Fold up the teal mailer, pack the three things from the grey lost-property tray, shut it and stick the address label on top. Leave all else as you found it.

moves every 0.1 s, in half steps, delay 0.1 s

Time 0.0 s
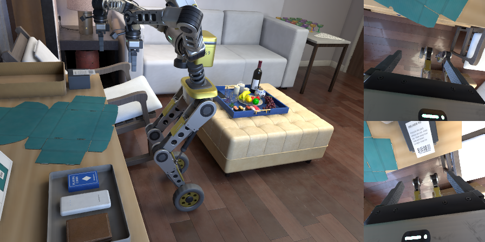C529 R404616640500600500475500597110e424572709 L453617579500600500474500597110e512552538

hold
B500500502
B500500508
B500500515
B500500523
B500500531
R500500498 B500500539
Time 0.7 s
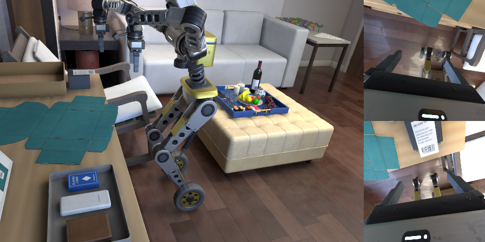C529 R405616635500600500471500596110e422572705 L457617577500600500471500596110e517552538

L502500498 B500500546
B500500552
B500500557
R502500500 B500500563
B500500569
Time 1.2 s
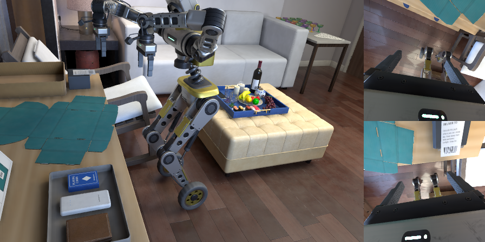C529 R410616615500600500454500589110e415572686 L471617566500600500454500589110e537552539

B500500573
B500500576
R500500498 B500500580
B500500582
L502500500 B500500584
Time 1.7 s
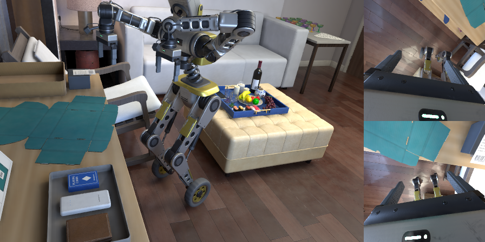C529 R425616586500600500432500573110e410572656 L497617556500600500432500573110e568553548

B500500585
B500500585
B500500584
B500500583
B500500581
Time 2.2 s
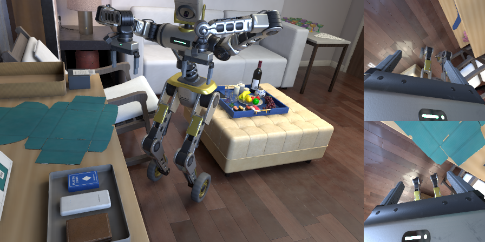C529 R454616557500600500411500546110e418572615 L532617554500600500411500546110e604553573

B500500579
B500500575
B500500571
B500500566
L498500500 B500500561
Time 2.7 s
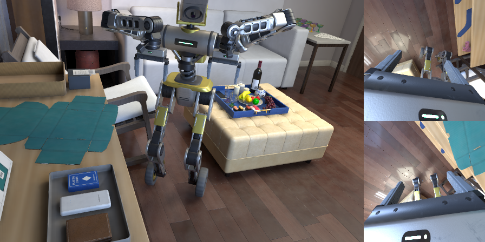C529 R481616544500600500402500522110e429572593 L557617560500600500402500522110e621553593

R498500500 B500500555
B500500549
B500500542
B500500535
R498500500 B500500527
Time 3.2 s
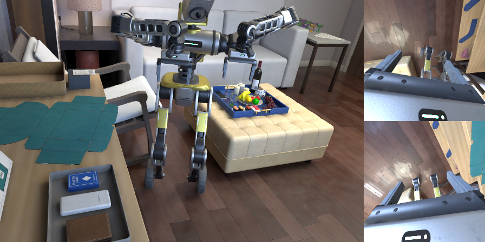C529 R503616538500600500400500502110e443572576 L575617569500600500400500502110e630553614

B500500520
L498500498 B500500512
R498500500 B501500505
B507500500
B517500499
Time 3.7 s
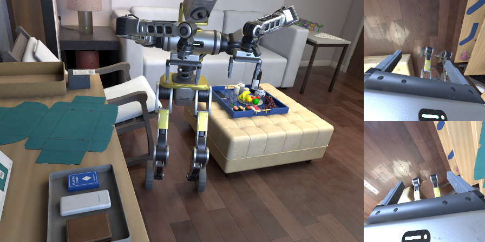C529 R510616537500600500400500495110e448572571 L580617572500600500400500495110e633552621

B529500500
B540500500
B549500500
B557500500
B562500500
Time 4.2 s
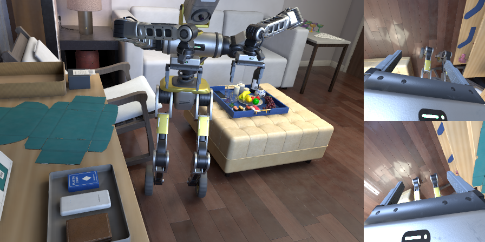C529 R511616521500600500400500496110e448572555 L581617556500600500400500495110e633552604

B566500500
B567500500
B567500500
B564500500
B559500500
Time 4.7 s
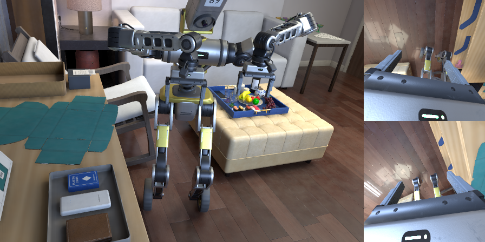C529 R512616485500600500400500496110e450572520 L582617521500600500400500495110e635552569

B551500500
B543500500
B533500500
B523500500
B511500500
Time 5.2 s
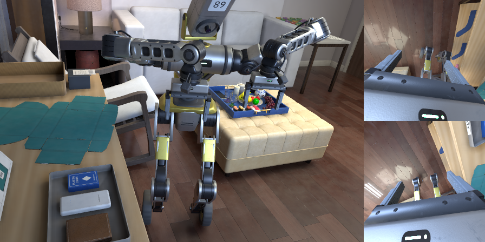C529 R513617459500600500400500496110e451572494 L583618494500600500400500495110e636552543

B502500498
B499500492
B499500483
B500500474
B501500466
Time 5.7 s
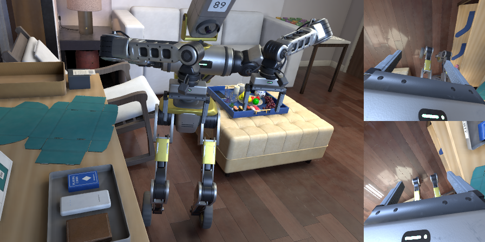C529 R511616457500600500400500498110e449572493 L582617491500600500400500498110e635552538

B501500458
R498500500 L498500498 B500500451
B500500445
B500500439
B500500433
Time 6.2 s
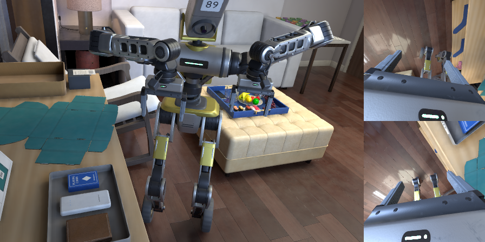C529 R492616461500600500401500514110e437572506 L567617483500600500401500514110e628552520

B500500428
R498500500 B500500424
B500500421
B500500419
B500500417
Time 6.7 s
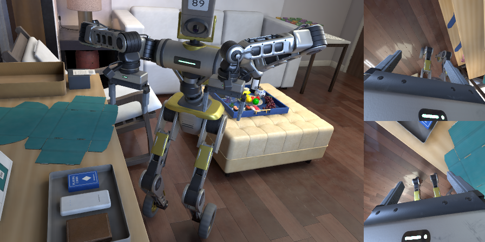C529 R462616474500600500408500540110e422572532 L541617474500600500408500540110e609552495

B500500416
L498500500 B500500415
B500500416
B500500418
B500500421
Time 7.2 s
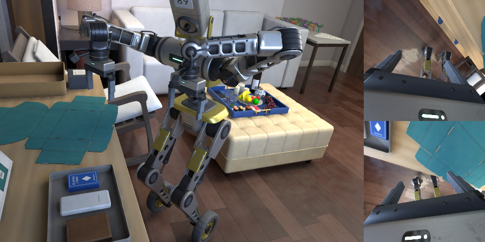C529 R435616498500600500425500567110e414572566 L509617474500600500425500566110e581552472

B500500424
B500500428
L502500500 B500500433
B500500439
B500500445
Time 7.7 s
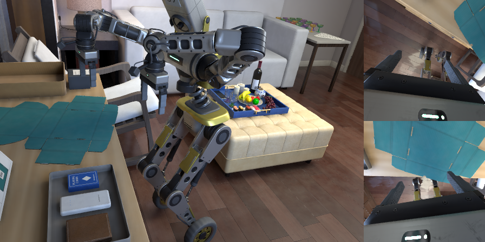C529 R417616526500600500446500584110e416572597 L483617482500600500446500584110e551552461

B500500451
B500500458
R502500498 B500500466
B500500474
L502500498 B500500483
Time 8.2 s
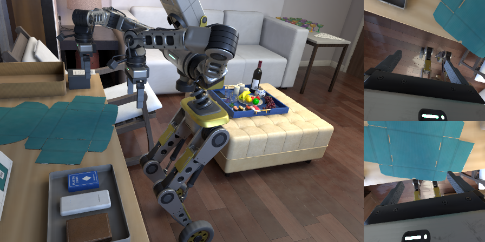C529 R410616545500600500462500592110e421572615 L467617491500600500462500592110e531552458

R500500498 B500500491
hold
hold
hold
hold
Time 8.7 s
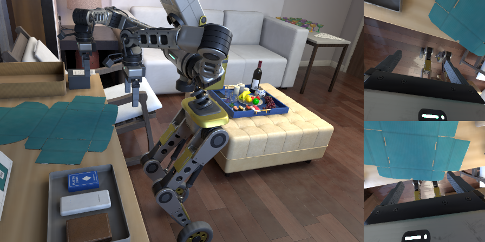C529 R410616548500600500465500594110e423572618 L465617493500600500465500594110e527552458

R500504500 L500504500
R500514500e500514500 L500514500e500514500
R500526500e500526500 L500526500e500526500
R500526500e500528500 L500526500e500528500
R500512500 L500512500e500516500
hold
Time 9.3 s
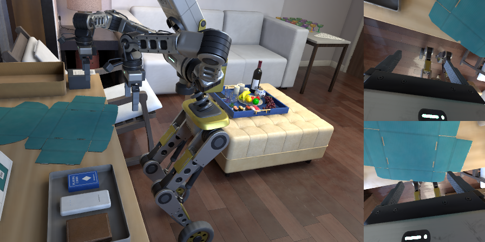C529 R410621548500600500465500594110e423577618 L465622493500600500465500594110e527556458

hold
hold
hold
L498496454500522522460
L496490409500546545460e610594446
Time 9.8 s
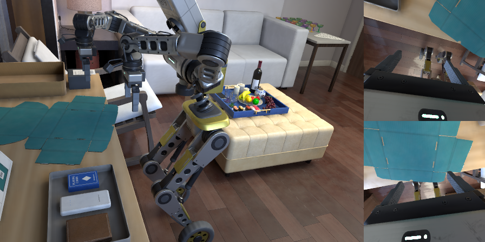C529 R410621548500600500465500594110e423577618 L465622492499600500466500594110e527557458

L490500398496552558460e616636445
L475516415490548561500e594664457
L460526424485544564460
L449534426475536569460
L443538427466528575460e554692529
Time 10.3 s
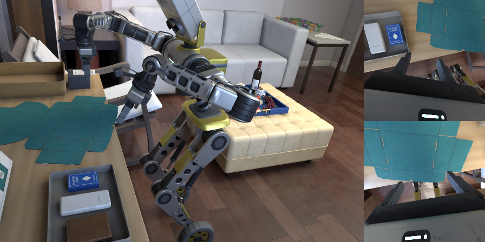C529 R410621548500600500465500594110e423577618 L458625468447585505511501599051e552594446

L443536427454522577465e552670554
L448528432442518575500e548636565
L449514454430518567500e530596558
L448502481421520558500e511562539
L443488512417524551500e491534516
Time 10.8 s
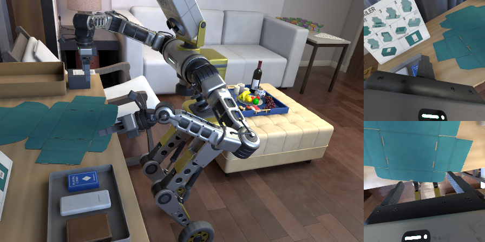C529 R410621548500600500465500594110e423577618 L444631452406534491513557581000e564633458

L439482535417528547500
L442476551416532543500
R502502500500504500500 L447478560413532539500
R511510504495520505500 L458480560413530539500
R520518509492538510500 L465482557413530537500
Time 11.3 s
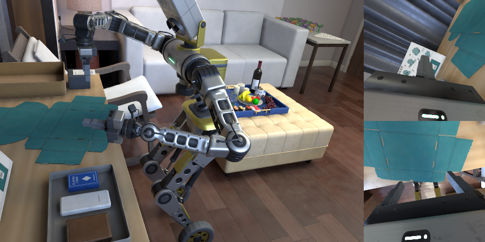C529 R410621548500600500468500595110e423577618 L429627463401492509493599516000e557636457

R524522510490546514500 L473486555411528538500
R526522508490548514460 L477492553413526537500
R526522510490550512460 L477500555413526539500
R526522510488550512472 L475504557413526539500
R526522510490550512500 L470512562415526539500
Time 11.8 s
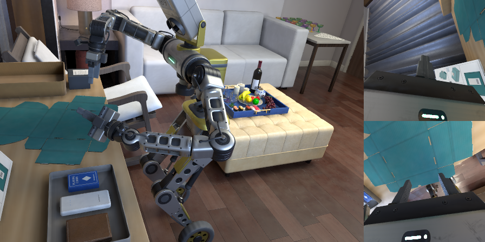C529 R417627551486599494510508599064e423577626 L422624478413480546455573448000e543632451

R526522510490548512500e507486505 L467516565415528539500
R526522508490548512500 L465522565415530537500
R526522510490550514500 L462526563415532537500
R526522510490550514500 L460532562417536537500
R526522508488550512500 L459536558419540534500
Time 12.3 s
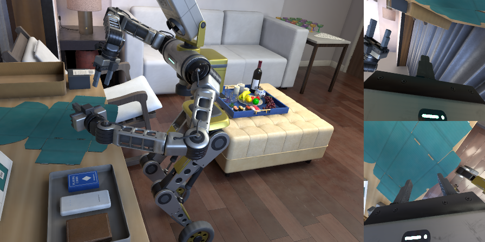C529 R424633553471595494550521584065e424574627 L412630495436501576424500436000e522633451

R526522508488550512500 L465536553419544534500
R526522510490548512500 L469538546421548534500
R526524510490548512500 L476540539424552531500
R526524510490550514500 L483540533426556527500e414450533
R526522510490550514500 L488538526429560526500e421444536
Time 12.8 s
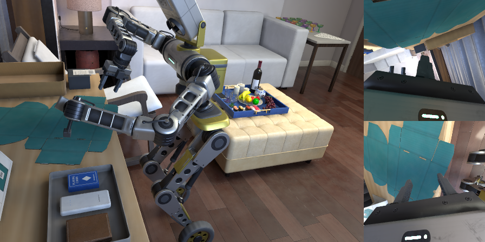C529 R430639555458591501578535552065e425572620 L404640508466545582416446495000e497626457

R526522510490550512500 L491536520431564526500e422448544
R526524508488548512500 L491536516433568524500
R523528504490546512500 L490534514435570523500
R518540497492536510500 L489532508437572523500
R514554485495524505500 L487534506443568520500
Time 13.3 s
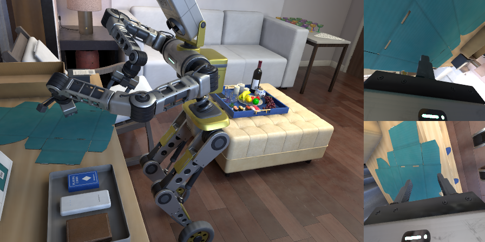C529 R437646557451586513587548512065e426573607 L401650513494585553452451573000e477612469

R508566476498512502500 L488548514464542512500
R505570471e505536448 L496560521487516504500
R502548479e503526469 L500544514
Re500512490
R500500500498500500500 L500500502
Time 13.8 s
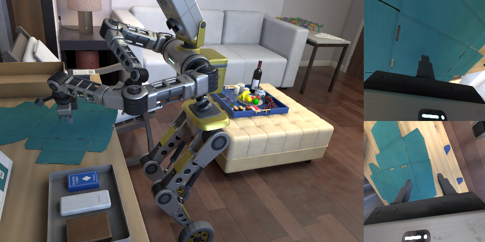C529 R439661552450585516587550504065e427581595 L400660516499594534477467592000e470611478

hold
hold
R502524498499500520493 L500526500
R500544498499500541491 L500550500
R486544500498498549500 L500558500
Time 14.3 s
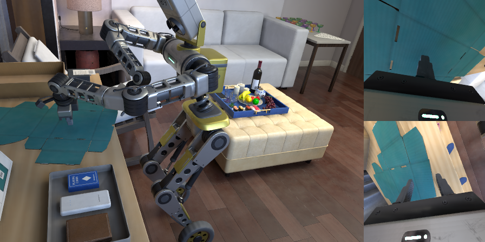C529 R439664552442580515581558504056e428582592 L400664516499594534477467591000e470612478

R470526503497498543495 L500546500
R472510503498500525500 L500528500
R478496500499500508490
R482486501
R482478501500500498485
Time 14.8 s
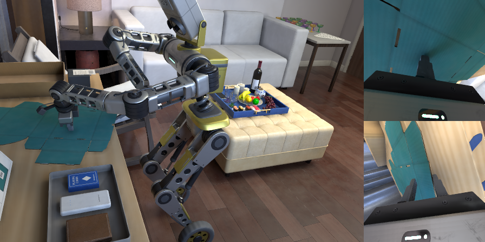C529 R434668552424563513564577504041e433587580 L400669516498594534477466591000e470616479

R478476500498498488500
R473476497494494475488
R471478495488488455500
R470482491482484440494
R469482487474484433500
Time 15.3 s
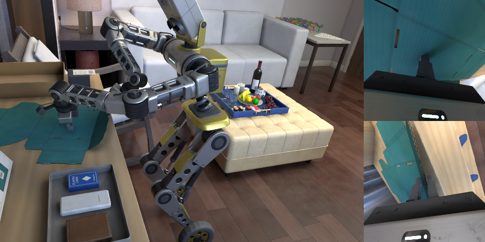C529 R429662552441580505581559504010e427580595 L399669516497594535477466591000e470616479

R469484485472488430490
R469490485473492428500
R481502487475494425500
R490504490479498451500
R501506494488502478500
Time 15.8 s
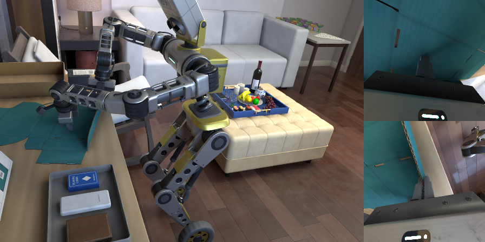C529 R421658550496598483600505506003e421585627 L399669516497594534477466591000e470616479

R505508495
hold
L504520499
R502504498 L505492493
R500500500497502492500 L511462482
R503500504497496494500 L540446463500496500500
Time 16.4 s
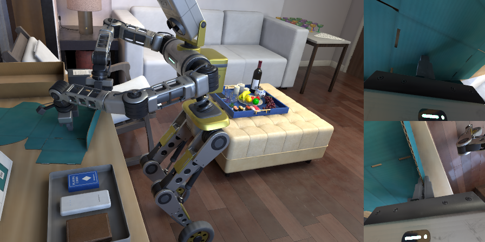C529 R421658549499598481600502506003e420588630 L400668516498594534477466591000e470615479

R509500507497490496500 L571446453503494504500
R515500505500484498500 L590456446503494504500
R515500505500480498500 L594458445503494504500
R516500507498478498500 L594458447501494504500
R514500508498480498500 L594458447501494504500
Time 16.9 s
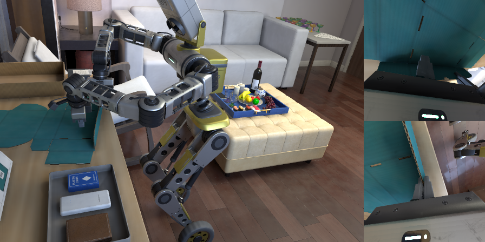C529 R423658551502598481599501516003e421588632 L417655504494594535474465590000e488612459

R511500504500482498500 L592458447503494504500
R509502503500486498500e501498504 L593462451503494504500
R506508501499492494500e500502500 L599480473
R502512502499496492500 L597498495
R502512500499498492500 L562504504
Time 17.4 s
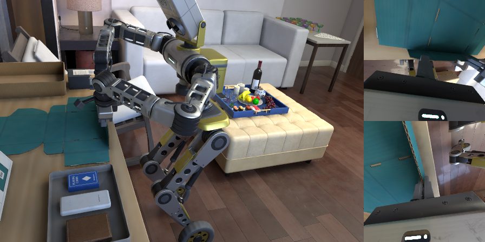C529 R426658552506598481596500529003e421588633 L442646492488593535471463588000e514608446

hold
hold
hold
R502512502499500496500
hold
L499520508
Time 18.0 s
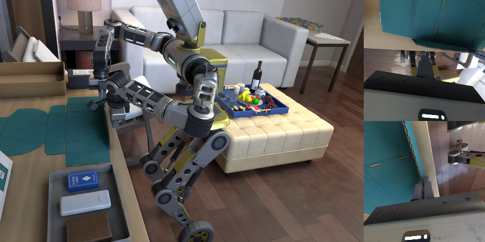C529 R425658552508598482595498530003e421589633 L450647492488593535471463588000e521608444

L500552524500504500500
L485560521
L455540500e463510508
L429518490
L419504502
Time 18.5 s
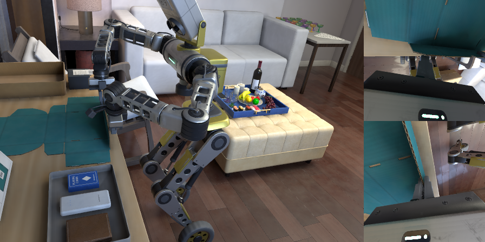C529 R425658552508598482595498530003e421589633 L446656495489593536472463589000e517611445

L423502526
L435500548
L459500566
L485500576500500502500
L507500574
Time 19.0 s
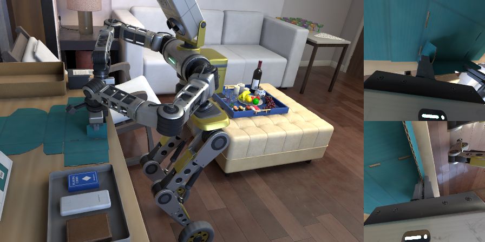C529 R425658552508598481596498529003e421589633 L429657503490593536472463589000e499613452

L527500560
L531502539
L519502517
L485496495502500502500
L439488464505498505500
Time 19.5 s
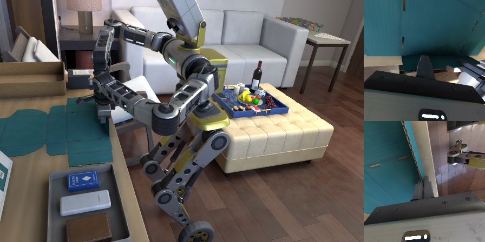C529 R426658552508598481595498532003e421589633 L433657516488593535472463589000e497614453

L410480437506496511540
L409476420506496513540
R500508500 L417476409506494513540
R498504498 L426476399506494513536
R496496501495502497500 L431478394504494513500
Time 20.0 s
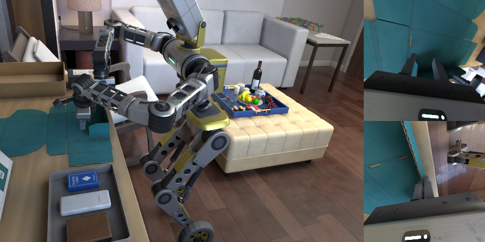C529 R426658552509598481595498531003e421589633 L414652500479589539473456586043e493613455

R495484505487502494500 L433478396504494513500
R495478509481502493500 L443510417504496511500
R497482509483502493500 L455564453
R499490504 L465576496
R500498500 L467534534
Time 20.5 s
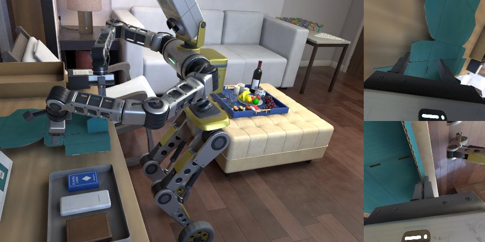C529 R425655554512595471595498531003e422590640 L398653478469585543475450583070e486613460

R502506498502500500500 L474490551496498499500
R503514495509500503500 L482478546489498498500
R502516489511498504500 L487484551487502494500
R502518489513498504500 L490494561483504487500
R503516493511498502500 L488502571479504485500
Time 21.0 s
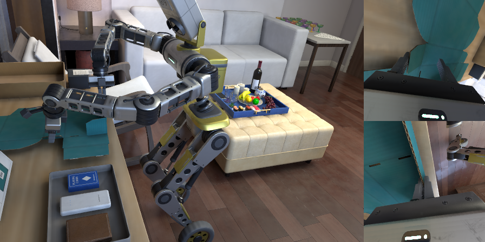C529 R425657553510597477596497529003e421590637 L392655488471588537474455586070e480612466

R504514497504498499500 L482506574476502488500
R504512501 L480516571476500490500
L481534564476500492500
L484550549481500493500
L489554532487500496500
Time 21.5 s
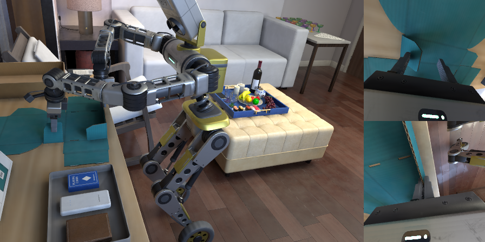C529 R425658552508598481596498529003e421589633 L388658506482597518471477593070e468608481

L495542517491500497500
L499522506
L498492488496500499500
L498458464491500497500
L498446429485500496480
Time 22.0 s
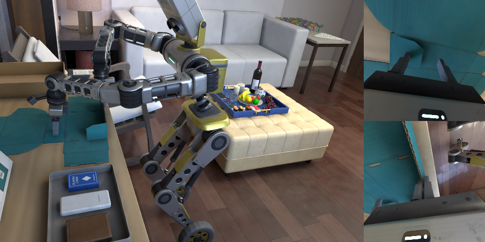C529 R425658552508598481596498529003e421589633 L386666510485598509471487595070e465610488

L498472395479500498500
L501500400481500497460
L503504437492500499460
L504502475498500500480
hold
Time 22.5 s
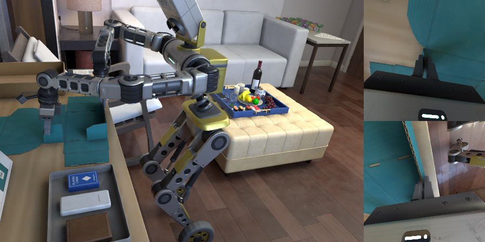C529 R425658552508598481596498529003e421589633 L386659489487599496471500596009e465605485

hold
L508492501497500507500
L519480505494500513500
L532470511493500519506
L544468517496502521500
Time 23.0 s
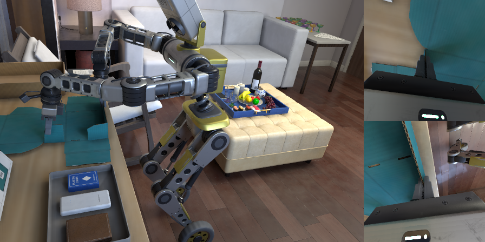C529 R426658552508598480595498531003e421589634 L389657489479597492469501595002e472604474

L557474525496504523500
L564482529496504525506e560490437
L569496533494504525500
L566508531496504523500
L558520529496506521500
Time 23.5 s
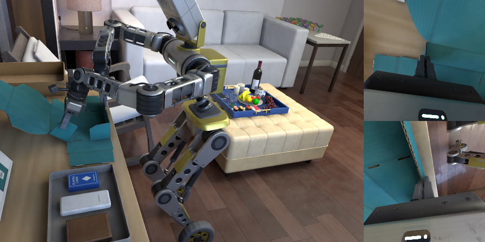C529 R426658552509598481595498532003e421590633 L402652492458589484468501595003e485602460

L549528526497506519500
L532538521500506510500
L513546514
L499554508
L497560505
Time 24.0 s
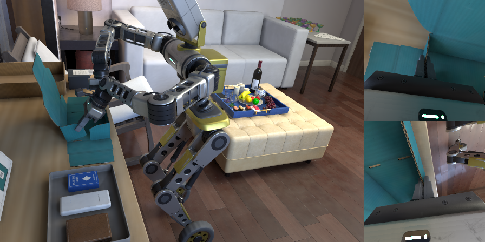C529 R426658552509598481595497531003e421590633 L413657496443580482469500595003e493607454

L496564501
L496562499
L496546499501500496500
R502510502 L498540498
hold
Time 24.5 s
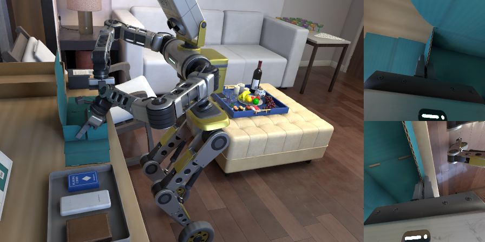C529 R426658552509598480595497530003e421590633 L412665497444581483471500596003e493610455

hold
R502502502502498498528 L500536498501500496490
R501492506
R491472530496500499500
R482456560490502500500
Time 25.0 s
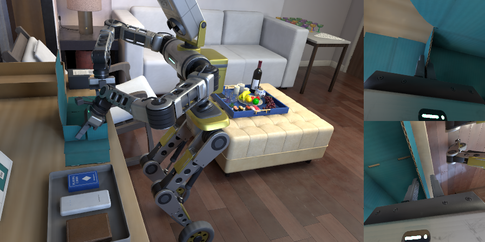C529 R426657553510598481595497530031e421590634 L412665497444581483471500596002e493610455

R485454576488502500500e532492604
R495462576487502498470e540498603
R513480577487502498500e551506605
R525502575487502498500
R514534544
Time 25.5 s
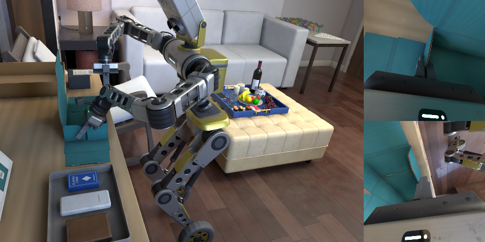C529 R426648574509595469596500528000e430589659 L412665497444581483471500596002e493610455

R487556508
R442548484
R410524471
R419506443
R449502419e457494418
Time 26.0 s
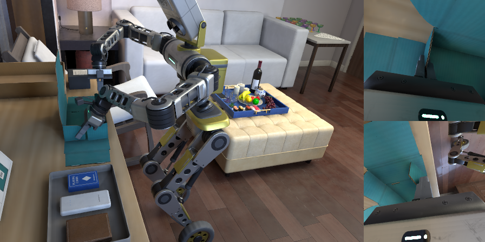C529 R415657573510594467596500528000e430594661 L412665497444581483470500596002e493610455

R482502422e467492427
R500502443e481490450
R505502469
R490500492498500500520
R451500535
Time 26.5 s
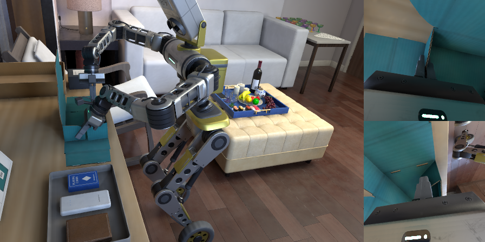C529 R412657559510594468596500528000e423592646 L412665497444581483470500596002e493610455

R414500580500500500540
R407504609500500500540
R418510610500500500540
R417512571502500498540
R416512519502500500530
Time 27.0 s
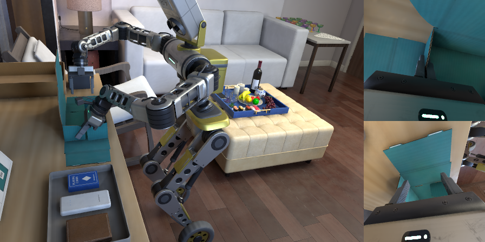C529 R392657581509594467596501528095e428596657 L412665497444581483470500596002e493610455

R457512453e474496444
R512512417
R558510437
R581512474504500501490
R576512456517500505500
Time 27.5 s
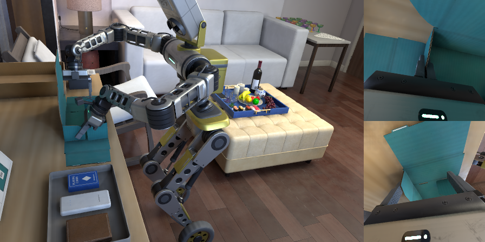C529 R392660571509594468596500528110e424596648 L412665497444581483471500596002e493610455

R560512414534500508500
R542514393544500511504
R531514399543500513510
R527512408528500507500
R519508424e506494408
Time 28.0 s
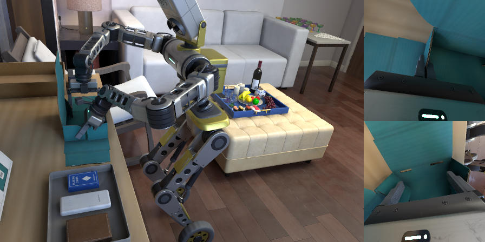C529 R406662550500600498596500528110e420590623 L412665497444581483471500596002e493610455

R511506456e505500457
R503504481e502502486
hold
R498502498
hold
hold
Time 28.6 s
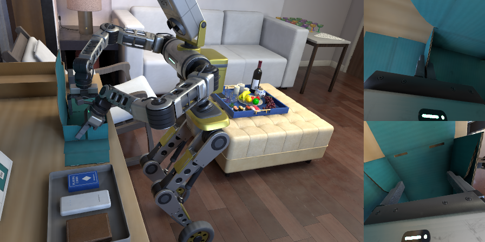C529 R408663542500600500596500528110e420590611 L412665497444581483471500596002e493610455

R496502499
R494504499
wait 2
R492460522490486502500
R486418545478472502500
R481410566472466503500
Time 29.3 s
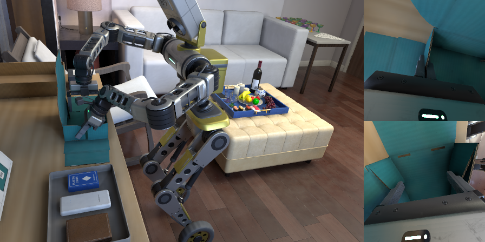C529 R407657545499600495594503535110e420589614 L412665497444581483471500596002e493610455

R479436579474466502460
R474468594476466502460
R468494607476466500460
R467506615474466501460e549534630
R468506617474466502460
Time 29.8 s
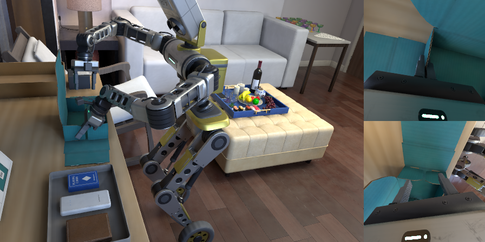C529 R401646570502596471579516560054e425589649 L412665497444581483471500596002e493610455

R467504615474466502462 L500534498510500498500
R467504615476466502500 L500534498518500501500
R467504615476466502500 L500534498523500502500
R471514602476468502500 L500534498520500501500
R488558535484478503500 L500534500518500501500
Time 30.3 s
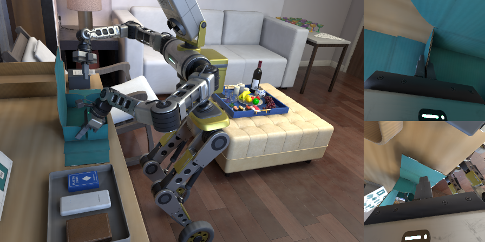C529 R393646601512586450557535574000e440598673 L412665496441580492471489595002e497611453

R506594464e483518487
R514568443501490506500 L498534502503500495500
R508516462504484511500 L498534502495500493500
R504486475505476515500 L498534502488500492500
R504478475507472519500 L498534502486500490500
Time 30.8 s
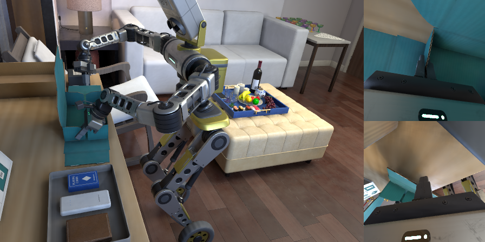C529 R394657596514586450541541582000e439601672 L412665496441580491471489595002e497611453

R507482468511470518500 L498536502484500491500
R510484462516470520500 L498536502486500492500
R513466445516466520500 L500534500493500493500
R519448432518462521538
R522450429522460521500
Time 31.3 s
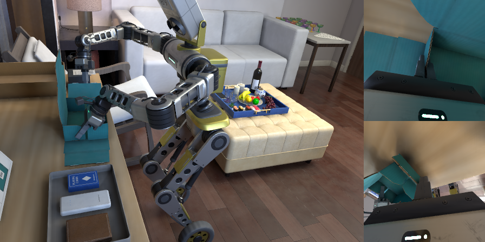C529 R397650587510592463512536593000e434598667 L412665497444581483471500596002e493610455

R521462435524460520540e463456429
R516474440527460518540
R508480444529464515525
R505486446531478517500
R501492449528492520500
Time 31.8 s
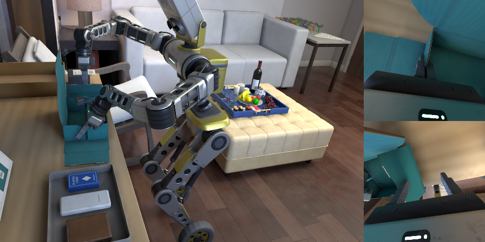C529 R401641572503599488475512596080e425588648 L412665497444581483471500596002e493610455

R501508447516498520500
R501524445503500516500
R498544452496502515500
R493558461495502517500
R487564470494500521500
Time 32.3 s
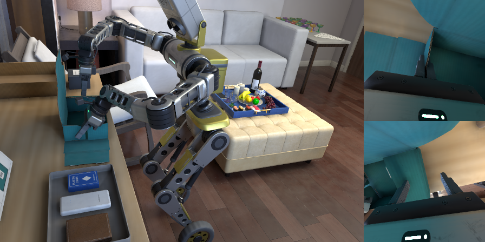C529 R402646559486599496473500596080e421585632 L412665497444581483471500596002e493610455

R480564479492500526500
R475562486491500532500
R474558488492502534480
R476546492493502528500
R479532498496500521476
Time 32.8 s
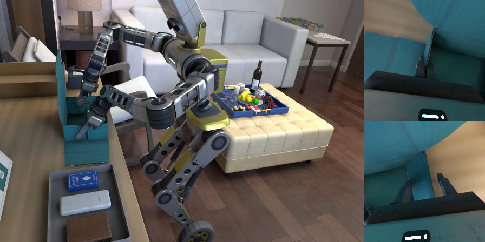C529 R397662554459591488473500596060e420592629 L412665497444581483471500596002e493610455

R486518502
R493506505499500504460
R492500512500500500460e502490514
R493496516502500500490
R495498509504500499491
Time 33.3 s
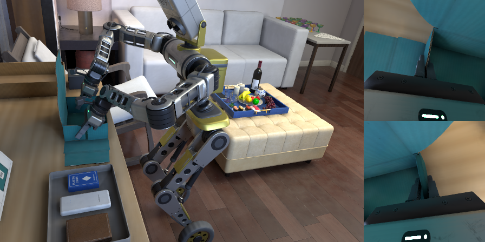C529 R395663556455588487473501596009e420592632 L412665497444581483471500596002e493610455

L500534500501500496500
R496500503502500500488
R496500501500500500500
hold
hold
R496514501500500500507
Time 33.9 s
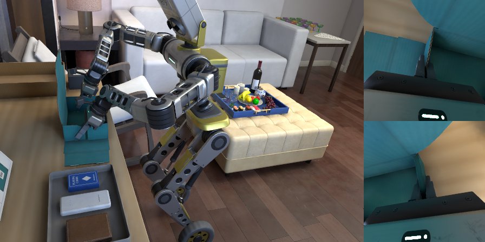C529 R395663557455588487473500596009e420592632 L412665497444581483471500596002e493610455

R496526501
R496538501
R498548500502502500507
R498544500502502498500
R498532500
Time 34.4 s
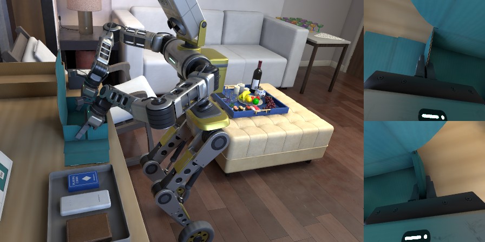C529 R394666557454588487473500596010e420593631 L412665497444581483471500596002e492610455

hold
hold
R498520500500500498490 L506510499501500496522
R498514500 L513480502505498493500
L523436504522488486500
L528398499541476477500
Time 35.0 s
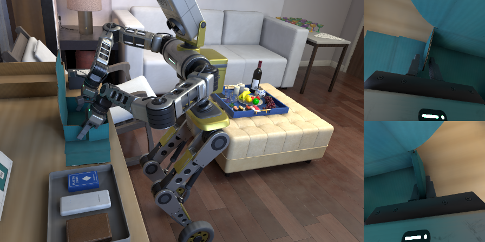C529 R394667556455588487472500596009e420594632 L414662497447583485469498595024e493610455

L534414472550470471500
L534446441551470469500
L537476410553470468500
L538492392554470470476
R498512502493502497500 L540504381552470471500
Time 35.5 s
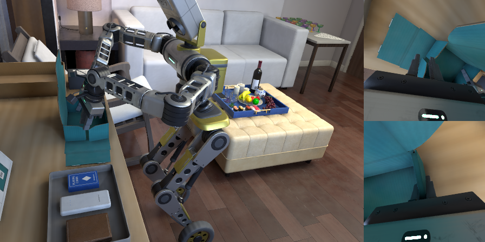C529 R394667556455588486472500596009e420594632 L424646483471594515441470575023e504603449

R496512503485502495500 L540506381552472471500
R496512503479502494500 L539504386552472471500
R498512502481502493500 L535510397548472473500
R498512502485502495500 L514552461529482483500
R498512500489502498500 L491594530e495530505
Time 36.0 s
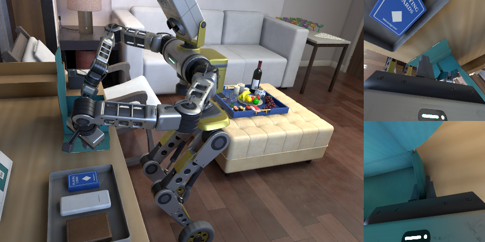C529 R394666557458587474472515595009e421596639 L434647454484584551417461540000e512606446

R498512500498502498500 L485574553498506500500
R498512500507502503500 L488520539493516507500
R498512498513502504500 L492486524488522512500
R500514498517502505500 L492476524484526513500
R500514498517502505500 L491482530480530512500
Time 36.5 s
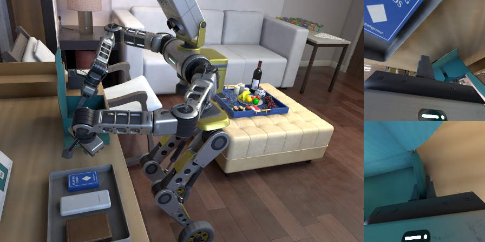C529 R394666557457588478472510596009e421595638 L432657463486586549424459550000e511610447

R500514498515502504500 L490484534477532510500
R498514500509502503500 L487468551477534508500
L481448566475538508538
R498514500500504500500 L482448572471540507500
L487460565468540505540
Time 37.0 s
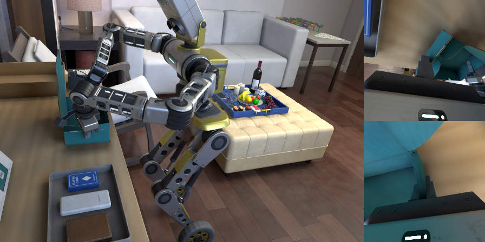C529 R394667557455588486471500596009e420594632 L428647476491594533448467579000e505605448

L486474559468540502540
L481480554467538498540
L478486548465524500540
L475490545466508504540
L473506545477500506540
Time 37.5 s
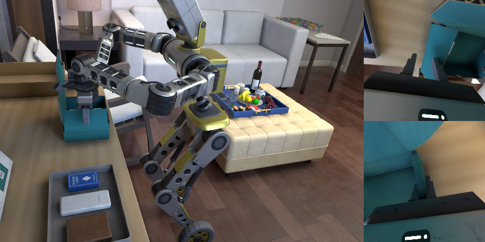C529 R394667557455588487472500596009e420594632 L424640490495600505474494596049e492598455

L472524548488500510531e473496521
L473542541495500515500
L475554531495500519500
L475560521496500521500
L475564508494500525500
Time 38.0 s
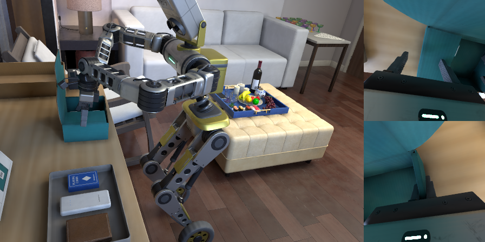C529 R394667557455588487473500596009e420594632 L418649500483598495474500597080e485599460

L471562499491498532500
L473558495490498534480
L477546494491500528500
L482532491494500521469
L490518492496500513500
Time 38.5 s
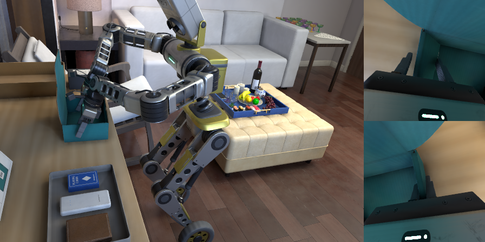C529 R394667557455588487473500596009e420594632 L411663501458590488474500597046e487607458

L496506490499500504460
L502498486
L504496487
L503498493
L500498500
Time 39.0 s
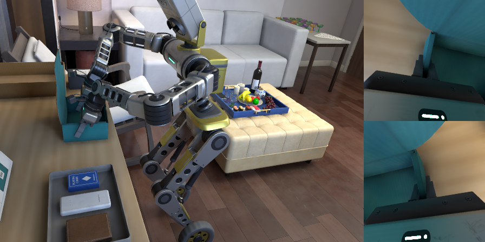C529 R394667557454588488473500596009e420594632 L411663497454588487473500596009e490608456

hold
hold
L500512500500502500507
L500526500
L500538500
L500548500502502498507
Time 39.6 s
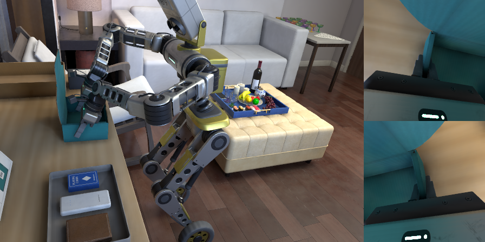C529 R394667557455588487473500596009e420594632 L411664497453587487473500596010e490608456

L502546500501502496500
L500534500
hold
hold
R506490499500500500521 L500526500500502498490
R513464502497504496500
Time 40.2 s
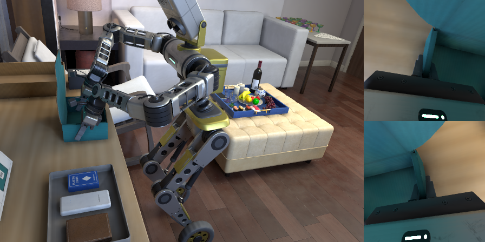C529 R394667557455588487473500596009e420594631 L411667497454588487473500596009e490609457

R517434507485522482500 L500526500
R517424513470544469500
R509426519463556462500
R502434526463558460500e519490562
R486442537462556458500e524496567
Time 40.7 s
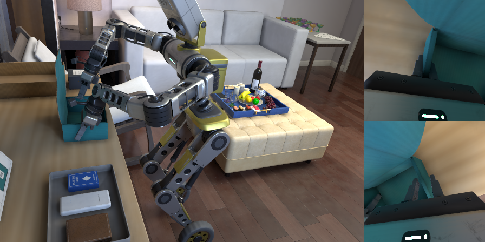C529 R398651560468593482502520598030e422589641 L411667497454588487473500596009e490609457

R469452546462556458500
R459458554463556460500
R455462557465556459500
R453464555465556459500
R449464547463556460534
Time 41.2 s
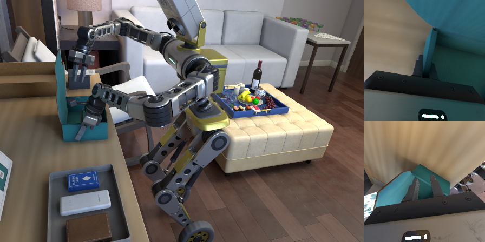C529 R391637573488591460560539570030e429591659 L411667497454588487473500596009e490610457

R446466526463556460500
R441470502465556459500
R437472476465558459500
R433474463463558460500e484504476
R432474457463556462500e483500472
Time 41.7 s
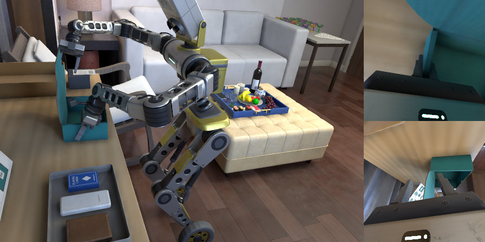C529 R377628577492576436596523516064e431595663 L411667497454588487473501596009e490610457

R435482452465552463500
R453514441478534477500
R481546436
R533538468494494501500
R574516505486482502500
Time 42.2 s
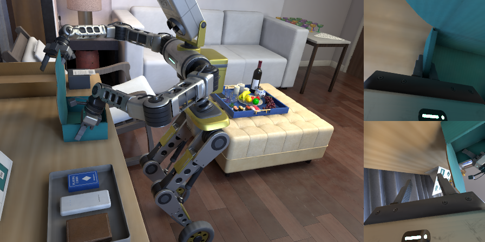C529 R365629562484562423598498478064e427598655 L411667497454588487473500596009e490609457

R579502509480468503500
R566500484476458502500
R553500454473452499500
R546502439475454496500
R535502431481464497500
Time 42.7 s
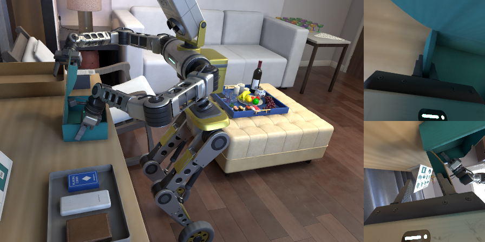C529 R381629561507547412600498507064e429606659 L411667497454588488474500597009e490610456

R521504431487476498500
R517504434e482504454
R515506436498498498480
R508504452
R499506470502500500460
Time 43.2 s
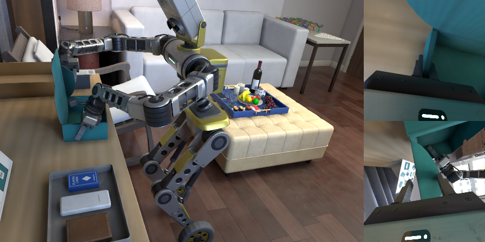C529 R388629544525537411596498527047e423610646 L411667497454588488474500597009e490609457

R493504483502500500460
R492502489500500500485
R497504492500502500500
R497504492
hold
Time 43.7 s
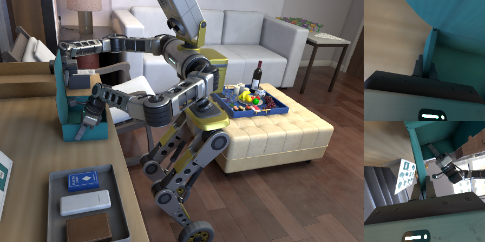C529 R388630540526538411596498527009e422610642 L411667497454588488474500597009e490609457

hold
R494502513500502500527
R490496536
R480480574
R469466605501500504500
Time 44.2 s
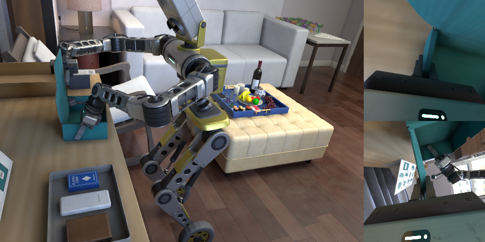C529 R388630543527538412596497528009e423610644 L411667499454588489477499597009e490609457

R469468611508484523500
R475480604518466544500 L515526459499486494521
R505506566527450550500 L510494488
R511516551529448552504e492458489 L517460493499498496500
R518518548529448552500 L530414499503500483500
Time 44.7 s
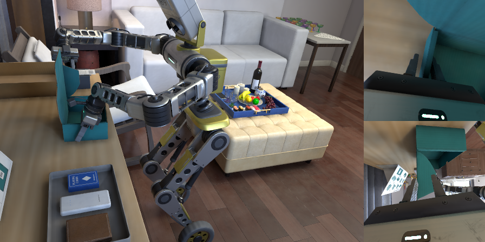C529 R386627565535559427583517553040e424604649 L412666497456589488474500596030e490609457

R526520544529448552500 L546392496509496468500
R532526535529448552500 L547412478515476467500
R536528530529450550500 L539442455516452475500
R539530528529450550500 L531468436515434481500
R541530527529450550500 L525484425516426485500
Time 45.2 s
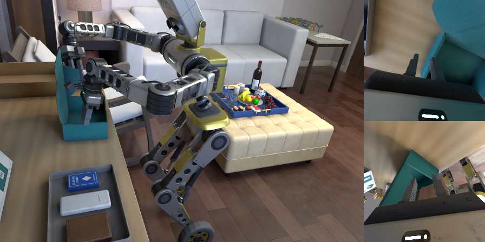C529 R394633575526589462537527589040e425596650 L422644491479597491451497587030e492598455

R541530527529450550500 L525492421514422487500
R541530525529450550500 L525492421514422487500
R541530525527448550500 L525492421512422490500
R537528524526452546500e511486518 L525494421512422490540
R523516516517470528500e506490509 L526496418513422494540e534498486
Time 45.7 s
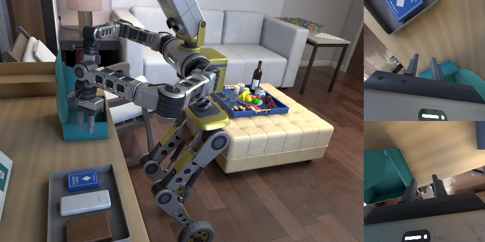C529 R405641582491599492482507598040e427593656 L429642470496600496406497533030e499597451

R509506505506490509500 L528498416512422500540
L532502415511422506536
L534508415510422510500
L534508413508422513500
L533508411508422511500
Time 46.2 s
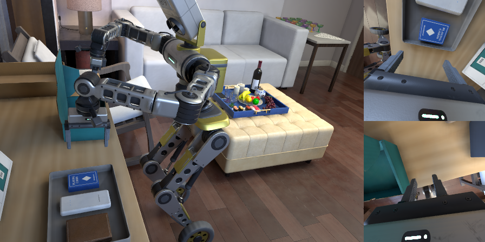C529 R406642583483598495474500597040e428592657 L437642447492600504408494462102e512598446

R500500500 L535508411508422511500
L534506413508422511500
L534506413508420513500
L534508413508420513500
L536508413508422511500
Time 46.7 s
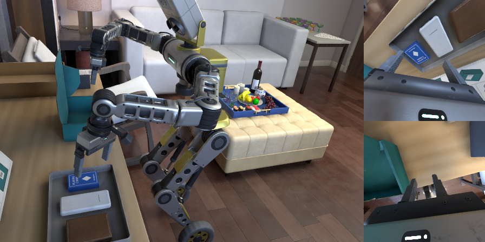C529 R406642583483598495474500597040e428592657 L447644424479598501458492409102e526600443

L534508413508422511500
L534508413508422513500
L531514411508426511500
L519540409505448507500
L505562414503472504500
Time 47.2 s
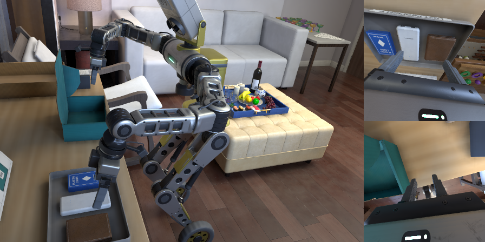C529 R407642583483598495474500597040e428592657 L455647400471595491527499404102e532602443

L501548445
L499518482
hold
hold
hold
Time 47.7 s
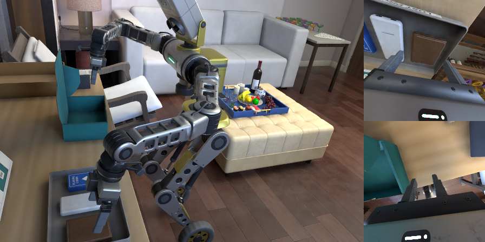C529 R406642583483598495474500597040e428592657 L456655391471595490534500406102e526604443

hold
R502500500 L500500500
R504500499
hold
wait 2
L492526491e486500502
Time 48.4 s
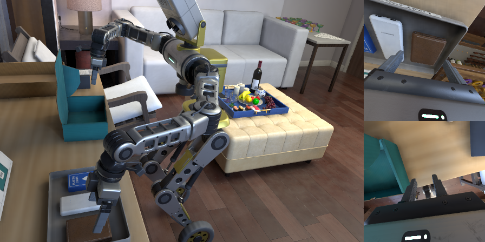C529 R407642583483598495474500597040e428592657 L456655391471595490534500406102e526604443

L483552485
L481556485500502500500
L486548492
R500500502 L493528497
L496512499500500500480
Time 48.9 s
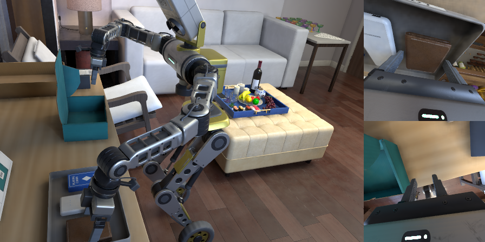C529 R407642583483598495474500597040e428592657 L452666388471595490533500405102e519607444

L498502498
L500504500
L500504500
hold
hold
L498464502
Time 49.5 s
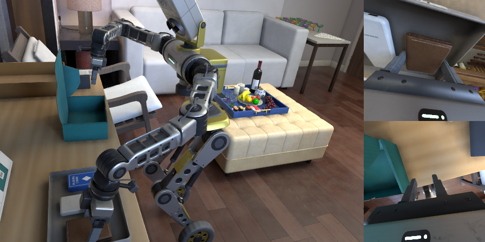C529 R407642583483598495474500597040e428592657 L452667388471595490533500405088e518608445

L498426511500502500500
L490406534500516500500
L482414562500534500500
L475428588500548500500
L471442604500554500500
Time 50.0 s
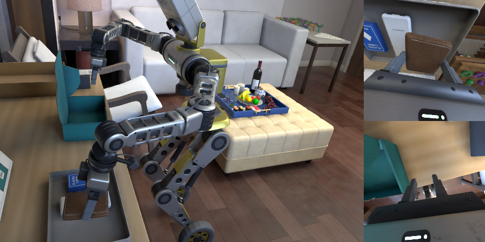C529 R407642583483598495474500597040e428592657 L449648397470595495516500401088e522602444

L468464617500556500500
L467486624502556500500
L467498627502556500500
L466500630502556500500
L466500630502556500500
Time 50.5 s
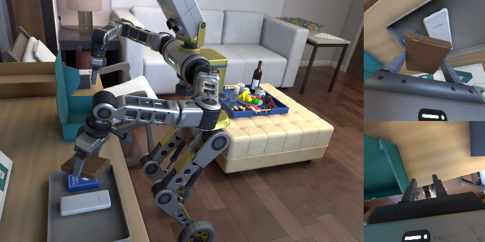C529 R407642583483598495474500597040e428592657 L441642429471595510466499406088e525601443

L465500628502554500500e466498504
L467500627502554500500e458496505
R500500500 L467500627502556500500e449498509
L468502629502556500500e439502513
L465500628500554500500e432502520
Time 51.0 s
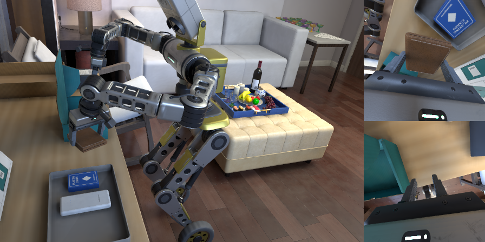C529 R407642583483598495474500597040e428592657 L432642463480595523424500435088e515601445

L467498627500554500500e425502525
L467500626500552502500e422500532
L465502624500538502500e423500538
L464504622502520500500e426500541
L464506618502508500500e429498549
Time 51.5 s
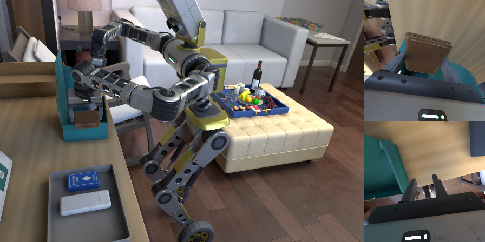C529 R407642583483598495474500597040e428592657 L423643497491595529404500472088e496601453

L463508616
L463508616
L463508616
L463508616
L466508609
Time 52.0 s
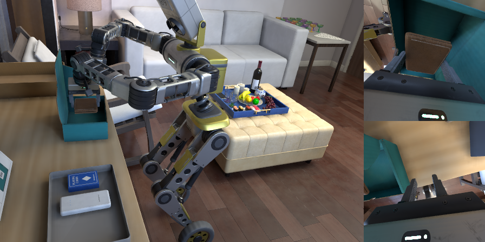C529 R407642583483598495474500597040e428592657 L413645528492595530403500474088e477601468

L479504569
L494500523
L500498498
hold
L500506500
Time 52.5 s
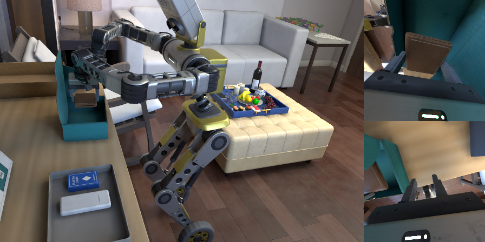C529 R407642583483598495474500597040e428592657 L409646540492595530403500474088e469601478

L500536502
L501568504
L503586506500502500500
L503584506
L503564504
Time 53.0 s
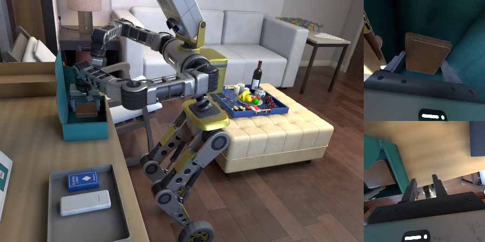C529 R407642583483598495474500597040e428592657 L409660541492595530403500475088e469607478

L500540500
L500518498
L500506500500500500513
L500502500
L500500500
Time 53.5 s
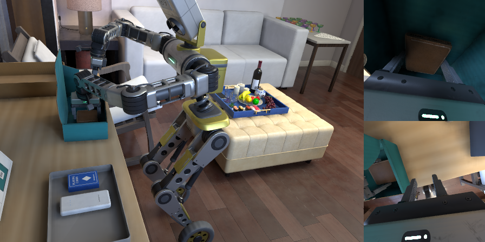C529 R407642583483598495474500597040e428592657 L410667541492595530403500475101e470612479

L500496500
hold
hold
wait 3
L504446497
L508396490
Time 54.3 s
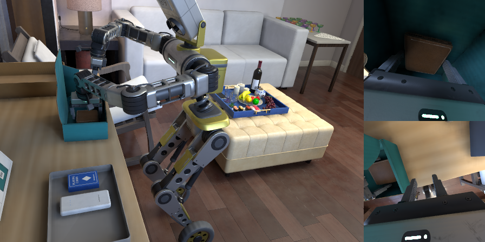C529 R407642583483598495474500597040e428592657 L410667541492595530403500475101e470612479

L517394460
L528428426
L534456393
L540470377
L542480369e575488428
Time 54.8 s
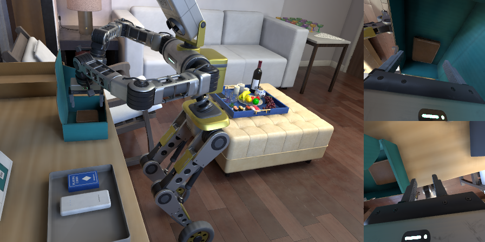C529 R407642583483598495474500597040e428592657 L415646527492595530403500475101e477602467

L540482369498500498500
L538486368493498497500
L536492368489498496500
L534496366489496496500
L531500365487496496504
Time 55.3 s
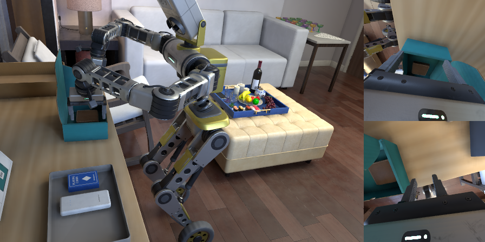C529 R407642583483598495474500597040e428592657 L426642492493596526404500474101e496600452

L525506364481494493500
L519510365476492492500
L515516365474492490500
L514522368474492492500
L514548382481494495500
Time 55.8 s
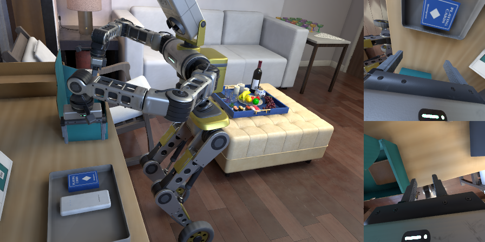C529 R407642583483598495474500597040e428592657 L432643455497600510405501468105e505599448

L515568402489496498500
L510554443
L503520481
L498502500498500500500
hold
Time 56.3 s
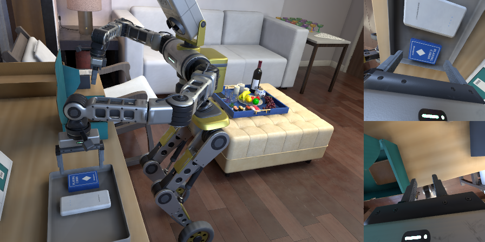C529 R407642583483598495474500597040e428592657 L435654435500600501406500465105e506602448

L498504500
L500528500500502500500
L502556498500504500500
L504564497
L502552500
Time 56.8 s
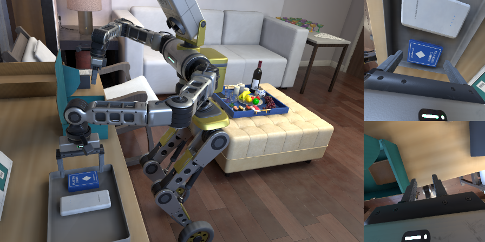C529 R407642583483598495474500597040e428592657 L435660435500600500406500466105e506604448

L500530500
L500512500500500500480
L500504500
hold
L500504500
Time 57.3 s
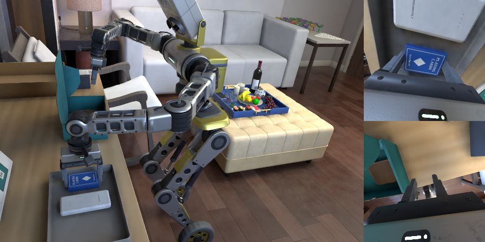C529 R407642583483598495474500597040e428592657 L436668435500600500406500467091e506607448

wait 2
L498466502e502480498
L497428509
L493406532500502500500
L488414557500504500500
L481426580500504500500
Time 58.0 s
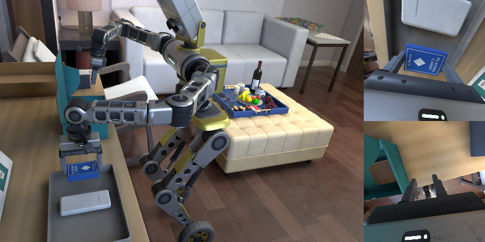C529 R407642583483598495474500597040e428592657 L435656438500600500406500467091e506602448

L479440599500504500500
L477460612500504500500
L478480618500504500500
L478494621502506500500
L479498625502506500500e452494527
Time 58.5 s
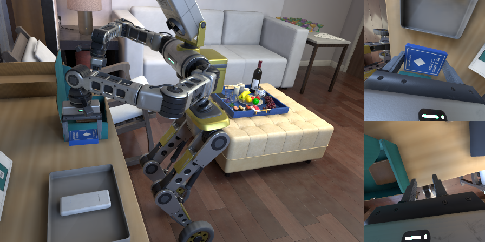C529 R407642583483598495474500597040e428592657 L429642464500600499404500471091e500597451

L477500624e445490534
L475502622500504500500
L470508619
L467512615
L465514612
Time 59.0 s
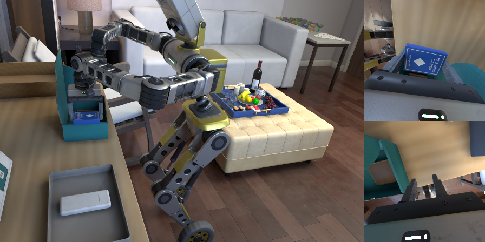C529 R407642583483598495474500597040e428592657 L423643497500600500403500475091e485596461

L465514602
L476510563
L492504522
hold
hold
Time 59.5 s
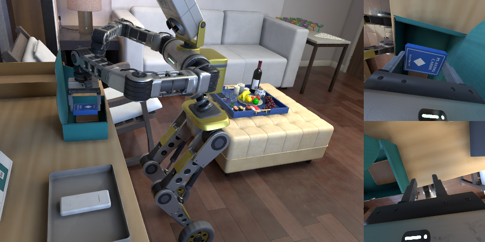C529 R407642583483598495474500597040e428592657 L416646517500600500403500475091e473597473

L500536500
L500574500
L500594500
L500586500
L500564500
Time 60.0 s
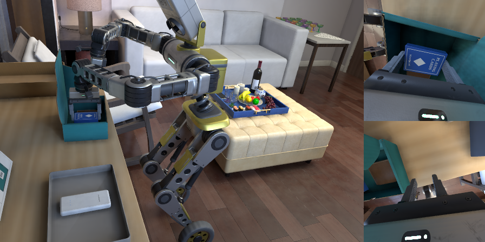C529 R407642583483598495474500597040e428592657 L416658517500600500403500475091e473603473

L500540500
L500518500
L500506500500500500513
L500502500
L500500500
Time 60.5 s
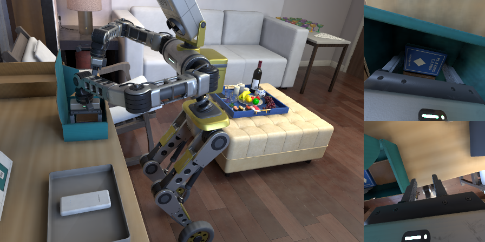C529 R407642583483598495474500597040e428592657 L416668517500600500403500475096e473608473

L500496500
hold
hold
hold
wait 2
L504442499
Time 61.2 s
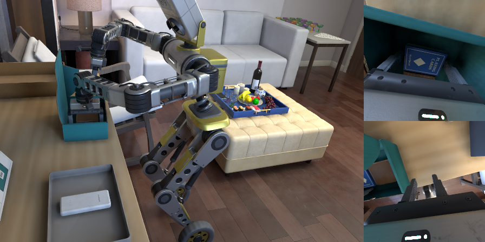C529 R407642583483598495474500597040e428592657 L416668517500600500403500475104e473608473

L509388492
L519378466
L533410431500498500500
L537442398500480500500
L540468377500460498500
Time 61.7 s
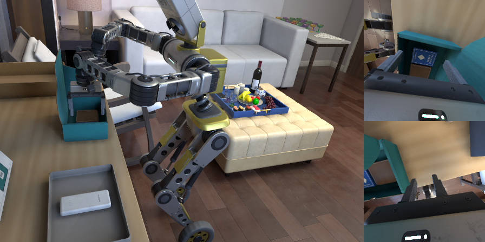C529 R407642583483598495474500597040e428592657 L421644507499600500404499473104e478597467

L538486368500446498500
L535494364500438500500e574496449
L533500364500432500500e572496457
L529504365500426500500
L528508367500422498500
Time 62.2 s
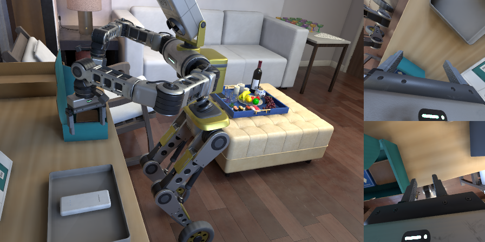C529 R407642583483598495474500597040e428592657 L431641471500600500432500426104e498596452

L528508369500420498477
L526508370498420500500
L526510370498420500500
L526510372500420500500
L525516374500426500500
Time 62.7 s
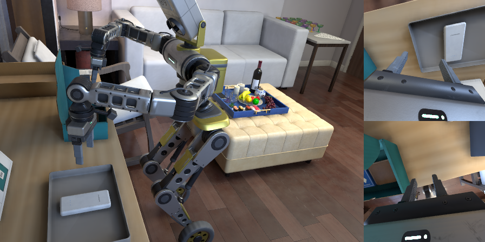C529 R407642583483598495474500597040e428592657 L438644436500600501500501400081e508597447

L523544384498448500500
L520568405498472500500
L513552445498490500500
L503518481498498500500
hold
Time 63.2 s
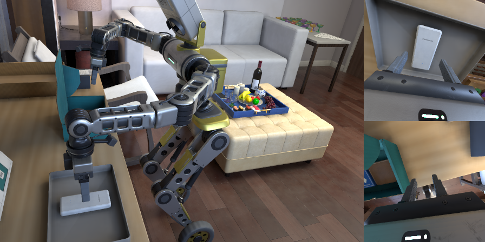C529 R407642583483598495474500597040e428592657 L443654413500600501534501406081e506601448

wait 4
L498500500
hold
hold
hold
L500530500
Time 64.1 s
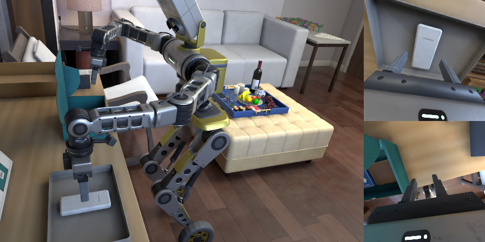C529 R407642583483598495474500597040e428592657 L443654413500600500534500406081e506601448

L502560500
L502566500
L500550500
L498528500
L500512500500500500480
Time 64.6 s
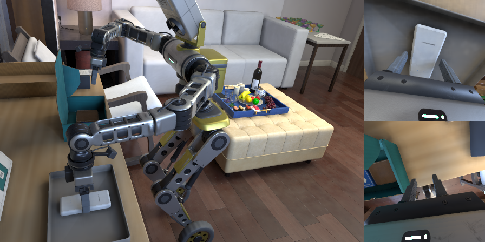C529 R407642583483598495474500597040e428592657 L443666413500600500534500406081e506606448

L500504500
L500504500
hold
hold
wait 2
L498462502
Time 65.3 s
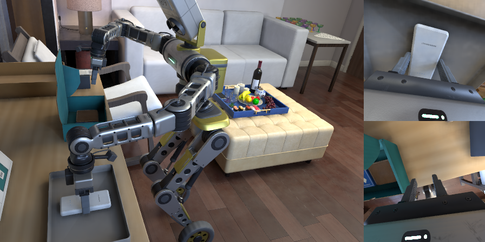C529 R407642583483598495474500597040e428592657 L443667413500600500534500406068e505607448

L498422511500504500500
L490400538500526500500
L482406570500552500500e511460496
L474422596500568500500e508464499
L473442614500574500500
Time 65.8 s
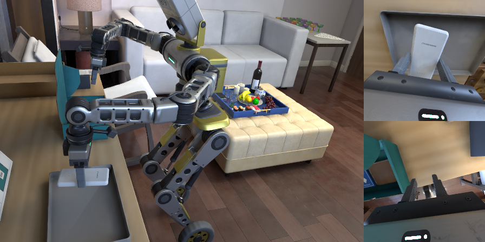C529 R407642583483598495474500597040e428592657 L440648423500600500509500400068e508600447

L471468627500576500500
L468486633502576500500
L469498635502576498500
L469500635502576500500
L469498637502576500500
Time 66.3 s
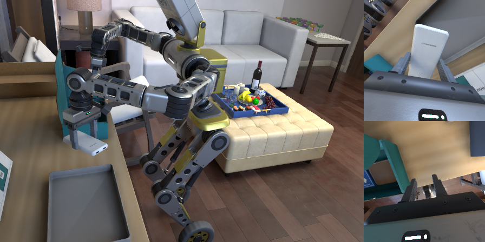C529 R407642583483598495474500597040e428592657 L432642457500600500442500418068e504596449

L469498637500576500500
L469500635500576500500e437492537
L468500633502570500500
L466502630502544500500
L463506626500518500500
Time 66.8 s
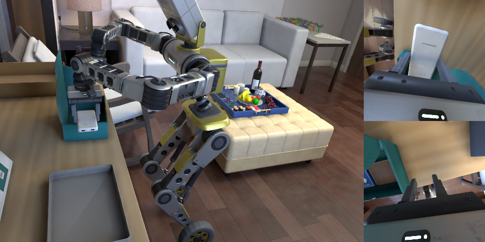C529 R407642583483598495474500597040e428592657 L424642494500600500404500472068e488595458

L463508624
L463510624
L462510622
L465510614
L478506573
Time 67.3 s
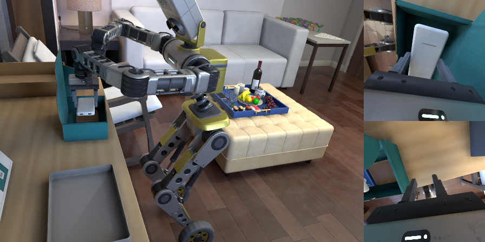C529 R407642583483598495474500597040e428592657 L414645527501600500403501475068e469596478

hold
hold
hold
L500498500
hold
hold
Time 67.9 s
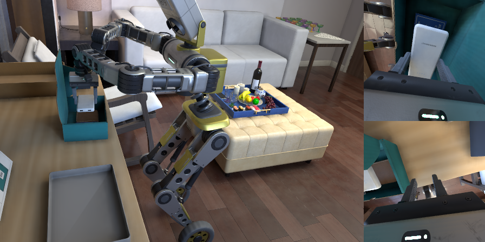C529 R407642583483598495474500597040e428592657 L412646533500600500403500475068e465596485

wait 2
L500526498
L500554498
L502568500
L502564500500498500500
L502550500
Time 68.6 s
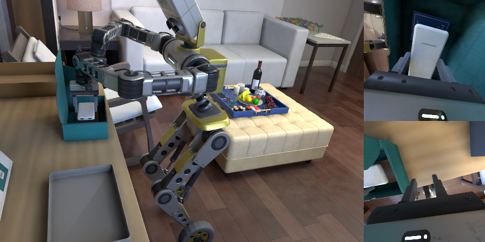C529 R407642583483598495474500597040e428592657 L412657533501600500403500475068e465601485

L500534500
L500518500
L500508500500500502512
L500500500
L500498500
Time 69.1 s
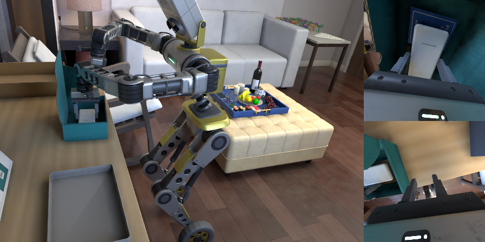C529 R407642583483598495474500597040e428592657 L412663533500600500403500474080e466605485

hold
hold
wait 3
L505446491513494506500
R503500493 L512398476526486512500
R513504459 L518394438531482517500
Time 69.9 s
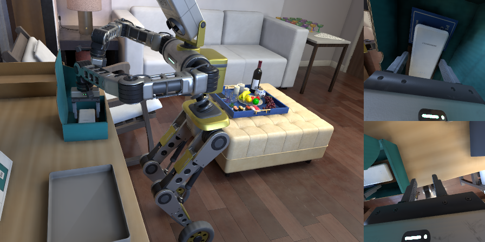C529 R407642583483598495474500597040e428592657 L412659532498600503404499473080e467604482

R523512423 L522424405531482517500
R529520408 L524444380531482515500
R526526414 L527452374531482515500
R515554445 L520454373531482515500
R502574475e491526473 L510456370531482515500
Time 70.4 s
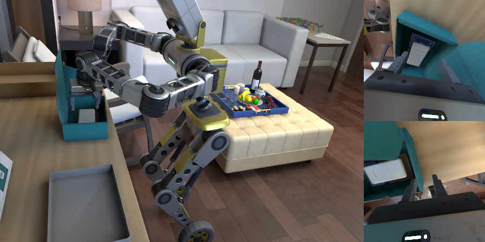C529 R412646566483599495474500597040e422593640 L418638507480594529410495456080e490602456

R499556494 L492460370531482515500
R500524498500500500460 L472464375531482517500
R500510500 L442468402531482517500
R498510500 L414470436529482517484e456498518
R498510500 L386472475529482515500
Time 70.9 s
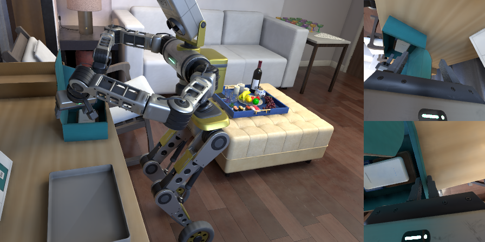C529 R413657562483599496474500597009e420597637 L413628475461577550420497441080e504605449

L374480502527484516500
L396514532518490509500
L438544549507496505500
L508538545505506505500
L567514533510518508500
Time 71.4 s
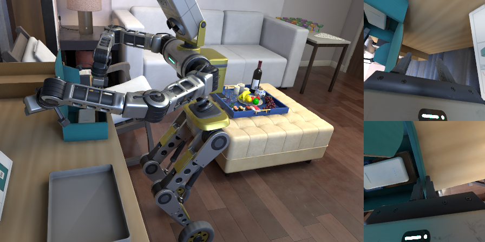C529 R413657562483599496474500597009e420597637 L388628476448562559426502432064e486607459

L573500534516530511500
L549500550520542513500
L524500571522548512500
L510500580522546510500
L496500580517536507500
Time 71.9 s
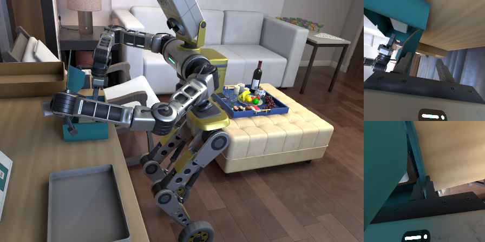C529 R413657562483598496474500597009e420597637 L402629487462547580410501456063e493615456

L484500572513524504500
L481502568506512501500
L483504564502504500480
L486504545
L484502525500498498460
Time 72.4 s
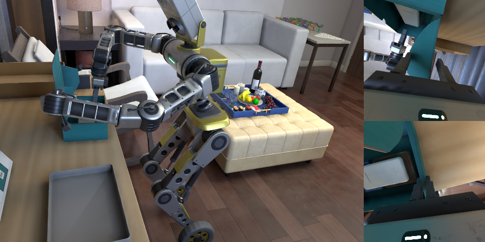C529 R413657562483598496474500597009e420597637 L399630505477537590403501475052e483618464

L486502513500498498460
L491502506500500500485
hold
L495502507
hold
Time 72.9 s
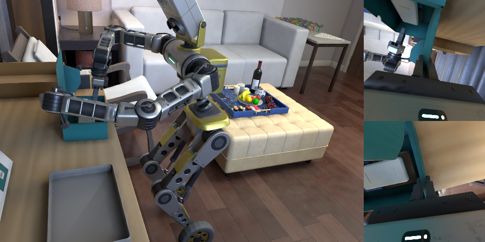C529 R413657562483598496474499597009e420597636 L397630508477537590403501475009e481618466

hold
L504498489500498498527
L512492465
L522480429
L522466407496498503500
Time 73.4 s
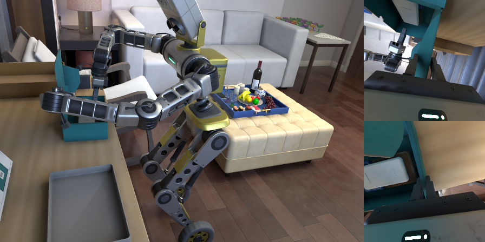C529 R413657562483598496474500597009e420597637 L399629506478538590403502475036e482617465

L502448420476496512500
R498506502500500500517 L476432445455492520500
R498496502 L463426462443490524500
R500478500498500500500 L459426464439490525500
R503438491495500505500 L460430483439490523500
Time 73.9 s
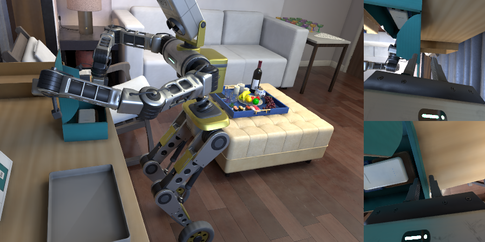C529 R413658563483599496474499597026e420597637 L397615488467557576406483472036e483603462

R503412483490502512500 L458438505440486517500
R497416460478508526500 L452450539440480506500
R491432437466512540500 L449460566443478498500
R487440425460514550500 L450472588455480496500
R487438425458516550474 L456482597469484497500
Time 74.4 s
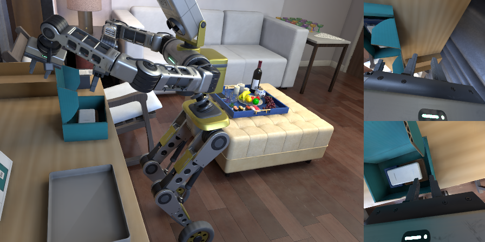C529 R412639554465592482478510597026e421589635 L385599492453583530412459477036e476584471

R485434427458514550500 L464496606484492499500
R482432432458514550500 L470502607
R480430434458514550500 L481504568
R475434435460514548500 L494502523
R457458438470512538500
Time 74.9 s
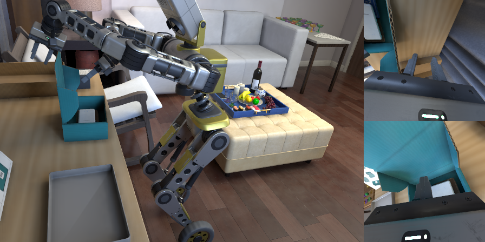C529 R407619534423550460479540589000e420586620 L376597517453587514413457477036e467577492

R442486447482508523500 L500502500
R458500471492502512500
R484502491497500505500
R498500500
hold
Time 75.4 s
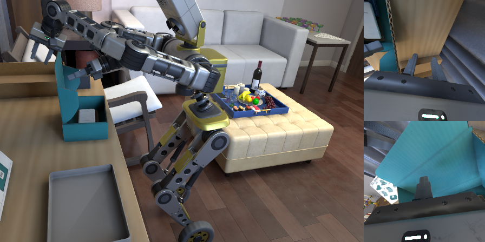C529 R398616525415532459477547585000e420588614 L376598517453587514413457477036e467577492

R498502500 L506498501500500498528
R489504496 L542486511503500491500
R481506493 L581478522505500483500
R487506494 L587496523506500479500
L572522520506500477500
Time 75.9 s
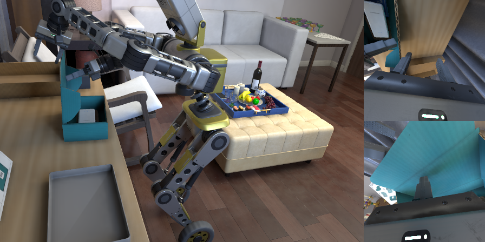C529 R396617524415532459477547585000e420589614 L385595520458589516410462476063e469576487

R496508499 L553540515506500475500
R492516499 L541552513506502475500
R490536502 L528562509506502475500
R492550501 L517566505505500473500
R505554503 L504564501501500469500
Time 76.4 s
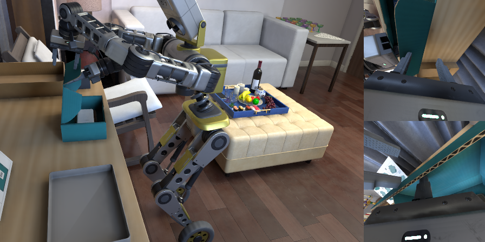C529 R397621524415532458476547585000e420591614 L398604523476595521405482475063e470580482

R522550508500502498500 L500558500496500468500
R553536535498504486500 L504546501496500478500
R577522568494510475500e497496529 L513530504496500490490
R563506605487518460500e498488571 L517520503e507502483
R533500632482526444500e503494621 L517518503496500501500e510502478
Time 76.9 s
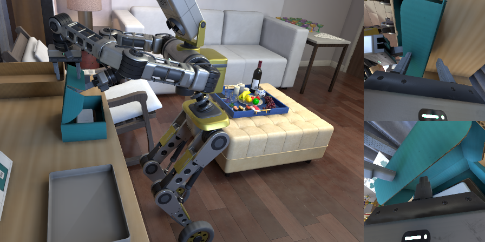C529 R406632531417539461484551584000e419596616 L400616524497598520403502475062e466584488

R503504648480532432500 L515520504494500501500
R482508643479532428500 L517522505494500499500
R447514613477532427500 L521524504495500495500
R413516572475534427500 L523528506495500493506
R398518522478532431500 L523530504495500493500
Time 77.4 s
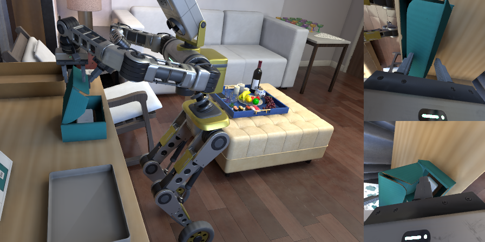C529 R405633566442575469539559571000e426597653 L406619525499599516403503475054e468584484

R400518483479528437500 L521530504495500495504
R413524452482526442500 L519530505494500499500
R431530429483524446500 L519530503492500503500
R446534410483522448500 L517530503491500506500
R473546391482526442500 L519532503489500508500
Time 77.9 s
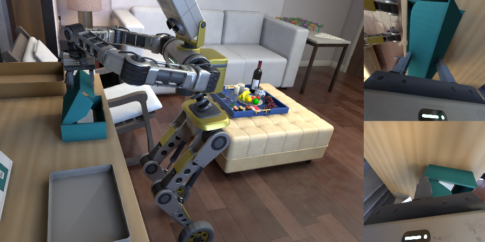C529 R380640558487592462585530543000e421602638 L413626527501600510403503474064e469587480

R503560376481530436500 L517534505490500512500
R514548406486522454500 L511526502493500509500
R509522458 L504514501
R503504491498502498500 L500506500498500500500
R502502498500500500500
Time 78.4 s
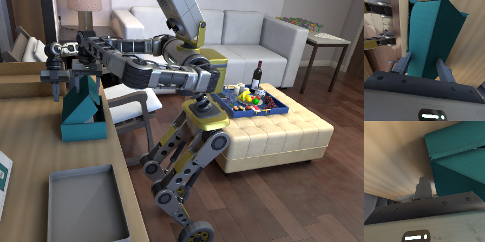C529 R379649538513587452597500526000e419608619 L416631528495600504404496474065e471588477

hold
R502500500
hold
R501502496 L498504498500500500503
R515520459 L496514501495498509500
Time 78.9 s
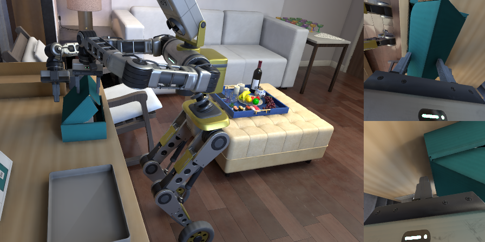C529 R380649538513587452597500526000e419609619 L416631528494600503404495474065e471588477

R536544415 L496526503487494519500
R542542414 L503534504485492529500
R533522446 L509540505484496537500
R519506478 L511544506486498539500
L509548505489500532504
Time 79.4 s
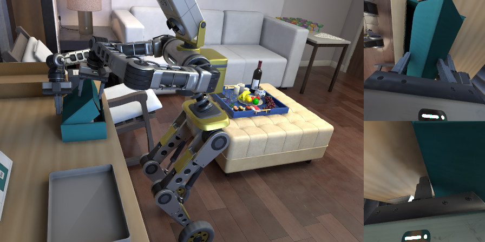C529 R387656523513587452597500525000e421611609 L418637529476597493407475472068e473588474

L507544503499502506500
R502500502 L502532502508502476507
R483484540500500510500 L500526500511500459500
R457464589500500522500 L500524500513500457500
R448454623501502530500 L502522502512500461500
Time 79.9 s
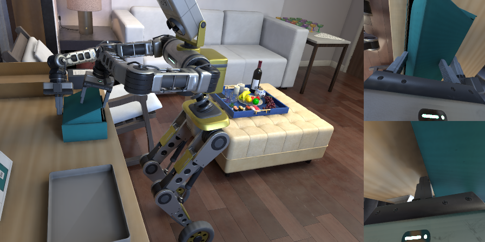C529 R385654527508587452597505526000e419610617 L420646529481598494406480471080e472593475

R461456629501502530500 L502518502511500468500
R483464635501502530500e521476643 L505518503508500474500
R500474640501502530500 L502516502506500479500
R514478642501502530500 L502516502
R519482643501502530500 L500516502
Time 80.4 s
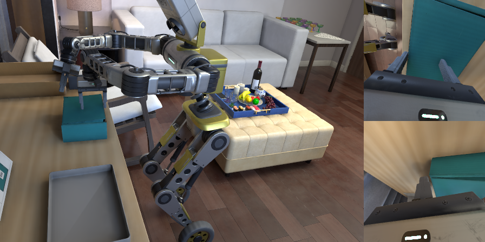C529 R379645559484586452592530524000e423605647 L421649530502600501404502471080e470596478

R523482642501500530500 L500512500
R527484642501500530534 L500504500
R536490638501502530500 L504470489
R552496633501502530500 L509428472
R567500626501502530500 L516418442
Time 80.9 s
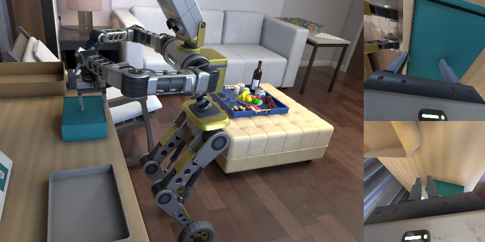C529 R386641597459578453580555522031e449603682 L421649529505600501405505471079e470596477

R574506623501502530500 L526442414
R568512620503502528500e677468538 L532464393
R551516619502502526500 L535472384
R508526618499502518500 L535474384
R463538614 L535476384
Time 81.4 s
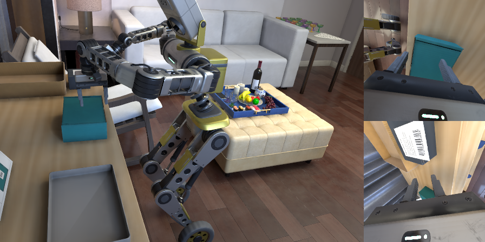C529 R403642629439565454563575522034e494595696 L428634506504600502405505471079e483590463

R457530579 L533474387
R479514532 L533474389
L525482423
L511494468
hold
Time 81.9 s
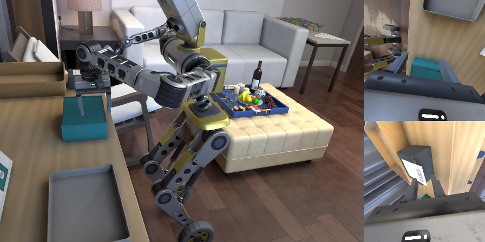C529 R397648645437563455560577521034e497596696 L437627478504600502404505471079e500590451

hold
hold
hold
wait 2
L498502500
hold
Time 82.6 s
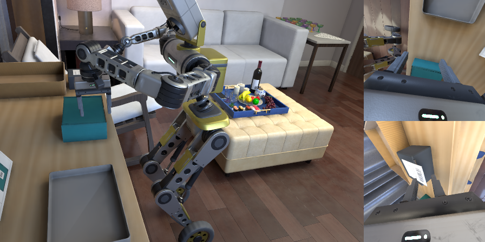C529 R397648645437563455561577522034e497596696 L437627478505600502404505471079e499590452

hold
hold
R489508484
R478516469502502500500
R473514472e457504499 L500500500
R475508484 Le500492502
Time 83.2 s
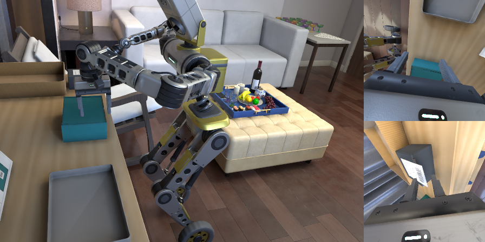C529 R395650642437563455561576522034e492595696 L436628478505600502404505471079e499590452

R483502495
R491498497498500500480
R498490500
R500484500500500500477
R496484499
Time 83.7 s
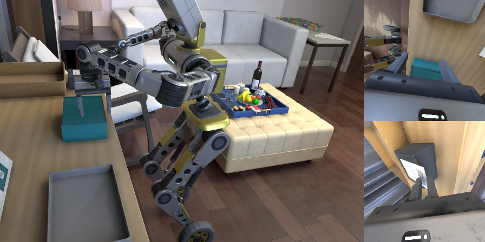C529 R391650640437563455561576521014e489597696 L437627478505600502404505471079e500589452

R500502500501500496500
hold
hold
hold
R500484500
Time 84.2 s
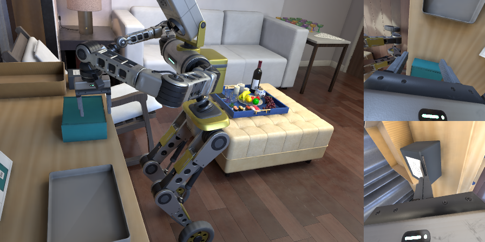C529 R391647640436562455560577521000e489597696 L437628478505600502405505471079e500589452

R498462498
R491438497
R487428494500500502500
R487430482
R492440463498502502500
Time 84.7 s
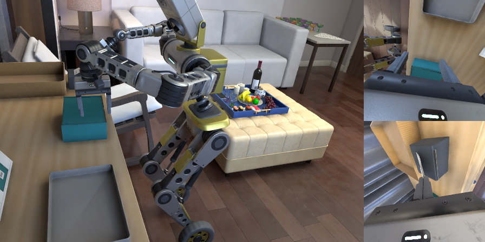C529 R389635639436563456560577521000e489597696 L437627478505600502404505471079e500589452

R498458429
R503476400500502502500
R507490379
R510496370498502502500
R511498366497502505500
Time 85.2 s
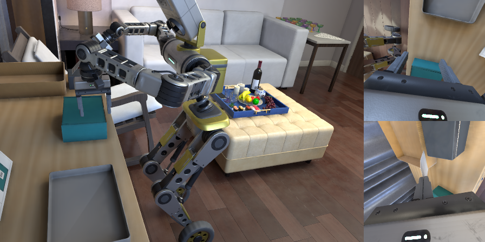C529 R389625619435562456560578521000e475598694 L437627478505600502404505471079e500589452

R511498364e377526444
R513498366498502502500e371520423
R517498367498502502500e376516406
R524502372
R533506376498502502500
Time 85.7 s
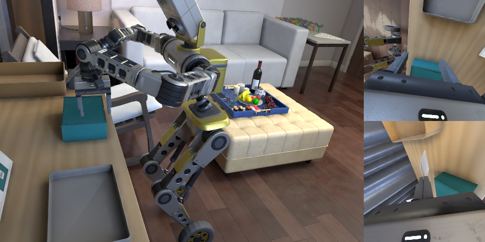C529 R392625583432559457558579519000e443604677 L437628478505600502405505471079e500589452

R542510379
R549514382498500502500
R551514384498500502500
R553514383498500502500
R553512383501500504500
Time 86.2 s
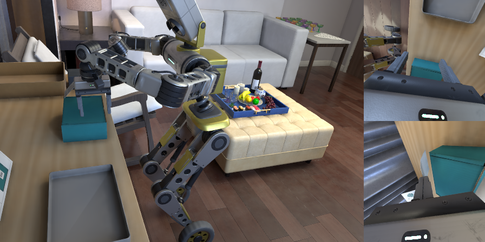C529 R403628551430558457556581517000e422608644 L437627478505600502404505471079e500589452

R548512392500500502500
R531506432
R512502476498500500500
hold
hold
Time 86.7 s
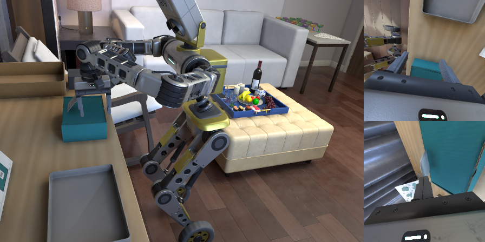C529 R413630530429556457555582516000e419610617 L437627478505600502404505471079e500589452

R502514500500496500500 L500500500
R506528501500494500500
R517538503500494500500
R526540508
R528546507
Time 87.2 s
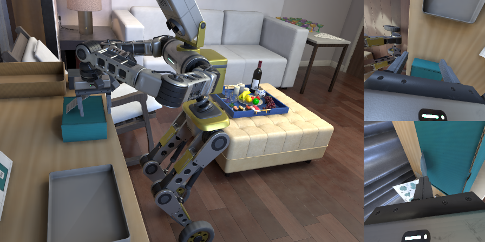C529 R414635530430556455554582518000e420613619 L437627478505600502405505471079e500589452

R523548506
R517544505
R511536504
R506520501e500498500
R502508502500500500514e499484496
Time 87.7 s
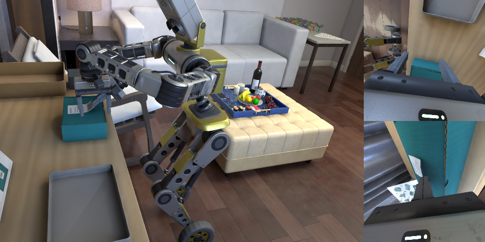C529 R419646532431556455554582518000e421619619 L437627478505600502405505471079e500589452

R502502500
R502500500
R502496500
R507494503502500498500
R528494507504504487500e495472485
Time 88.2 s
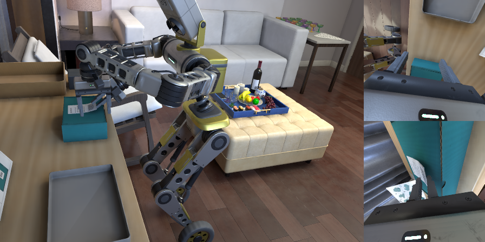C529 R420647532430556455554582518014e421617619 L437627478505600502404505471079e500589452

R543492513510508474500e492452477
R521482506523510455500e493446481
R487474498532510442533e497446482
R470482491535508435500
R466498490537506435500
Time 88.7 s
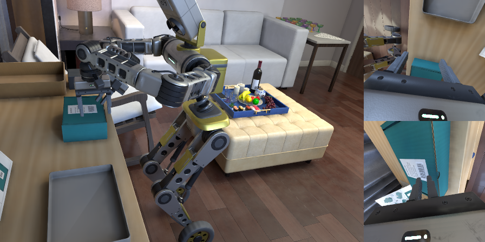C529 R424643534448580469577559524022e419606614 L437627478505600502405505471079e500589452

R466512490536506437500
R466518490532508442500
R477516494521506460500
R489508498509502482500
hold
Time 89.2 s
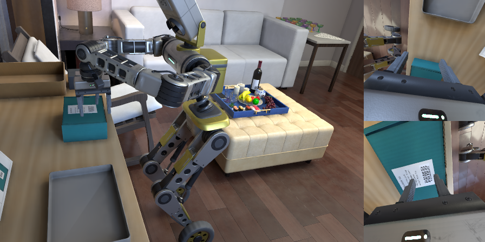C529 R416645531496600498596504529047e421604603 L436627478505600502404505471079e500589452

hold
R491514497
R485526495
R489530496
R496526499
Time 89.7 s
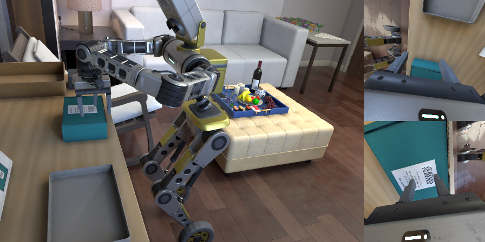C529 R414648530498600499596502529047e422605602 L437627478505600502404505471079e500589452

R500516500
R500506500
R500494500
R496486499
R481484495
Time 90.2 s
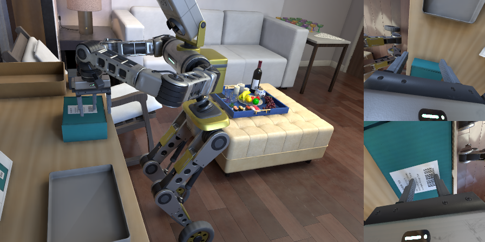C529 R414651530497600499596503529047e422606602 L437627478505600502404505471079e500589452

R470492491
R476508492
R491520497
R500516500
R500504500
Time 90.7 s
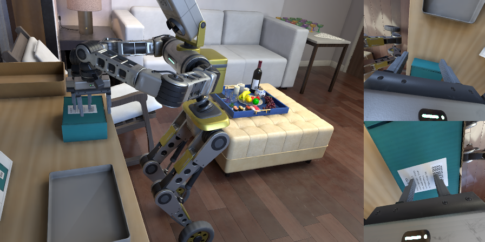C529 R409651529498600499596502529047e422606600 L437627478505600502405505471079e500589452

R500494500
R496486499
R481484495
R470492491
R477508494
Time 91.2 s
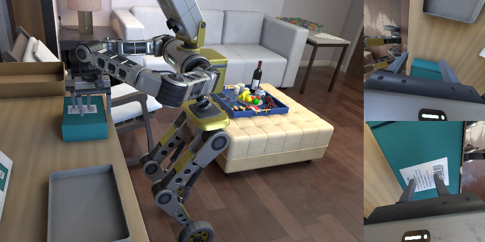C529 R407649528497600499596503529047e422604599 L437627478505600502404505471079e500589452

R491520497
R500516500
R500504500
R500494500
R500478502500500500540
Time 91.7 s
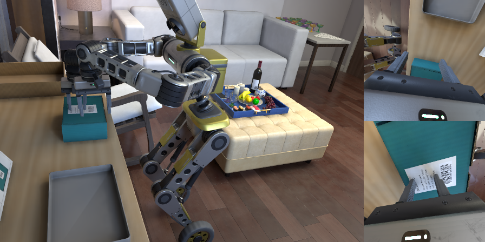C529 R404651527497600499596503529047e423605597 L437627478505600502404505471079e500589452

R500446512500500500540
R499422531500500500529
R498434569e483464564
R496462604e479474601
R495478623e485474622
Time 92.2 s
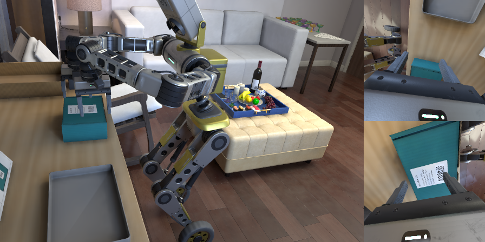C529 R404638535497600499596503529091e421598604 L437627478505600502404505471079e500589452

R497482624e495478625
R497482624e507484621
R497484624
R497482624
R498482614
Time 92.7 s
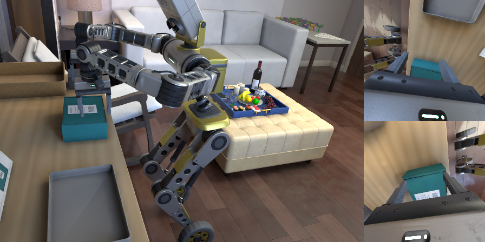C529 R403632567497600499596503529091e421594636 L437628478505600502405505471079e500589452

R499490573
R499496527
hold
hold
hold
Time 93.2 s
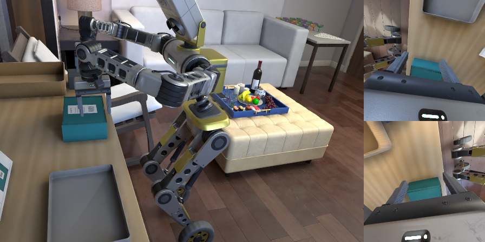C529 R403630583497600499596503529091e425594650 L437627478505600502405505471079e500589452

hold
hold
hold
hold
hold
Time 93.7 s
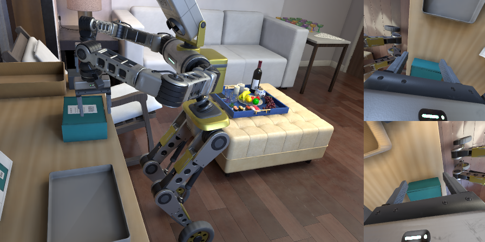C529 R403630583498600499596503529091e425594650 L437627478505600502404505471079e500589452

hold
hold
hold
hold
hold
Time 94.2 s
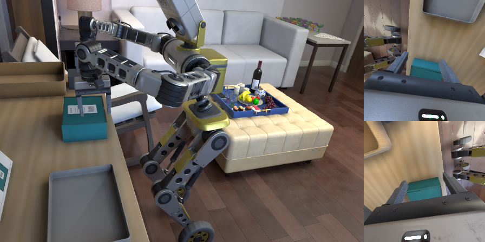C529 R403630583498600499596503529091e425594650 L437627478505600502404505471079e500589452

done
